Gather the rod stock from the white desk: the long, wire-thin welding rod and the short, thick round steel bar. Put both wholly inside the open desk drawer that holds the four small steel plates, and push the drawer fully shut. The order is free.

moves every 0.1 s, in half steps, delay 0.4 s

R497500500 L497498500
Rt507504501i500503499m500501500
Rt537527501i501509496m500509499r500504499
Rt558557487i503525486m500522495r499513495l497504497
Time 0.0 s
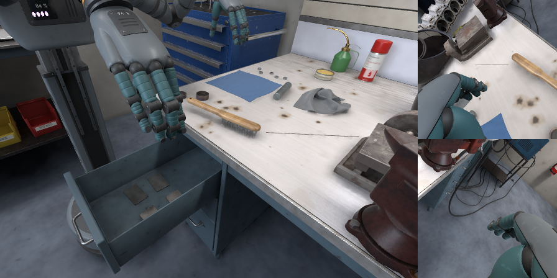C538 R485540322500600500567500426096t515488623i521606624m504606625r487607622l472604602e406510320 L518537437500600500433500574096t515512623i521394624m504394625r487393622l472396602e468532491

Rt550581467i505530479m500538482r497528485l494509493
R497498500t509587453i505527478m500535479r496531480l490516486
Rt485561464i503516485m501519487r496521484l491516485
Rt480531482i501505494m501506494l494508492
Rt488509496i500493505m500499501
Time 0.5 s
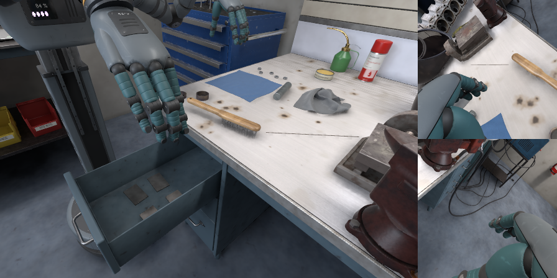C538 R485540322500600500567500426088t553513623i522615620m504617624r487612620l471605602e406510320 L518537437500600500433500574096t515512623i521394624m504394625r487393622l472396602e468531491

Rt497496506i497450520m500470518r501488510l499499501
Rt496483516i495412499m500415512r504440521l503474513
Rt488473521i495417460m501396469r507402492l512433505
Rt478472518i497453448m501428441r506414450l516423471
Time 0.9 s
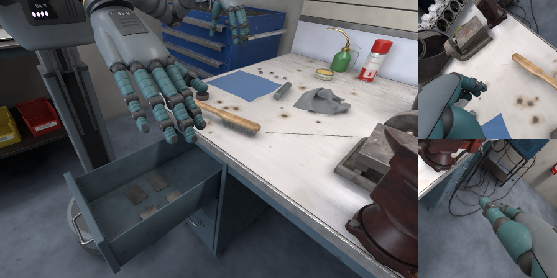C538 R485540322500600500567500426031t563599576i527641600m505650606r483642601l462619590e407510320 L518537437500600500433500574096t515512623i521394624m504394625r487393622l472396602e468531491

Ri499489466m501476450r505458440l510451450
Rt489491503l506487462
Rt496496502i500500495m500500494r500501489l503501485
Rt498497501i500501496r500501497l501500495
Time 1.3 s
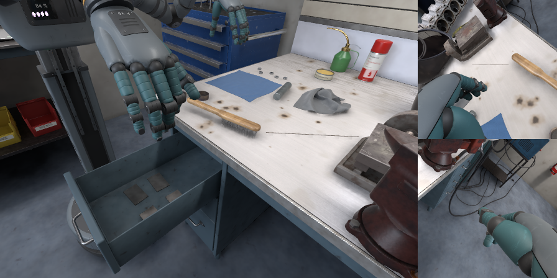C538 R485540322500600500567500426000t555585592i522552601m505564615r486579620l467587605e407510320 L518537437500600500433500574096t515512623i521394624m504394625r487393622l472396602e468531491

Lm500502500
Rt499499500l500500499 Li498500500m500519499r500511501l500502501
Li496500500m500544485r500542494l502524507
Li495500500m502555462r502563467l506554496
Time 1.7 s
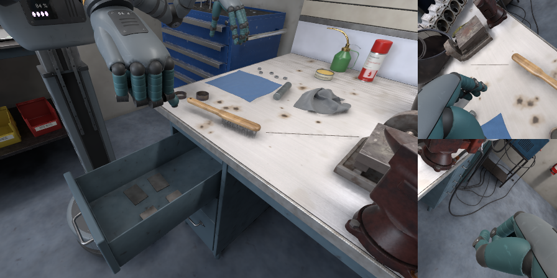C538 R485540322500600500567500426000t536567601i521541567m506540565r490537560l478537557e407510320 L518537437500600500433500574096t515512623i521394624m504394625r487393622l472396602e468531491

Lm502540456r503550448l507561468
Li498500500r502523457l505538455
Ll501511465
Lm500501494l500500486
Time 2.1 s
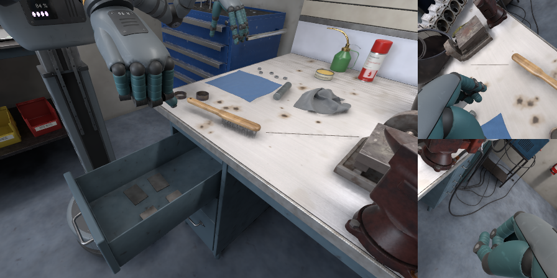C538 R485540322500600500567500426000t535565602i521542564m505540564r490538559l478537555e407510320 L518537437500600500433500574092t515512623i519394624m504417622r487410622l472403606e468531491

Li500501500m500500495r500499495l500499494
R493502500498494499500 L499510494500502500500t500494501i500506501
R486508499498486499500 L505526486498508499500t500489501i500511501
R478514499498476499500 L510542477497512498500t500488501i500514498
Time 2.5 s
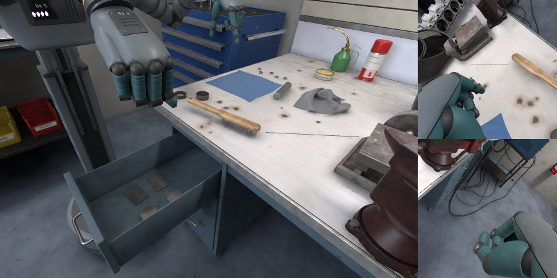C538 R485540322500600500567500426000t535565602i521542564m505540564r490538559l478537555e407510320 L518537437500600500433500574072t515512623i516395624m506456579r490461571l479462566e468531491

R476518499497468498500 L514552473497516498500t500489499i500514492
R471522498495462496500 L516558469497518498500t500489493i500514484
R467524497494458498500 L518562466497518498500t500488485i500511485
R464526498494454498500 L521560463498518496500t501490484i501510491
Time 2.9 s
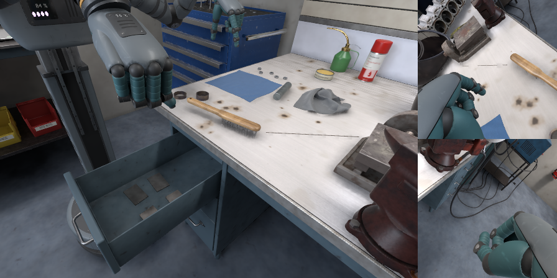C538 R484541322500600499571499429000t535565602i521542564m505540564r490538559l478537555e404511319 L519540435500600500435500576062t515506624i516402625m506456574r490460566l478461560e468532491

R464528498495452496500 L525554461498518496500t501491489i502510498
R465528496495454496500 L528548456498518496500t501488495i501511500
R465526496495454496500 L534542453498518496500t501490498i501510500
R465528496494452498500 L538534451498516496500t501489500i501505500
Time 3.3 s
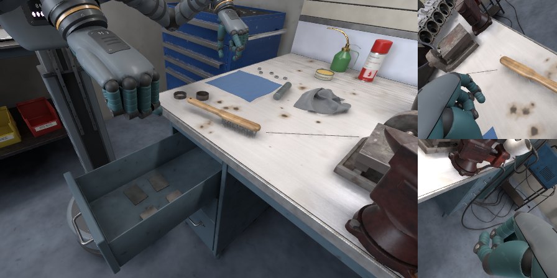C538 R479546322502600496588496452000t535565602i521542564m505540564r490538559l478537555e393516314 L523553428501600497446502584036t516490618i516422610m506456574r490460566l478461560e467535490

R464528498492452497500e454502495 L543526447498516496500t501493500i501504500
R465526496495456496500 L543518450498514496500t500495500i500502500
R468524496495460496500 L541512456500512497500t499505499i500503499l501500499
R470522497494460498500 L539510459500512497500t499502499i500504498m500500497r500500497l501500498
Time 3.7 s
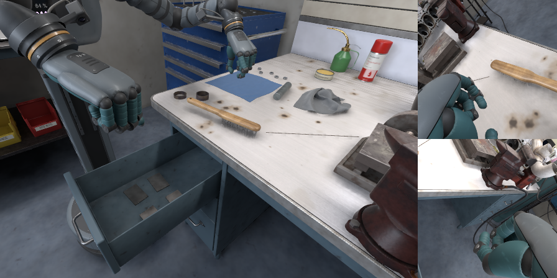C538 R471552321507600493599492487000t535565602i521542564m505540564r490538559l478537555e380520312 L529564418502600496458504591017t517477607i517434608m506457574r490460566l478461560e474533487

R470522497494460498500 L540508458498510496500t500498500i500501500m500500501r501500500l501500500
R470524497496460499500 L540508455498510496500t501497500i500499500m500500501r500500501e531534430
R462528496494458498500 L541510453500512497500l500500501e529540416
R454536495494456498500 L543514447500514497500t500501500
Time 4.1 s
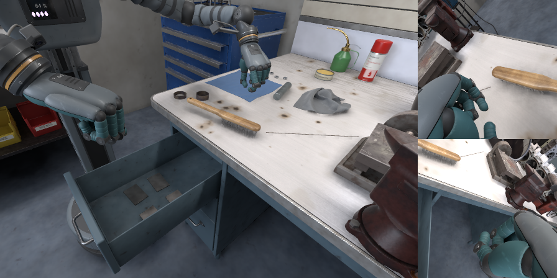C538 R465558320512599492597490521000t535565602i521542564m505540564r490538559l478537555e370521311 L539570407503600496469505595009t517471606i518437608m506457574r490460566l479461560e486527479

R437550490497464498500 L543520447501512496500t500498500
R418564485497478498500 L542528449501510496500t500498500
R407570484498490499500 L534534456
R404570484 L528538464
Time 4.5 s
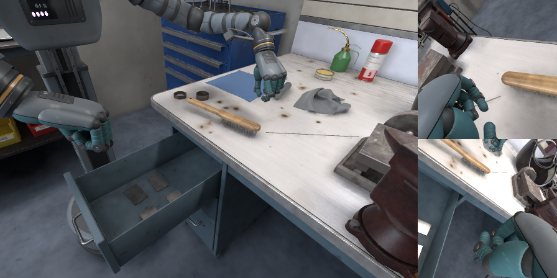C538 R458564320515598492586491550000t535565602i521542564m505540564r490538559l478537555e365522312 L549573397504600495477506597008t517470606i518438607m506457574r490460566l479461560e493532465

R404572484 L524536473
R407572484 L516528479
R415578485 L506516489500500500500
R427588490
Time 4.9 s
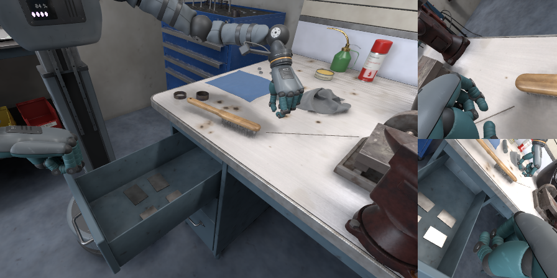C538 R441577317518598493575491565000t535565602i521542564m505540564r490538559l478537555e352525315 L558579385505600495485505599007t518469606i518437607m506457574r490460566l479461560e498533445

R454598497e503530512 L499500502
R485606506e528548509
R503600510
R509588512
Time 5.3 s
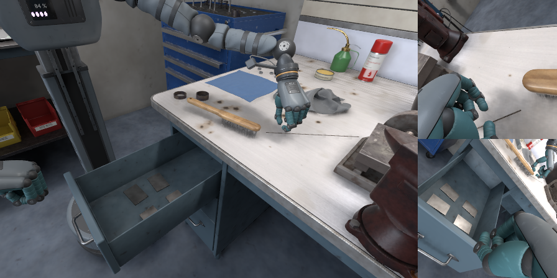C538 R421594314518598493575490565000t535565602i521542564m505540564r490538559l478537555e339525320 L562586380505600495485505599007t518469606i518437607m506457574r490460566l479461560e500531434

R507570510
R504556508
R504532505
R500510503
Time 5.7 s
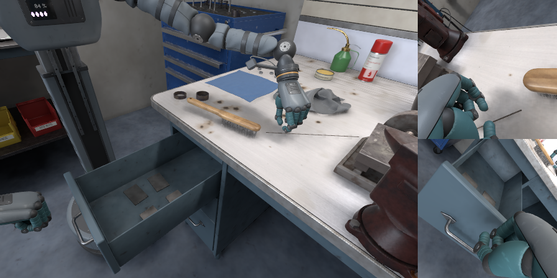C538 R416616314518598494575490565000t535565602i521542564m505540564r490538559l478537555e343535323 L562586380506600495485505599007t518469606i518437607m506457574r490460566l479461560e500531433

R500500500
hold
hold
hold
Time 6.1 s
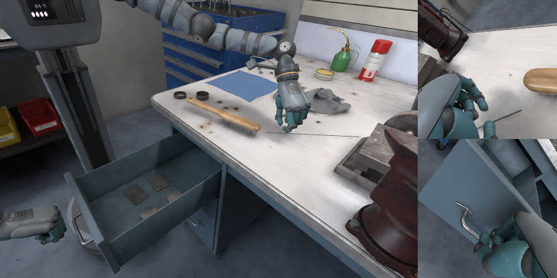C538 R417629316518598493575491565000t535565602i521542564m505540564r490538559l478537555e349543327 L562586380506600495485505599007t518469606i518437607m506457574r490460566l479461560e500531433

R497498500
L493496502
hold
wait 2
L496510502
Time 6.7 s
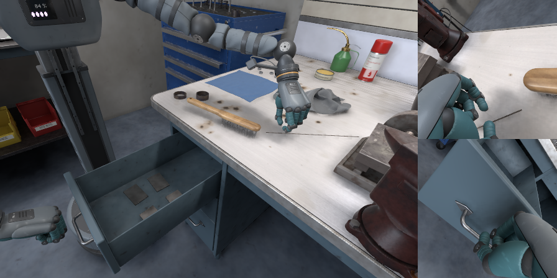C538 R417629316518598493575491565000t535565602i521542564m505540564r490538559l478537555e349543327 L562586380506600495485505599007t518469606i518437607m506457574r490460566l479461560e500531433

L494520501
L494520501
L496516502
L497512500
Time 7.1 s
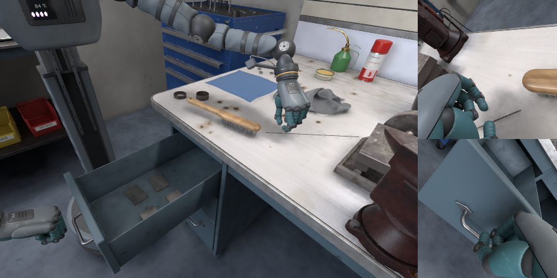C538 R417629316518598493575491565000t535565602i521542564m505540564r490538559l478537555e349543327 L562586381506600495485505599007t518469606i518437607m506457574r490460566l479461560e499531434

L497510500
hold
L494502501
hold
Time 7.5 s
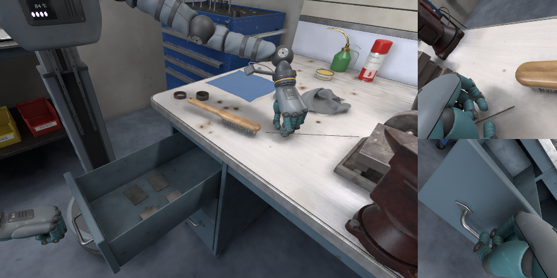C538 R417629316518598493575491565000t535565602i521542564m505540564r490538559l478537555e349543327 L562591381505600495485505599007t518469606i518437607m506457574r490460566l479461560e499532432

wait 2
L496500502t500499501i500502500
Lt500496501i500504501
Li500504501
Li500505500
Lt500498500i500505500
Li501505500
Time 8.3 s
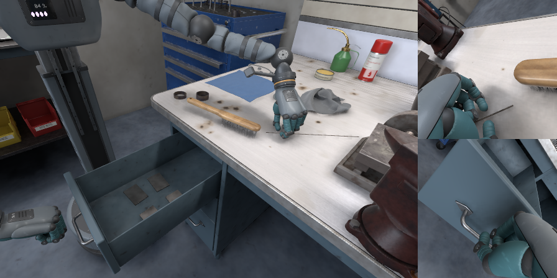C538 R417629316518598493575491565000t535565602i521542564m505540564r490538559l478537555e349543327 L562592381506600495485505599006t517468606i518438607m506457574r490460566l479461560e499531431

Lt500498500i500505500
Lt500498500i500505500
Lt500497500i500503500
Lt500496500
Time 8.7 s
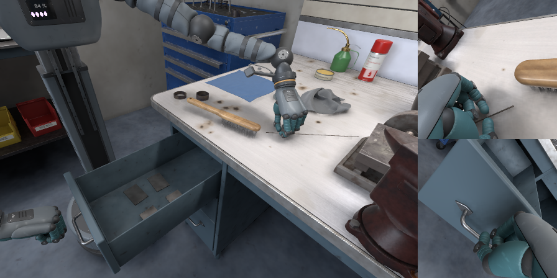C538 R417629316518598493575491565000t535565602i521542564m505540564r490538559l478537555e349543327 L562591380506600495485506599000t517464606i518443608m506457574r490460566l479461560e499531431

Lt500501500
Lt501499498i501503498m500500499r500500499l500500499
Lt501497497i501505497m500500497r500500497l501500497
L496496502t501496498
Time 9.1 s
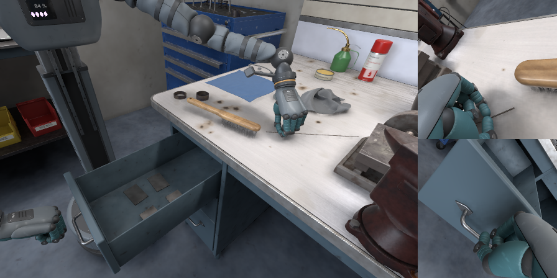C538 R417629316518598493575491565000t535565602i521542564m505540564r490538559l478537555e349543327 L562591380506600495485506599000t517462606i519448608m506457574r490460566l479461560e499531431

L496490502i500504499m500500497r500500497l501500497
L496486502m500500497r500500497l501500497
L495484504t500495498m500500497r500500497
L486488512m500500497r500500497l500500498
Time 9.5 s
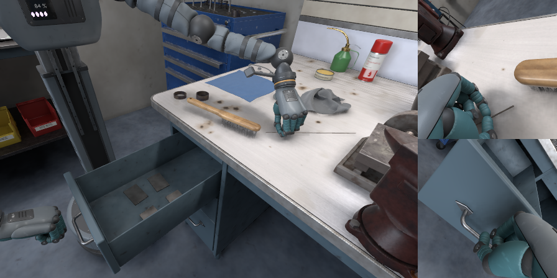C538 R417629316518598493575491565000t535565602i521542564m505540564r490538559l478537555e349543327 L562592380506600495485506599000t518462606i519449607m506457573r490460565l479461559e499531431

L475494523
L462496534500498500500m500500497r500499497l500499498
L453496542
L447496545498498499500
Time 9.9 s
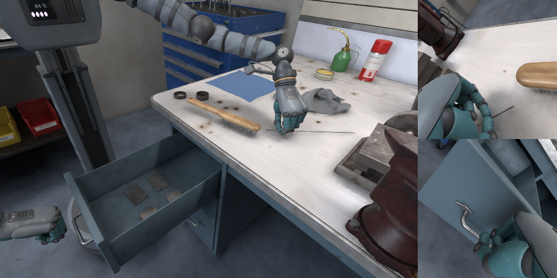C538 R417629316518598493575491565000t535565602i521542564m505540564r490538559l478537555e349543327 L561589381506600495485505599000t518462607i519450607m506457569r490460561l480461555e499532433

L446494547498498499500m500499498r500499499l500499499
L443494547500498500500e474490581
L443496547
L447498545500498503500m500499500r499499499l500499500
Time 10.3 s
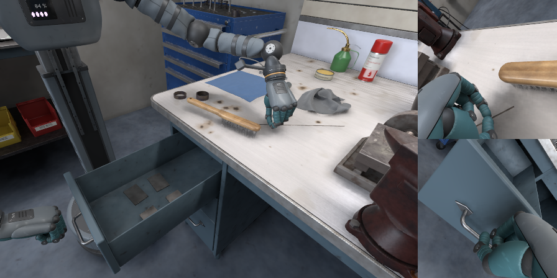C538 R417629316518598493575491565000t535565602i521542564m505540564r490538559l478537555e349543327 L554589388506600496484505599000t518462607i519450607m506457565r490460558l479460553e495538448

L453498542
L462496534
L472498524500500500500
L483500512
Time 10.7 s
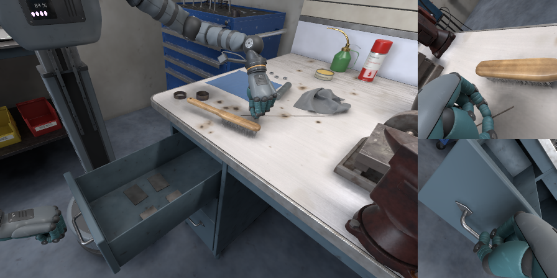C538 R417629316518598493575491565000t535565602i521542564m505540564r490538559l478537555e349543327 L543588398507600495482506598000t518462607i519450607m506456563r490459557l479459552e488537468

hold
hold
hold
hold
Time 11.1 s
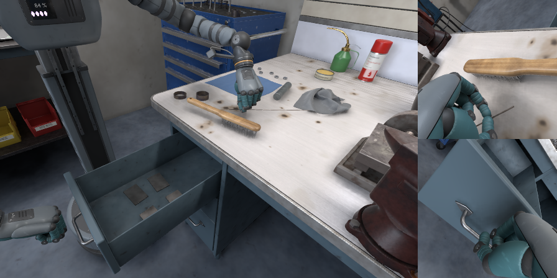C538 R417629316518598493575491565000t535565602i521542564m505540564r490538559l478537555e349543327 L535587406506600495481506598000t518462607i519450607m506455564r490458557l478458552e483533478

L498500503
hold
L499500502
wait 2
L494480501
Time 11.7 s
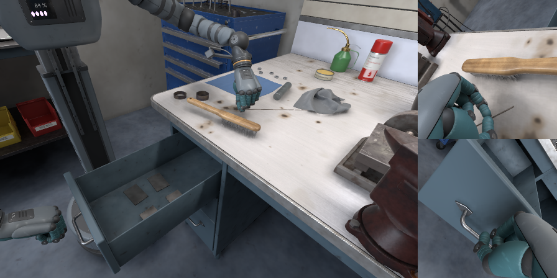C538 R417629316518598493575491565000t535565602i521542564m505540564r490538559l478537555e349543327 L534587406506600496481505598000t518462607i519450607m506455564r490458557l478458552e483533479

L491460498
L482446494500498500500
L469442484
L446452469503498500500
L427464454504498501500
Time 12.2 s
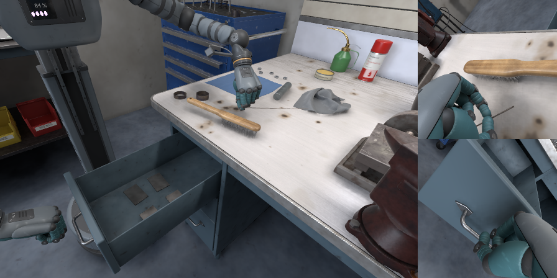C538 R417629316518598493575491565000t535565602i521542564m505540564r490538559l478537555e349543327 L534585406506600496481506598000t518462607i519450607m506455564r490458557l478458552e483532479

L417472447504496501500t500494496i500502499r500499500
L413480446
L413488446502496501500
L413494446503496502500
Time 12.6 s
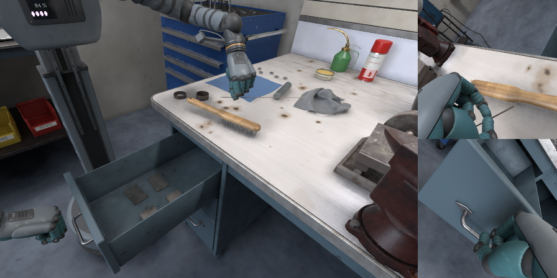C538 R417629316518598493575491565000t535565602i521542564m505540564r490538559l478537555e349543327 L525574401506600497480504598000t518462607i519450607m506455564r490458557l478458552e484526482

L411500445503496502500
L411502445502496501500
L411504445503496500500
L413504446504496501500
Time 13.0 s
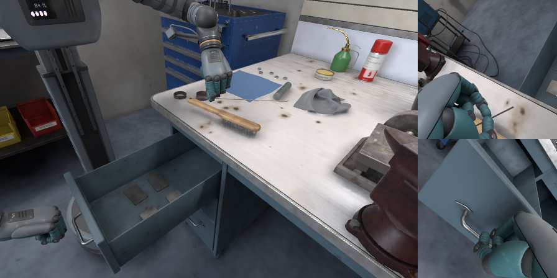C538 R417629316518598493575491565000t535565602i521542564m505540564r490538559l478537555e349543327 L506570389506600500477501597000t517462607i519449607m506455564r490457557l478458552e487525479

L413504446503496502500
L413504446504496501500
L413504446
L413506446504498501500
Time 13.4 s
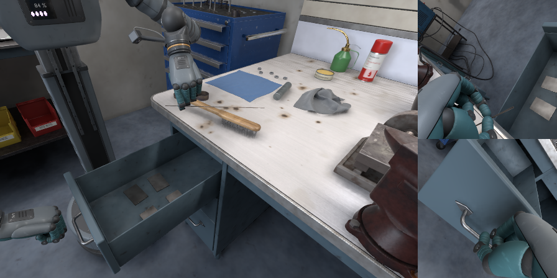C538 R417629316518598493575491565000t535565602i521542564m505540564r490538559l478537555e349543327 L486571377506600503474498597000t517462607i519449608m506455564r490457557l478458552e487540465

L413510449504496501500
L419516451
L432530460502498501500
L449544471
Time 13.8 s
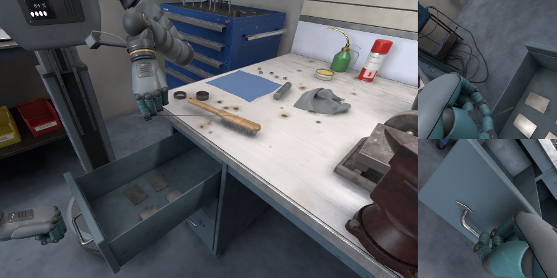C538 R417629316518598493575491565000t535565602i521542564m505540564r490538559l478537555e349543327 L467572365505600506472496596000t517462607i519449608m506455564r490457557l478458552e483553442

L465546480
L475536486
L486520495
hold
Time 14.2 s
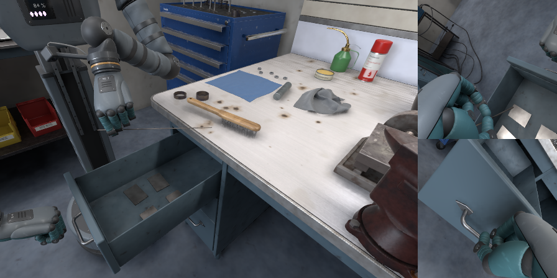C538 R417629315518598493575491565000t535565602i521542564m505540564r490538559l478537555e349543327 L450577355505599509469493595000t517462607i519449608m506455564r490457557l478458552e472559425

L500500503
hold
hold
hold
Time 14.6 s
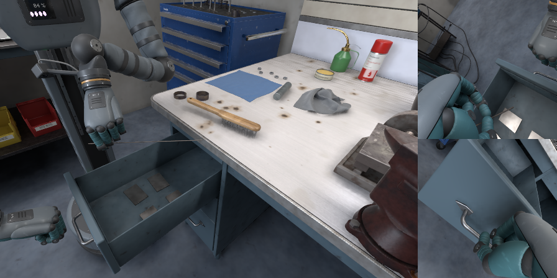C538 R417629316518598493575491565000t535565602i521542564m505540564r490538559l478537555e349543327 L445584352504600509470493595000t517462607i519449608m506455564r490457557l478458552e468561424

hold
L503498502
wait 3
L500522503
L500544503
L499562504
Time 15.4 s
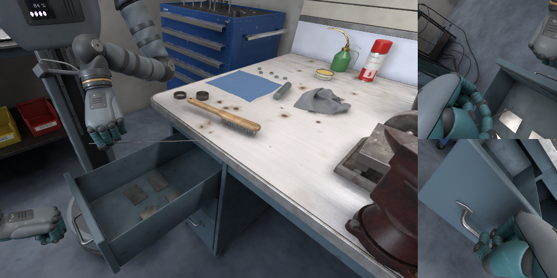C538 R417629316518598493575491565000t535565602i521542564m505540564r490538559l478537555e349543327 L446584352504600509470493595000t517462607i519449608m506455564r490457557l478458552e468561424

L499574504
L500586503
L499594502
L498598503
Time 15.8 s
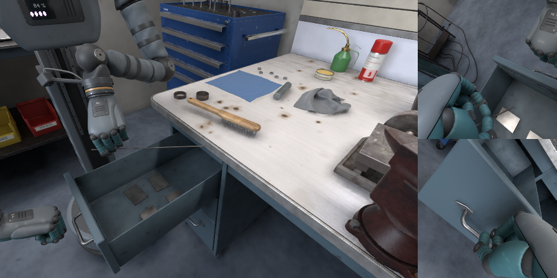C538 R417629316518598493575491565000t535565602i521542564m505540564r490538559l478537555e349543327 L446590352504600509470493595000t517462607i519449608m506455564r490457557l478458552e468562426

L499598504e488508509
L500596503e487506500
L502590501e481506495
L498580503e479506491
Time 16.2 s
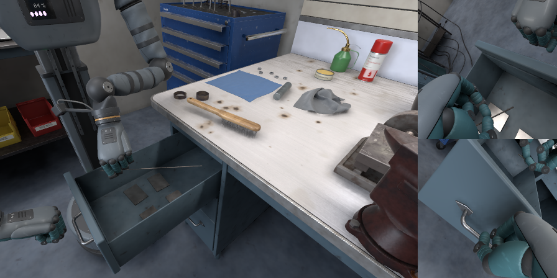C538 R417629316518598493575491565000t535565602i521542564m505540564r490538559l478537555e349543327 L446610352504599509470493595000t517462607i519449608m506455564r490457557l478458552e465564432

L498566503
L499550502
L500540503
L500530500
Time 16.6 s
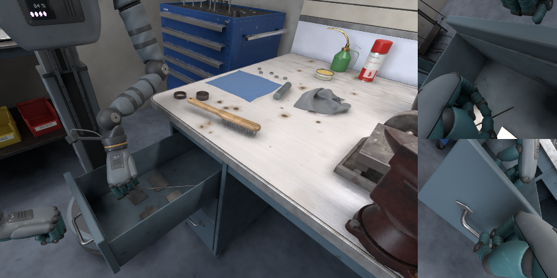C538 R417629315518598493575491565000t535565602i521542564m505540564r490538559l478537555e349543327 L446631353504599509470493595000t517462607i519449608m506455564r490457557l478458552e461565433

L502524501
L502520501
L500518503t500496497i500502500
L499510502t500498499i500501500
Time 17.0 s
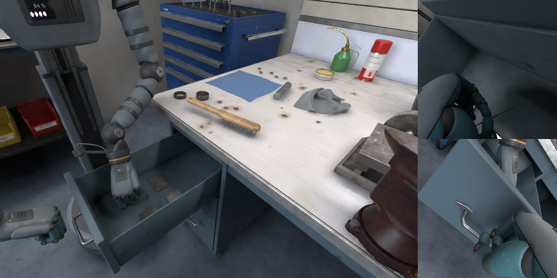C538 R417629316518598493575491565000t535565602i521542564m505540564r490538559l478537555e349543327 L445643353504600509470493595000t517462607i519449608m506455564r490457557l478458552e457566431

L499502502t500501500i500499500
Lt500502500
Lt500505501i499493500m500501503r500501502l500501502
Lt500510501i498488500r500502504l500502503
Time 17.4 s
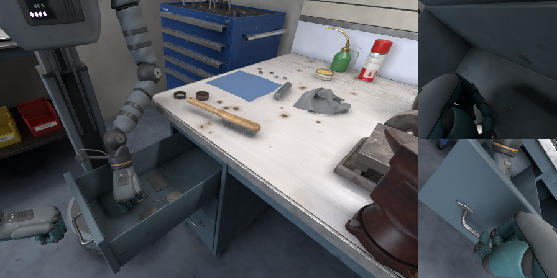C538 R417629316518598493575491565000t535565602i521542564m505540564r490538559l478537555e349543327 L445647353504600509470493595000t517462606i519449608m506455564r490457557l478458552e455567429

Lt500508501i498489500m500503505r500501503l500501502
Lt500504500i499493500m500502505r500503504l501502503
Lt501500499m500500506r500502504l501502503
Lm500499505
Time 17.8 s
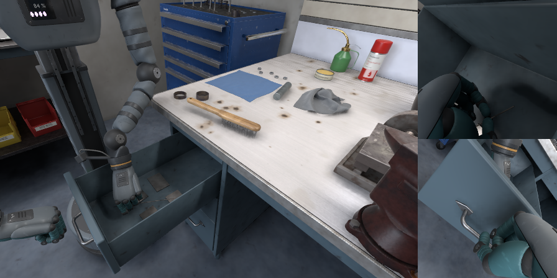C538 R417629316518598493575491565000t535565602i521542564m505540564r490538559l478537555e349543327 L445647353504600509470493595000t517465607i519445608m506456565r490458558l478459553e455567429

Lt500500499l500500502
Lr500499501
Lr500499501
Lr500499501l501499501
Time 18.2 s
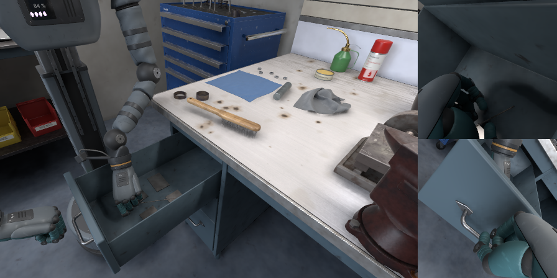C538 R417629316518598493575491565000t535565602i521542564m505540564r490538559l478537555e349543327 L445647353504600509470493595009t518471607i517435608m506457572r490461563l479462557e455567429

Lr500499501
L500496503t500502500i500499499r500500501l500500501
L502474501r500500501l500500501
L502450501t500503500i500498500
L500430503i500497500
L500416503t500503500e529492515
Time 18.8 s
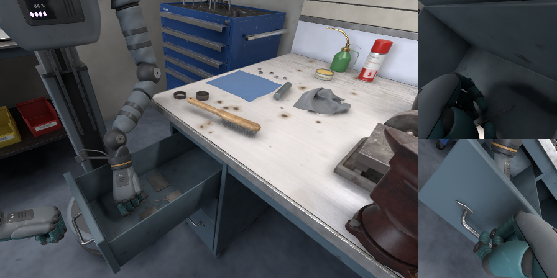C538 R417629316518598493575491565000t535565602i521542564m505540564r490538559l478537555e349543327 L445647353504600509470493595010t517471606i517435608m506457574r490460565l479461559e455567429

L508404503t499504500i499496500e535488510
L516394502e538486506
L528392504t499504500i499496500e539484502
L536394505e541482499
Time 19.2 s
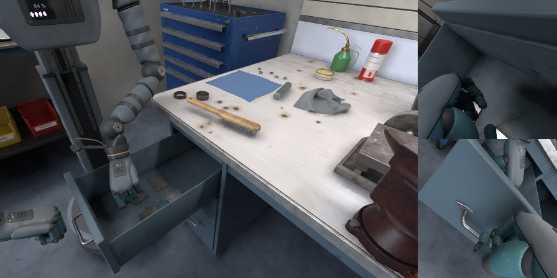C538 R417629316518598493575491565000t535565602i521542564m505540564r490538559l478537555e349543327 L445635353504600508469493595014t517474606i517432607m506457574r490460566l479461560e458566432

L545398504500498500500t500504500i500497500e544478496
L552402505498496499500i500497500
L565410504496494499500t500503500
L578420507493488500500i499497500
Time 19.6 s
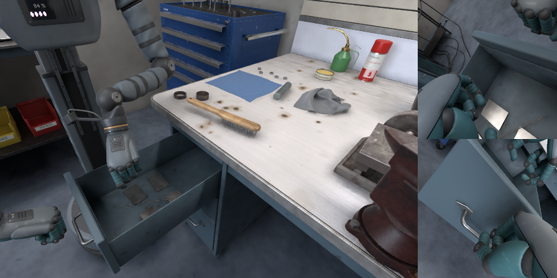C538 R417629316518598493575491565000t535565602i521542564m505540564r490538559l478537555e349543327 L450611353504600508469493595021t516478606i517428607m506457574r490460566l479461560e466563435

L587434509491484498500
L591444507490482497500t500502501
L582452505490482497500
L572458505490484497500t499501500i500499500
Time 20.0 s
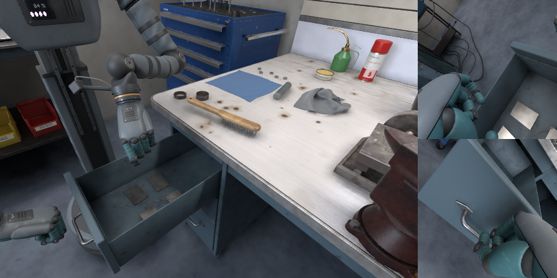C538 R417629316518598493575491565000t535565602i521542564m505540564r490538559l478537555e349543327 L463590353505600506466496594026t517482606i517425608m506457574r490460566l479461560e476558434

L560466503492488497500
L546474505494490498500
L525484504
hold
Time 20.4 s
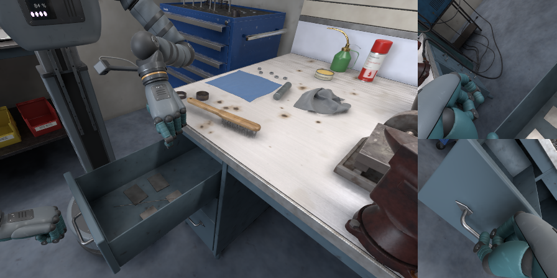C538 R417629316518598493575491565000t535565602i521542564m505540564r490538559l478537555e349543327 L482578354506600499454504588029t516484607i516423608m506457574r490460566l479461560e483552438

hold
L499500502
hold
hold
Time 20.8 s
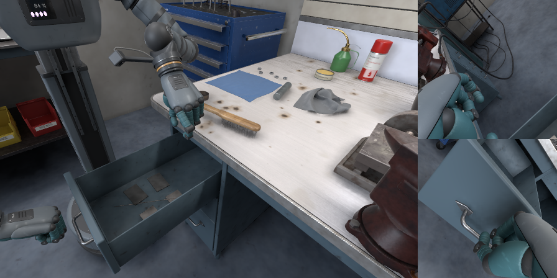C538 R417629316518598493575491565000t535565602i521542564m505540564r490538559l478537555e349543327 L490574354507600495449507585029t516483607i516422608m506457574r490460566l479461560e487550440

Lt501501501i500499502m500500501
Lt502505508i500493510m499499512
Lt503513515i502483516m498487534
Lt499522515i505477513m499456547
Lt498522508m501442536
Li506494501m502452515
Li504497500m502475502
Lt499503499
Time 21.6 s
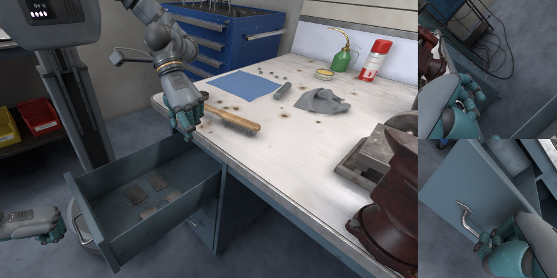C538 R417629316518598493575491565000t535565602i521542564m505540564r490538559l478537555e349543327 L490574354507600496449507586040t518489615i516413619m505456590r490460566l479461560e487549440

Lm500497500
hold
hold
L517496513500498500500t500489502i500505501m500506500
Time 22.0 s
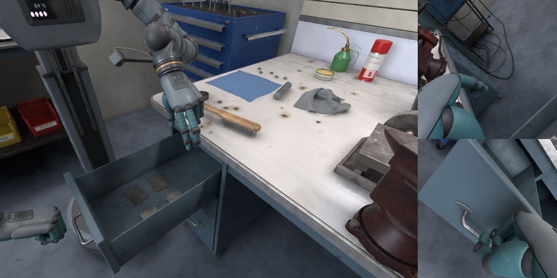C538 R417629316518598493575491565000t535565602i521542564m505540564r490538559l478537555e349543327 L490574354507600496449507586096t516511623i523396625m506396626r490460566l479461560e487549440

L538492529500496500500t500483502i500511501m500511500
L552490540501494498500t500484501i500512501m500511500
L563488546501494498500t500489500i500511500m500511500
L576486556503492500500t500490500i500511500m500511500e521460551
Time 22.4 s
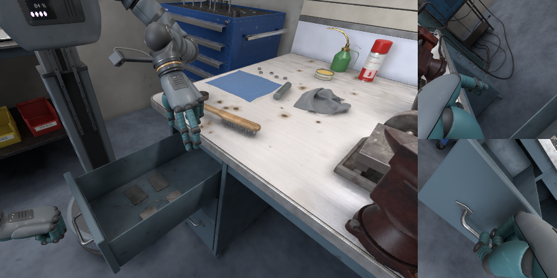C538 R417629316518598493575491565000t535565602i521542564m505540564r490538559l478537555e349543327 L491574354507600496449507585096t515512623i524395624m506394626r490460566l479461560e487550440

L584484562504490498500i500510500m500512500e521454554
L590482564502490497500t500493500i500511500m500512500
L591484565501490498500i500504500m500505500
L590484567503490500500i500504500m500504500
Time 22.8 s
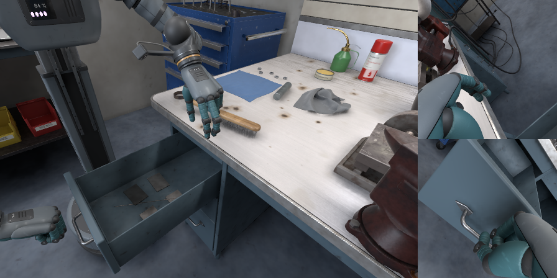C538 R417629316518598493575491565000t535565602i521542564m505540564r490538559l478537555e349543327 L504571363508600497445507583070t515493625i524410626m506408626r490460566l479461560e490545448

L588484570504490498500t500500499
L581488575502488497500t500492499i500506499m500507498r500500498l500500498
L576492581502486497500t500498500i500502500m500502500r500500499l501500500
L569498588505486496500t500500501i500499500m500499500r500500501
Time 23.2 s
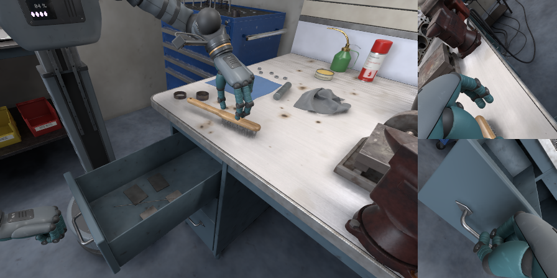C538 R417629316518598493575491565000t535565602i521542564m505540564r490538559l478537555e349543327 L524568377509600500438506579051t515486625i524420626m506420626r490460566l479461560e493535460

L563502592505488496500t500503500r500500501l500500501
L561504595504488498500
L560502596502486497500
L558502595502486497500
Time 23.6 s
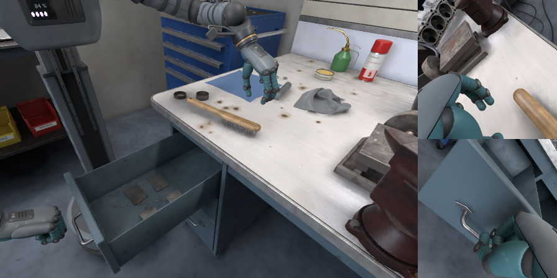C538 R417629316518598493575491565000t535565602i521542564m505540564r490538559l478537555e349543327 L543566394510599503431505573043t515482624i524424625m506424625r490460565l479461559e494525470

L559502593504486498500
L559502593505486496500
L557504594505486496500
L551508587504488498500
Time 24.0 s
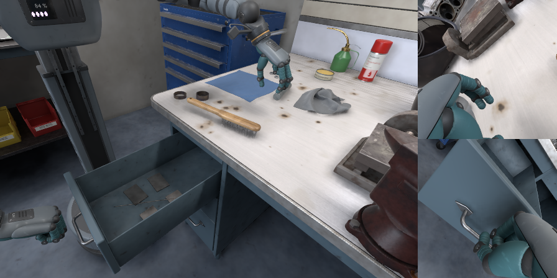C538 R417629316518598493575491565000t535565602i521542564m505540564r490538559l478537555e349543327 L558566415512599507425505566047t515484624i524422626m506422625r490460566l478461560e492512478

L544516574504492498500
L530530556
L520538540501498498500
L511534529
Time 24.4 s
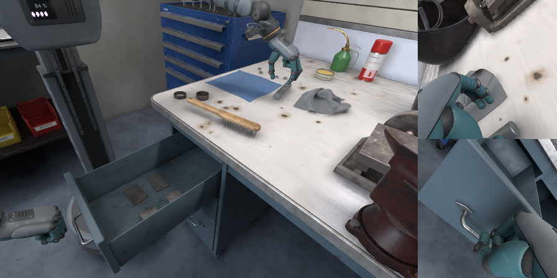C538 R417629316518598493575491565000t535565602i521542564m505540564r490538559l478537555e349543327 L572568435512599511418504557047t515484624i524422626m506422625r490460566l478461560e492507479

L507524518
L501512508
hold
hold
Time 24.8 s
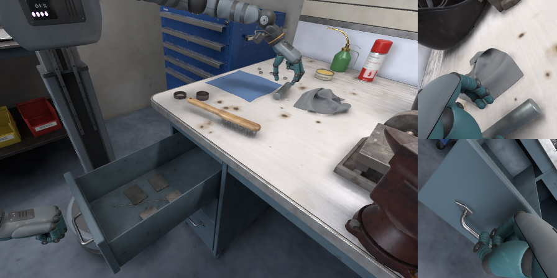C538 R418629316518598493575491565000t535565602i521542564m505540564r490538559l478537555e349543327 L580575447512599512416504555047t515484624i524422626m506422625r490460566l478461560e492517476

hold
hold
hold
L494498501
L493496500
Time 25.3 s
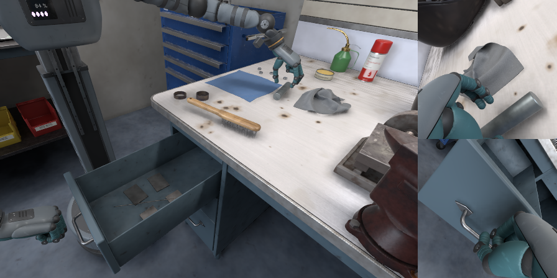C538 R417629316518598493575491565000t535565602i521542564m505540564r490538559l478537555e349543327 L581577448513598512416504555047t515484624i524422626m506422625r490460566l478461560e492520475

hold
hold
hold
L497514500500502500500
L496528499
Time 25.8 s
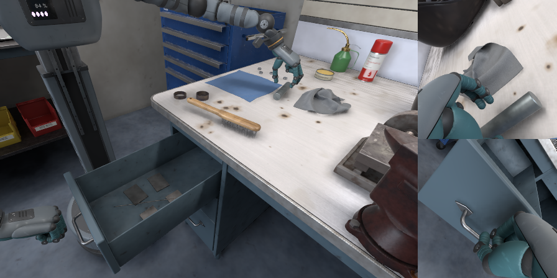C538 R417629316518598493575491565000t535565602i521542564m505540564r490538559l478537555e349543327 L580577448513598512416504555047t515484624i524422626m506422625r490460566l478461560e492519475

L496532499
L497528500
L496526499
L497522500
L497512500
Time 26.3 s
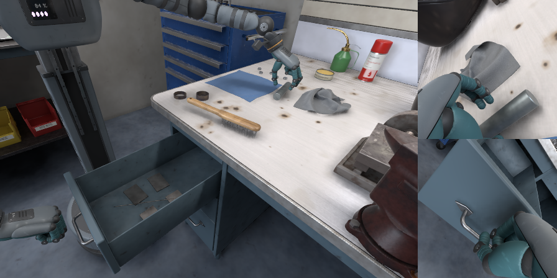C538 R417629316518598493575491565000t535565602i521542564m505540564r490538559l478537555e349543327 L580580448513598512417504556047t515484624i524422626m506422625r490460566l478461560e492522474

hold
hold
Lt500497501i500503500m500503500
Lt500495501i500505500m500505500
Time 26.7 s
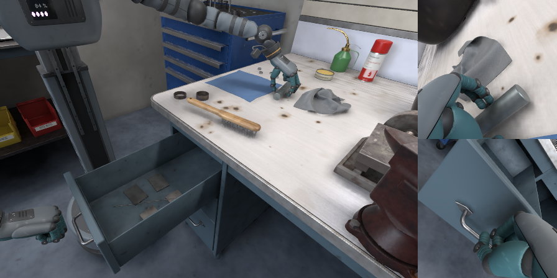C538 R417629316518598493575491565000t535565602i521542564m505540564r490538559l478537555e349543327 L580586448513598512417504556047t515484624i524422626m506422625r490460566l478461560e492525472

Li500505500m500505500
Lt500495500i500505500m500505500
Lt500494500i500505500m500505500
Li500506500m500505500
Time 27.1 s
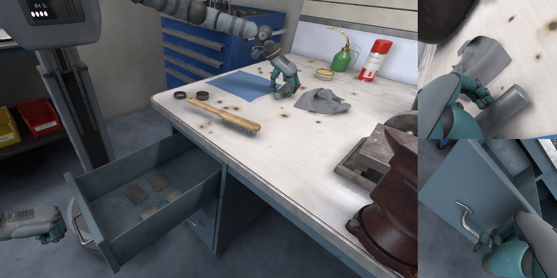C538 R417629316518598493575491565000t535565602i521542564m505540564r490538559l478537555e349543327 L580586448513598512417504555045t515484624i524424626m506423625r490460566l478461560e492526472

Lt500494500i500506500m500505500
Lt501493500i500501500m500500499
Lt501493500m500499500
Lt501492500
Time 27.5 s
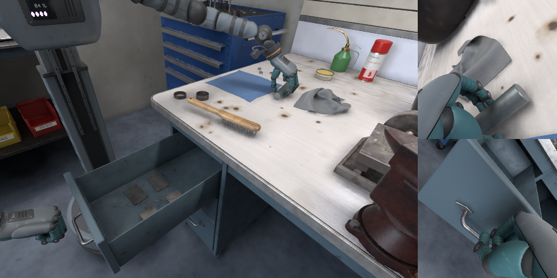C538 R417629316518598493575491565000t535565602i521542564m505540564r490538559l478537555e349543327 L580586448513598513417504555036t514481625i524430626m506430625r490460566l478461560e492525472

Lt501492499
Lt501492499
Lt501496499i500501500m500501500
Lt502482495i499508498m500508497r500500499l501500499
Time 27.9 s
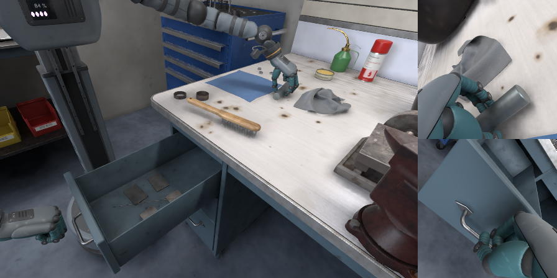C538 R417629316518598493575491565000t535565602i521542564m505540564r490538559l478537555e349543327 L580586448513598513417504556030t514476625i524432626m506431625r490460566l478461560e492525472

Lt504468488i498516495m499515494r500500497l501500497
Lt506459480i497521492m499519491
Lm499518492r500500497l501500497
L497498500t506461481r500500497l501500497
L497492500i498520493r500500497
L497486500t506464484i498519494m499517493r500500497l500500498
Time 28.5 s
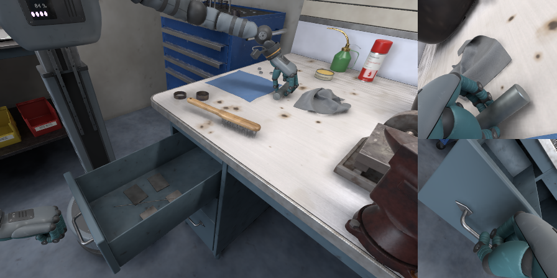C538 R417629316518598493575491565000t535565602i521542564m505540564r490538559l478537555e349543327 L580586448513598512417504556022t514470624i524433625m506432625r490460564l479461558e492526472

L497478500t505470488i499515496m499514495r500500497l500500498
L497466500t505467485i498517494m499516494l500499498
L497460500t505463482i497520493m499518492r500499498l500499498
L496460499t505461481i497521493
L496454499r500499499l500499499
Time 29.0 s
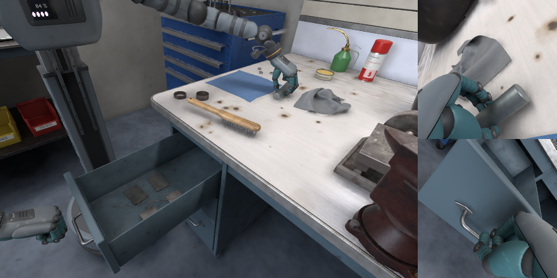C538 R418629316518598493575491565000t535565602i521542564m505540564r490538559l478537555e349543327 L580586448512598512417503556022t514469624i524433625m506432625r490460560l479461554e492525472

L497452500t505462481m500518492r499499499
L497456500l500499499
L494472501
Lr500499499
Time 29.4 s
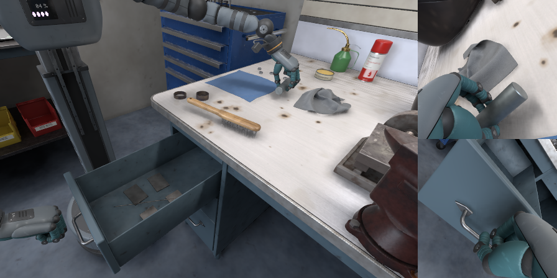C538 R417629316518598493575491565000t535565602i521542564m505540564r490538559l478537555e349543327 L580580448512598512417504556022t515469624i523433625m505432625r490459558l479460552e492521475

hold
hold
L486492479500502500500
L475488453
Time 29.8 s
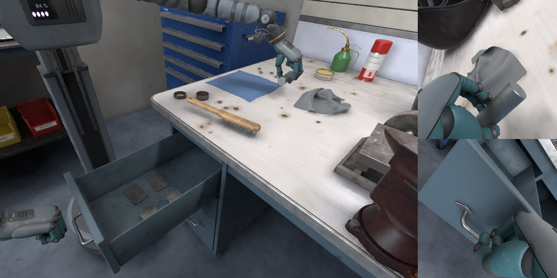C538 R417629316518598493575491565000t535565602i521542564m505540564r490538559l478537555e349543327 L580573448513598512417504556021t515469624i524434625m506432625r490459557l478459551e492517477

L466486433501504498500
L458484423501506498500
L455484415500506500500t504462482r500499500
L454482409498506499500
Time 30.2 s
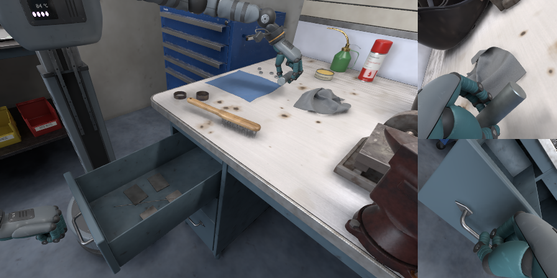C538 R418629316518598493575491565000t535565602i521542564m505540564r490538559l478537555e349543327 L579573446512599512417504556021t515469624i524434625m506432625r490458556l478459551e492517477

L453482406498508499500
L452484408500508500500
L445486410500506500500
L440486414500506500500
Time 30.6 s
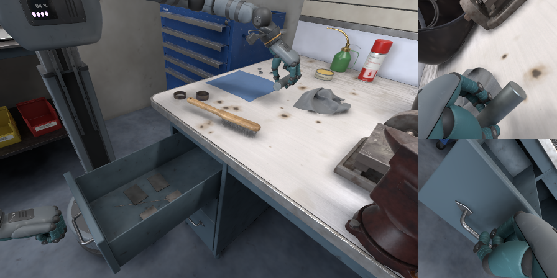C538 R417629316518598493575491565000t535565602i521542564m505540564r490538559l478537555e349543327 L571571430513598512419503559021t515469624i524434625m506432625r490458556l478459551e492515477

L432490420500506500500
L424492424501506498500
L418496432501506498500
L412498440501506498500
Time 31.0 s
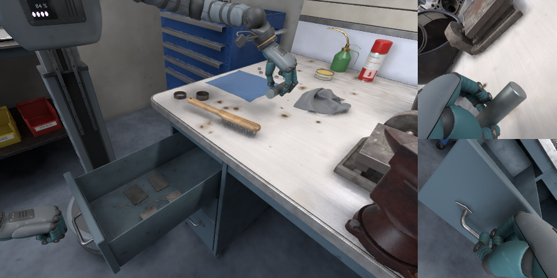C538 R418629316518598493575491565000t535565602i521542564m505540564r490538559l478537555e349543327 L560569409514598512423504563021t515469624i524434625m506432625r490457556l478459551e493522472

L409502448501506498500
L405502453501506498500t503462482i497520492
L404502454502504497500
L404502454502504497500
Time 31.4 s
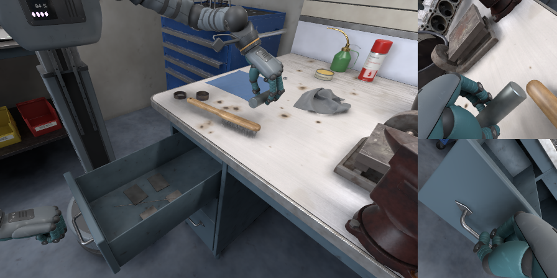C538 R417629316518598493575491565000t535565602i521542564m505540564r490538559l478537555e349543327 L544568392515598512426504567021t515469624i524434625m506432625r490457556l478459551e494529465

L404504454503506500500
L404504454504506498500
L403504456502504497500e487536432
L406502455501504498500
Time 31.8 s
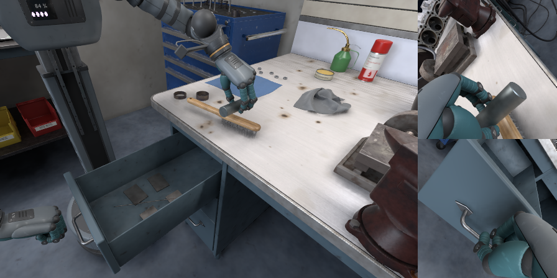C538 R417629316518598493575491565000t535565602i521542564m505540564r490538559l478537555e349543327 L524569382518598513428504569021t514469624i524434625m506432625r490457556l478459551e493537459

L406506455501504498500
L407514457504506498500
L412530460
L421548465501504498500
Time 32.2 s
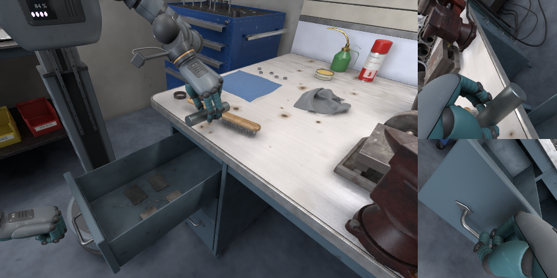C538 R417629316518598493575491565000t535565602i521542564m505540564r490538559l478537555e349543327 L503571372520597514431504572021t514469624i524434625m506432625r490457556l478459551e490546446

L435568473501504498500
L453582482e468522493
L472594491e474518508
L484598495e476518512
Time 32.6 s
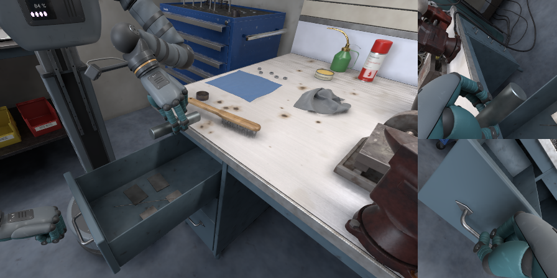C538 R417629316518598493575491565000t535565602i521542564m505540564r490538559l478537555e349543327 L482576362522596515433504574021t513469624i524434625m506432625r490457556l478459551e482553431

L488600499e477516510
L490598500e475514506
L492596501e473512499
L492592501e473512492
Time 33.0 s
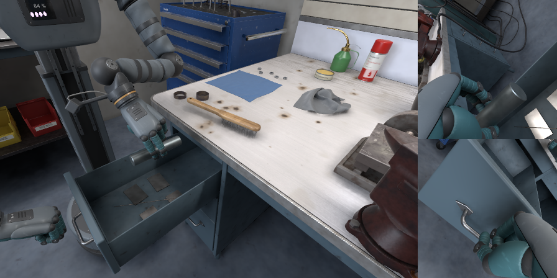C538 R417629316518598493575491565000t535565602i521542564m505540564r490538559l478537555e349543327 L471594357523596516435503576021t513469624i524434625m506432625r490457556l478459551e474559429

L493580500e474510488
L494566501e478508486
L496548502
L497534500
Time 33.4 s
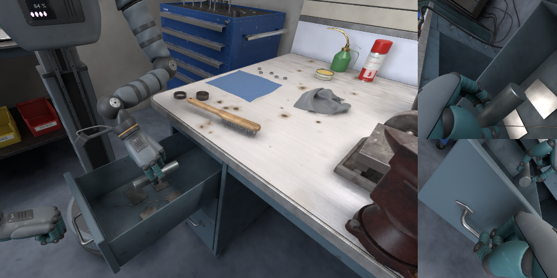C538 R417629315518598493575491565000t535565602i521542564m505540564r490538559l478537555e349543327 L469617357523596516435503576021t513469624i524434625m506432625r490457556l478459551e468562430

L498526499
L499522502
L500518503
L500518503t503471488i498515495m500514494
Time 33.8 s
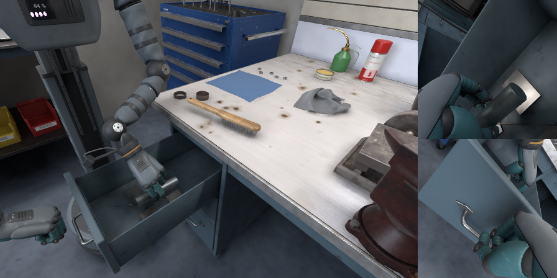C538 R417629316518598493575491565000t535565602i521542564m505540564r490538559l478537555e349543327 L468634357523596516435503576021t513469624i524434625m506432625r490457556l478459551e463564428

L499510502t501490497i499505498m500505498
L499500502t500501500i500499500m500499500
Lt500501500i500499500
Lt499501500i500499500m500498500
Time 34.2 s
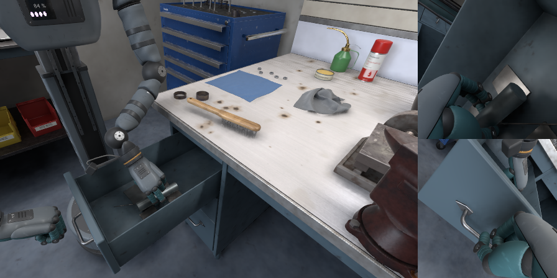C538 R417629316518598493575491565000t535565602i521542564m505540564r490538559l478537555e349543327 L467640356523596515435503576021t513469624i524434625m506432625r490457556l478459551e460565426

Lt500501500i500499500m500498500
Lt500506500i500495500m500495500r500501501l500501501
Lt501510499i499492500m500493500r500502504l501502503
L500500503t501507500m500495500l500502505
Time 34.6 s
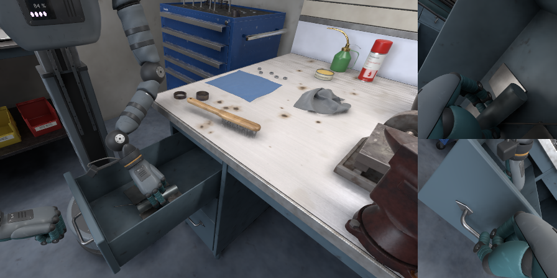C538 R417629316518598493575491565000t535565602i521542564m505540564r490538559l478537555e349543327 L467642356523596515435504576026t514472625i524432625m506431625r490457556l478459551e459565425

Lt501503500i500498500m500499500r500501507
Li500502500m500503500l500500502
Lr500500504l500499503
Li500502500r500500502
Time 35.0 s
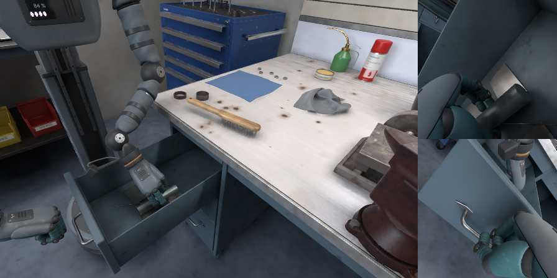C538 R417629316518598493575491565000t535565602i521542564m505540564r490538559l478537555e349543327 L467641356523596515435504576037t514478625i524427625m506425625r490458558l478460552e460565425

Ll501500502
Lr500500501l501500501
hold
Ll500500501
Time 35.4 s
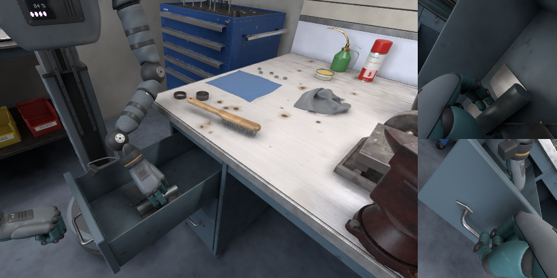C538 R417629316518598493575491565000t535565602i521542564m505540564r490538559l478537555e349543327 L467642356523596515435504576040t515481624i524425625m506426625r490459564l478461556e460565425

L502500501
L503502502l500501501
hold
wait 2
L500472503i500499500m500499500
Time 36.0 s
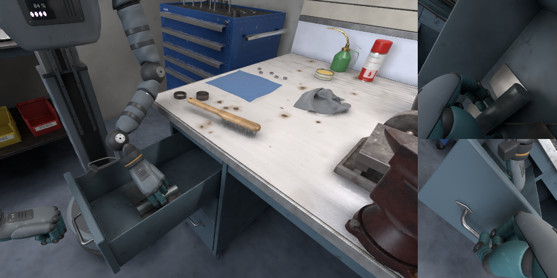C538 R417629316518598493575491565000t535565602i521542564m505540564r490538559l478537555e349543327 L468642356523596515435503576040t515481625i524426625m506426625r490459566l479460559e460565425

L499444502t500502500i500498500m500498500
L500424500e527492514
L502412501i500498500m500498500e531490512
L502398501t500502500i500498500m500498500e531488509
L503390502i500498500m500498500e529486502
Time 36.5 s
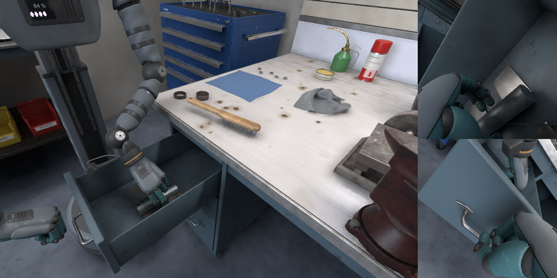C538 R417629316518598493575491565000t535565602i521542564m505540564r490538559l478537555e349543327 L468638356523596515435504576040t515481625i524426625m506426625r490460566l479461560e461565426

L509384502t500504500i500496500m500496500
L514384501t501502500i500498500m500498500
L526388502499500502500t501505500i500495500m500495500
L539392505495500506500t500502500i500498500m500498500
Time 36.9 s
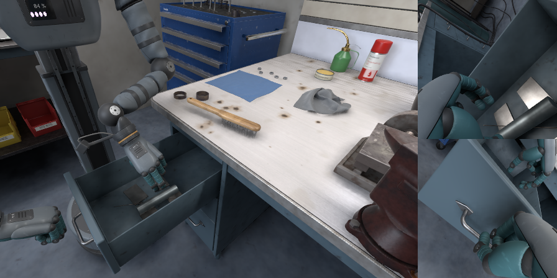C538 R417629316518598493575491565000t535565602i521542564m505540564r490538559l478537555e349543327 L468617356523596515435504576045t515483624i524423625m506423625r490460566l479461560e467563430

L558402509489500511500t500506500i500495500m500495500e550468513
L571416512483500515500t500502500i500498500m500498500e554462531
L574430512482502517500t500505500i500495500m500495500
L569442512483502515500t500502500i500498500m500498500
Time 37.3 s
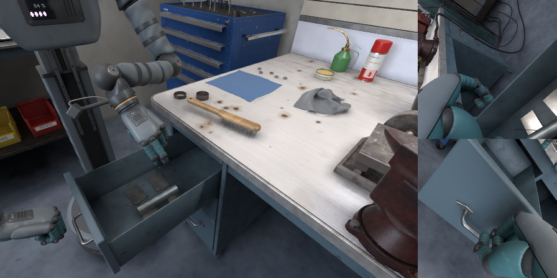C538 R417629316518598493575491565000t535565602i521542564m505540564r490538559l478537555e349543327 L472592356522597514435504576053t515487625i524419626m506419625r490460566l479461560e473559429

L557452511487500513500t500504500i500496500m500496500
L544464508490500510500
L524480505494500505500
hold
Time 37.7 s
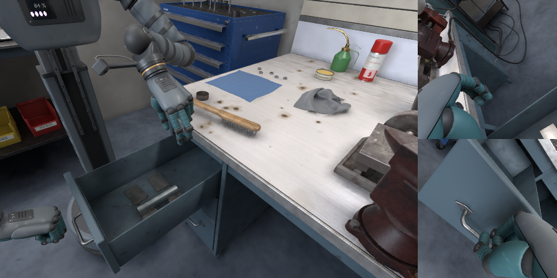C538 R417629316518598493575491565000t535565602i521542564m505540564r490538559l478537555e349543327 L488574358510599502435505576062t515491625i524415626m506415625r490460566l479461560e484552435

hold
hold
L499500502
hold
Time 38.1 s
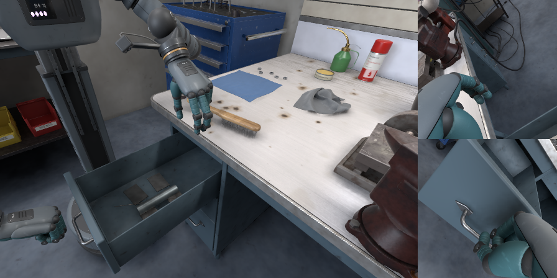C538 R417629316518598493575491565000t535565602i521542564m505540564r490538559l478537555e349543327 L495567359504600496435505576067t515494625i524412626m506412625r490460566l479461560e489547441

Re505494491
hold
Re507490490
R510498510
R523498523
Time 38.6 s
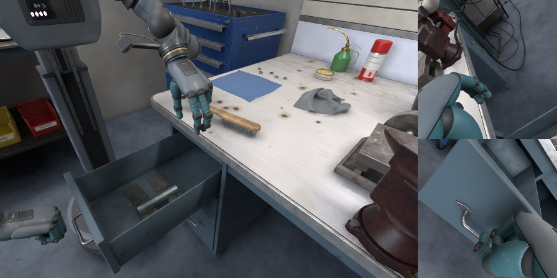C538 R417629316518598493575491565000t535565602i521542564m505540564r490538559l478537555e349543327 L495568359504600496435505576067t515494625i524412626m506412625r490460566l479461560e489547441

R532498534
R535500537
R541500542
R550498546
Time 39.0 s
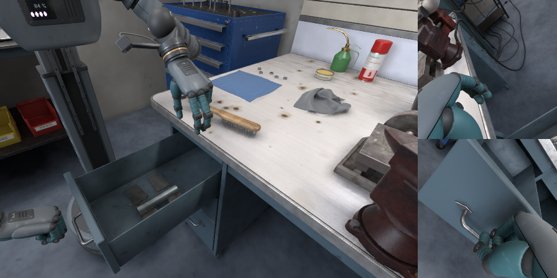C538 R418629316518598493575491565000t535565602i521542564m505540564r490538559l478537555e350541325 L495567359504600496435506576067t515494625i524412626m506412625r490460566l479461560e489547440

R573498569m500501500
R585496580498498503500
R589496581
R588496580m500501501e579502492
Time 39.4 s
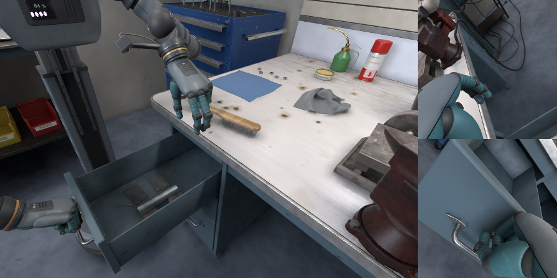C538 R424629322518598492576491565000t535565602i521542564m505540564r490538559l478537555e352542325 L495568358504600496435506576067t515494625i524412626m506412625r490460566l479461560e489547440

R584496575e585498495
R581496572e587500501
R581496572
R584496572m500500501
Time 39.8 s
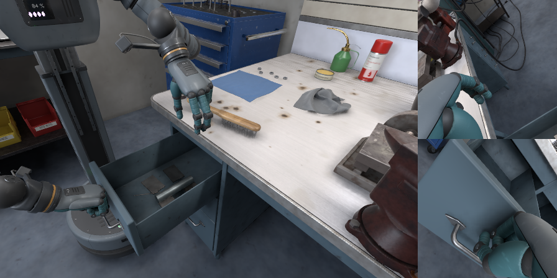C538 R439629335520598494575488565000t535565602i521542564m505540563r490538559l478537555e361546325 L495568359504600496434506575067t515494625i524412626m506412625r490460566l479461560e489547441

R585496573
R585496573m501500502
R586496571
R586496571
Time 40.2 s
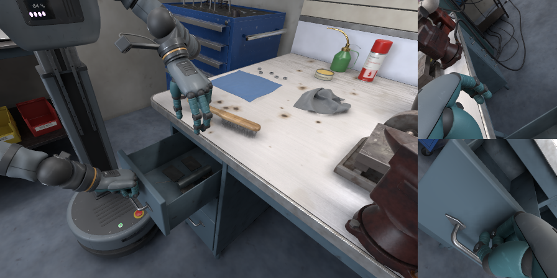C538 R454630349520598494575488565000t535565602i521542564m505540563r490538559l478537555e375547326 L495568358504600496435505576067t515494625i524412626m506412625r490460566l479461560e489547441

R583496569
R578496565m500501500
R567494557
R555494547
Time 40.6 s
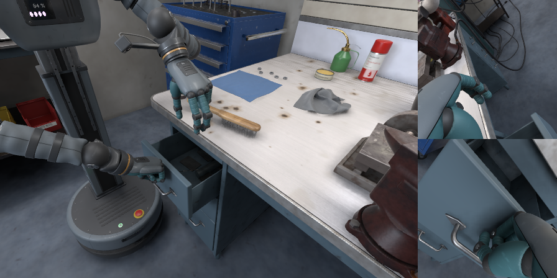C538 R470630362521598494575488565000t535565602i521542564m506540564r490538559l478537555e390550333 L495568359504600496435506576067t515494625i524412626m506412625r490460566l479461560e489547441

R546494538
R540496533
R537496531
R534496531
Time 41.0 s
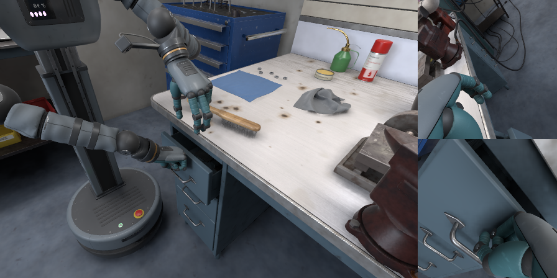C538 R484630374521598494575488566000t535565602i521542564m506541564r490538559l478537555e403552344 L495568359504600496435506576067t515494625i524412626m506412625r490460566l479461560e489547440

R526496525
Rm500499500
hold
R513494513
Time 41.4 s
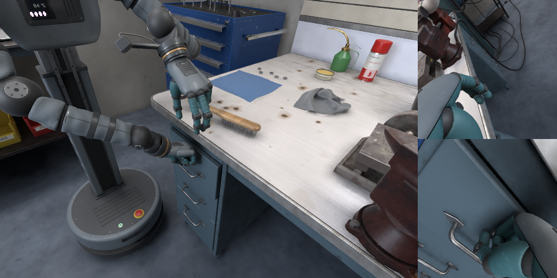C538 R490630379521598494574488566000t535565602i521542564m506541564r490538559l478537555e409551352 L495568358504600496435506576067t515494625i524412626m506412625r490460566l479461560e489547440

hold
R502494501
R481492485m500501500
R454492462
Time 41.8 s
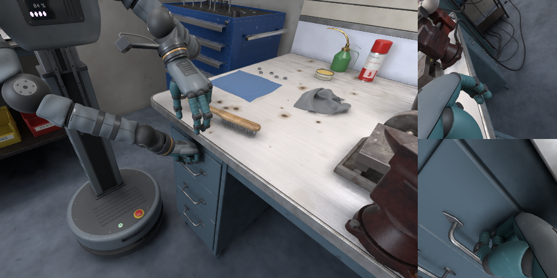C538 R492630381521597494575488566000t535565602i521542564m506540564r490538559l478537555e411551355 L495568358504600496435506576067t515494625i524412626m506412625r490460566l479461560e489547440

R433490439
R426478433 L492498497500500500500
R425466437
R436460446
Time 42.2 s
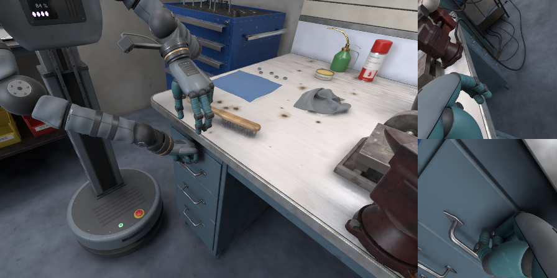C538 R490629379520598493575489566000t535565602i521542564m506540564r490538559l478537555e409551351 L496568359504600496435505575067t515494625i524412626m506412625r490460566l479461560e489547441

R450462459 L500500503
R462470471
R471478478
R483486487
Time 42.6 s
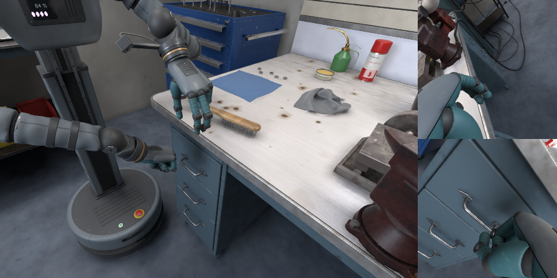C538 R474623365519598492575491565000t535565602i521542564m506540564r490538559l478537555e394549334 L495568359503600496435505575067t515494625i524412626m506412625r490460566l479461560e489547440

R494494495
R497498500
hold
hold
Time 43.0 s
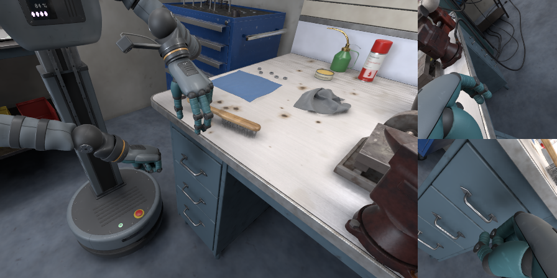C538 R466617358518598493575491565000t535565602i521542564m506540564r490538559l478537555e384545326 L495568359503600496435505575067t515494625i524412626m506412625r490460566l479461560e489547441

hold
hold
R498500503
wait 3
Rt499498502i500497505m500499501
Rt499485512i500495528m500498515r500498506l501499501
Rt496458523i501515554m499513544r499500532l502494515
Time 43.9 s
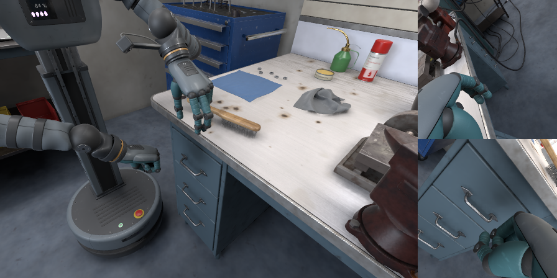C538 R466617358518598493575491565000t535565602i521542564m506540564r490538559l478537555e383545326 L495568359504600496435505575067t515494625i524412626m506412625r490460566l479461560e489547441

Rt489440520i503555556m499547557r498525556l499509543
Rt487442508i502563533m499558542r497562554l494546551
Rt486461498i500549504m499546517r498561530l493568531
Rt489481496m500524501l495557504
Rm500514500r500518498l499527493
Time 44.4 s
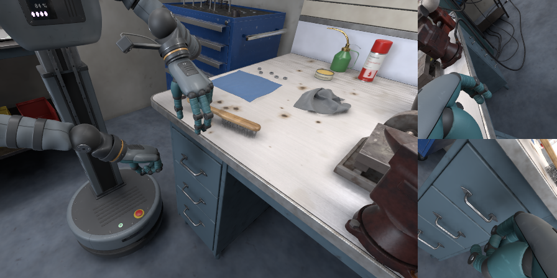C538 R466617358518598493575491565000t534538621i521544608m505543596r490534580l480532564e383545326 L495568359504600496435505575067t515494625i524412626m506412625r490460566l479461560e489547441

Rr500511498l500510495
hold
hold
hold
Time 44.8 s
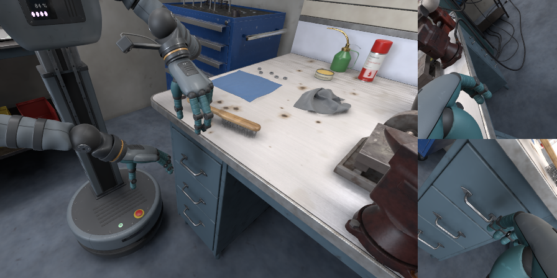C538 R466617358518598493575491565096t517489624i522604624m504600625r488598623l472599605e383545326 L495568359504600496435505575067t515494625i524412626m506412625r490460566l479461560e489547441

hold
hold
hold
hold
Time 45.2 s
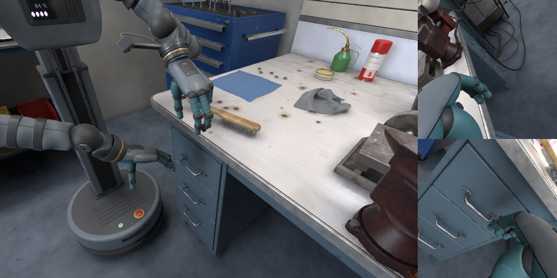C538 R466617358518598493575491565096t515488623i521605624m504606626r487607622l472605602e383545326 L495568359504600496435505575067t515494625i524412626m506412625r490460566l479461560e489547441

hold
hold
hold
hold
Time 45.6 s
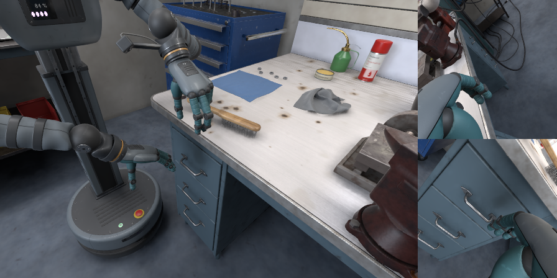C538 R466617358518598493575491565096t515488623i521605624m504606626r487607622l472605602e383545326 L495568359504600496435505575067t515494625i524412626m506412625r490460566l479461560e489547441

hold
hold
hold
hold
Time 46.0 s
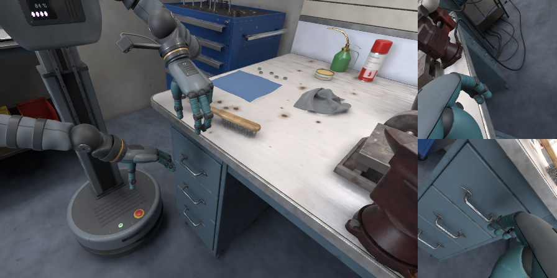C538 R466617358518598493575491565096t515488623i521605624m504606626r487607622l472605602e383545326 L495568359504600496435505575067t515494625i524412626m506412625r490460566l479461560e489547441

done
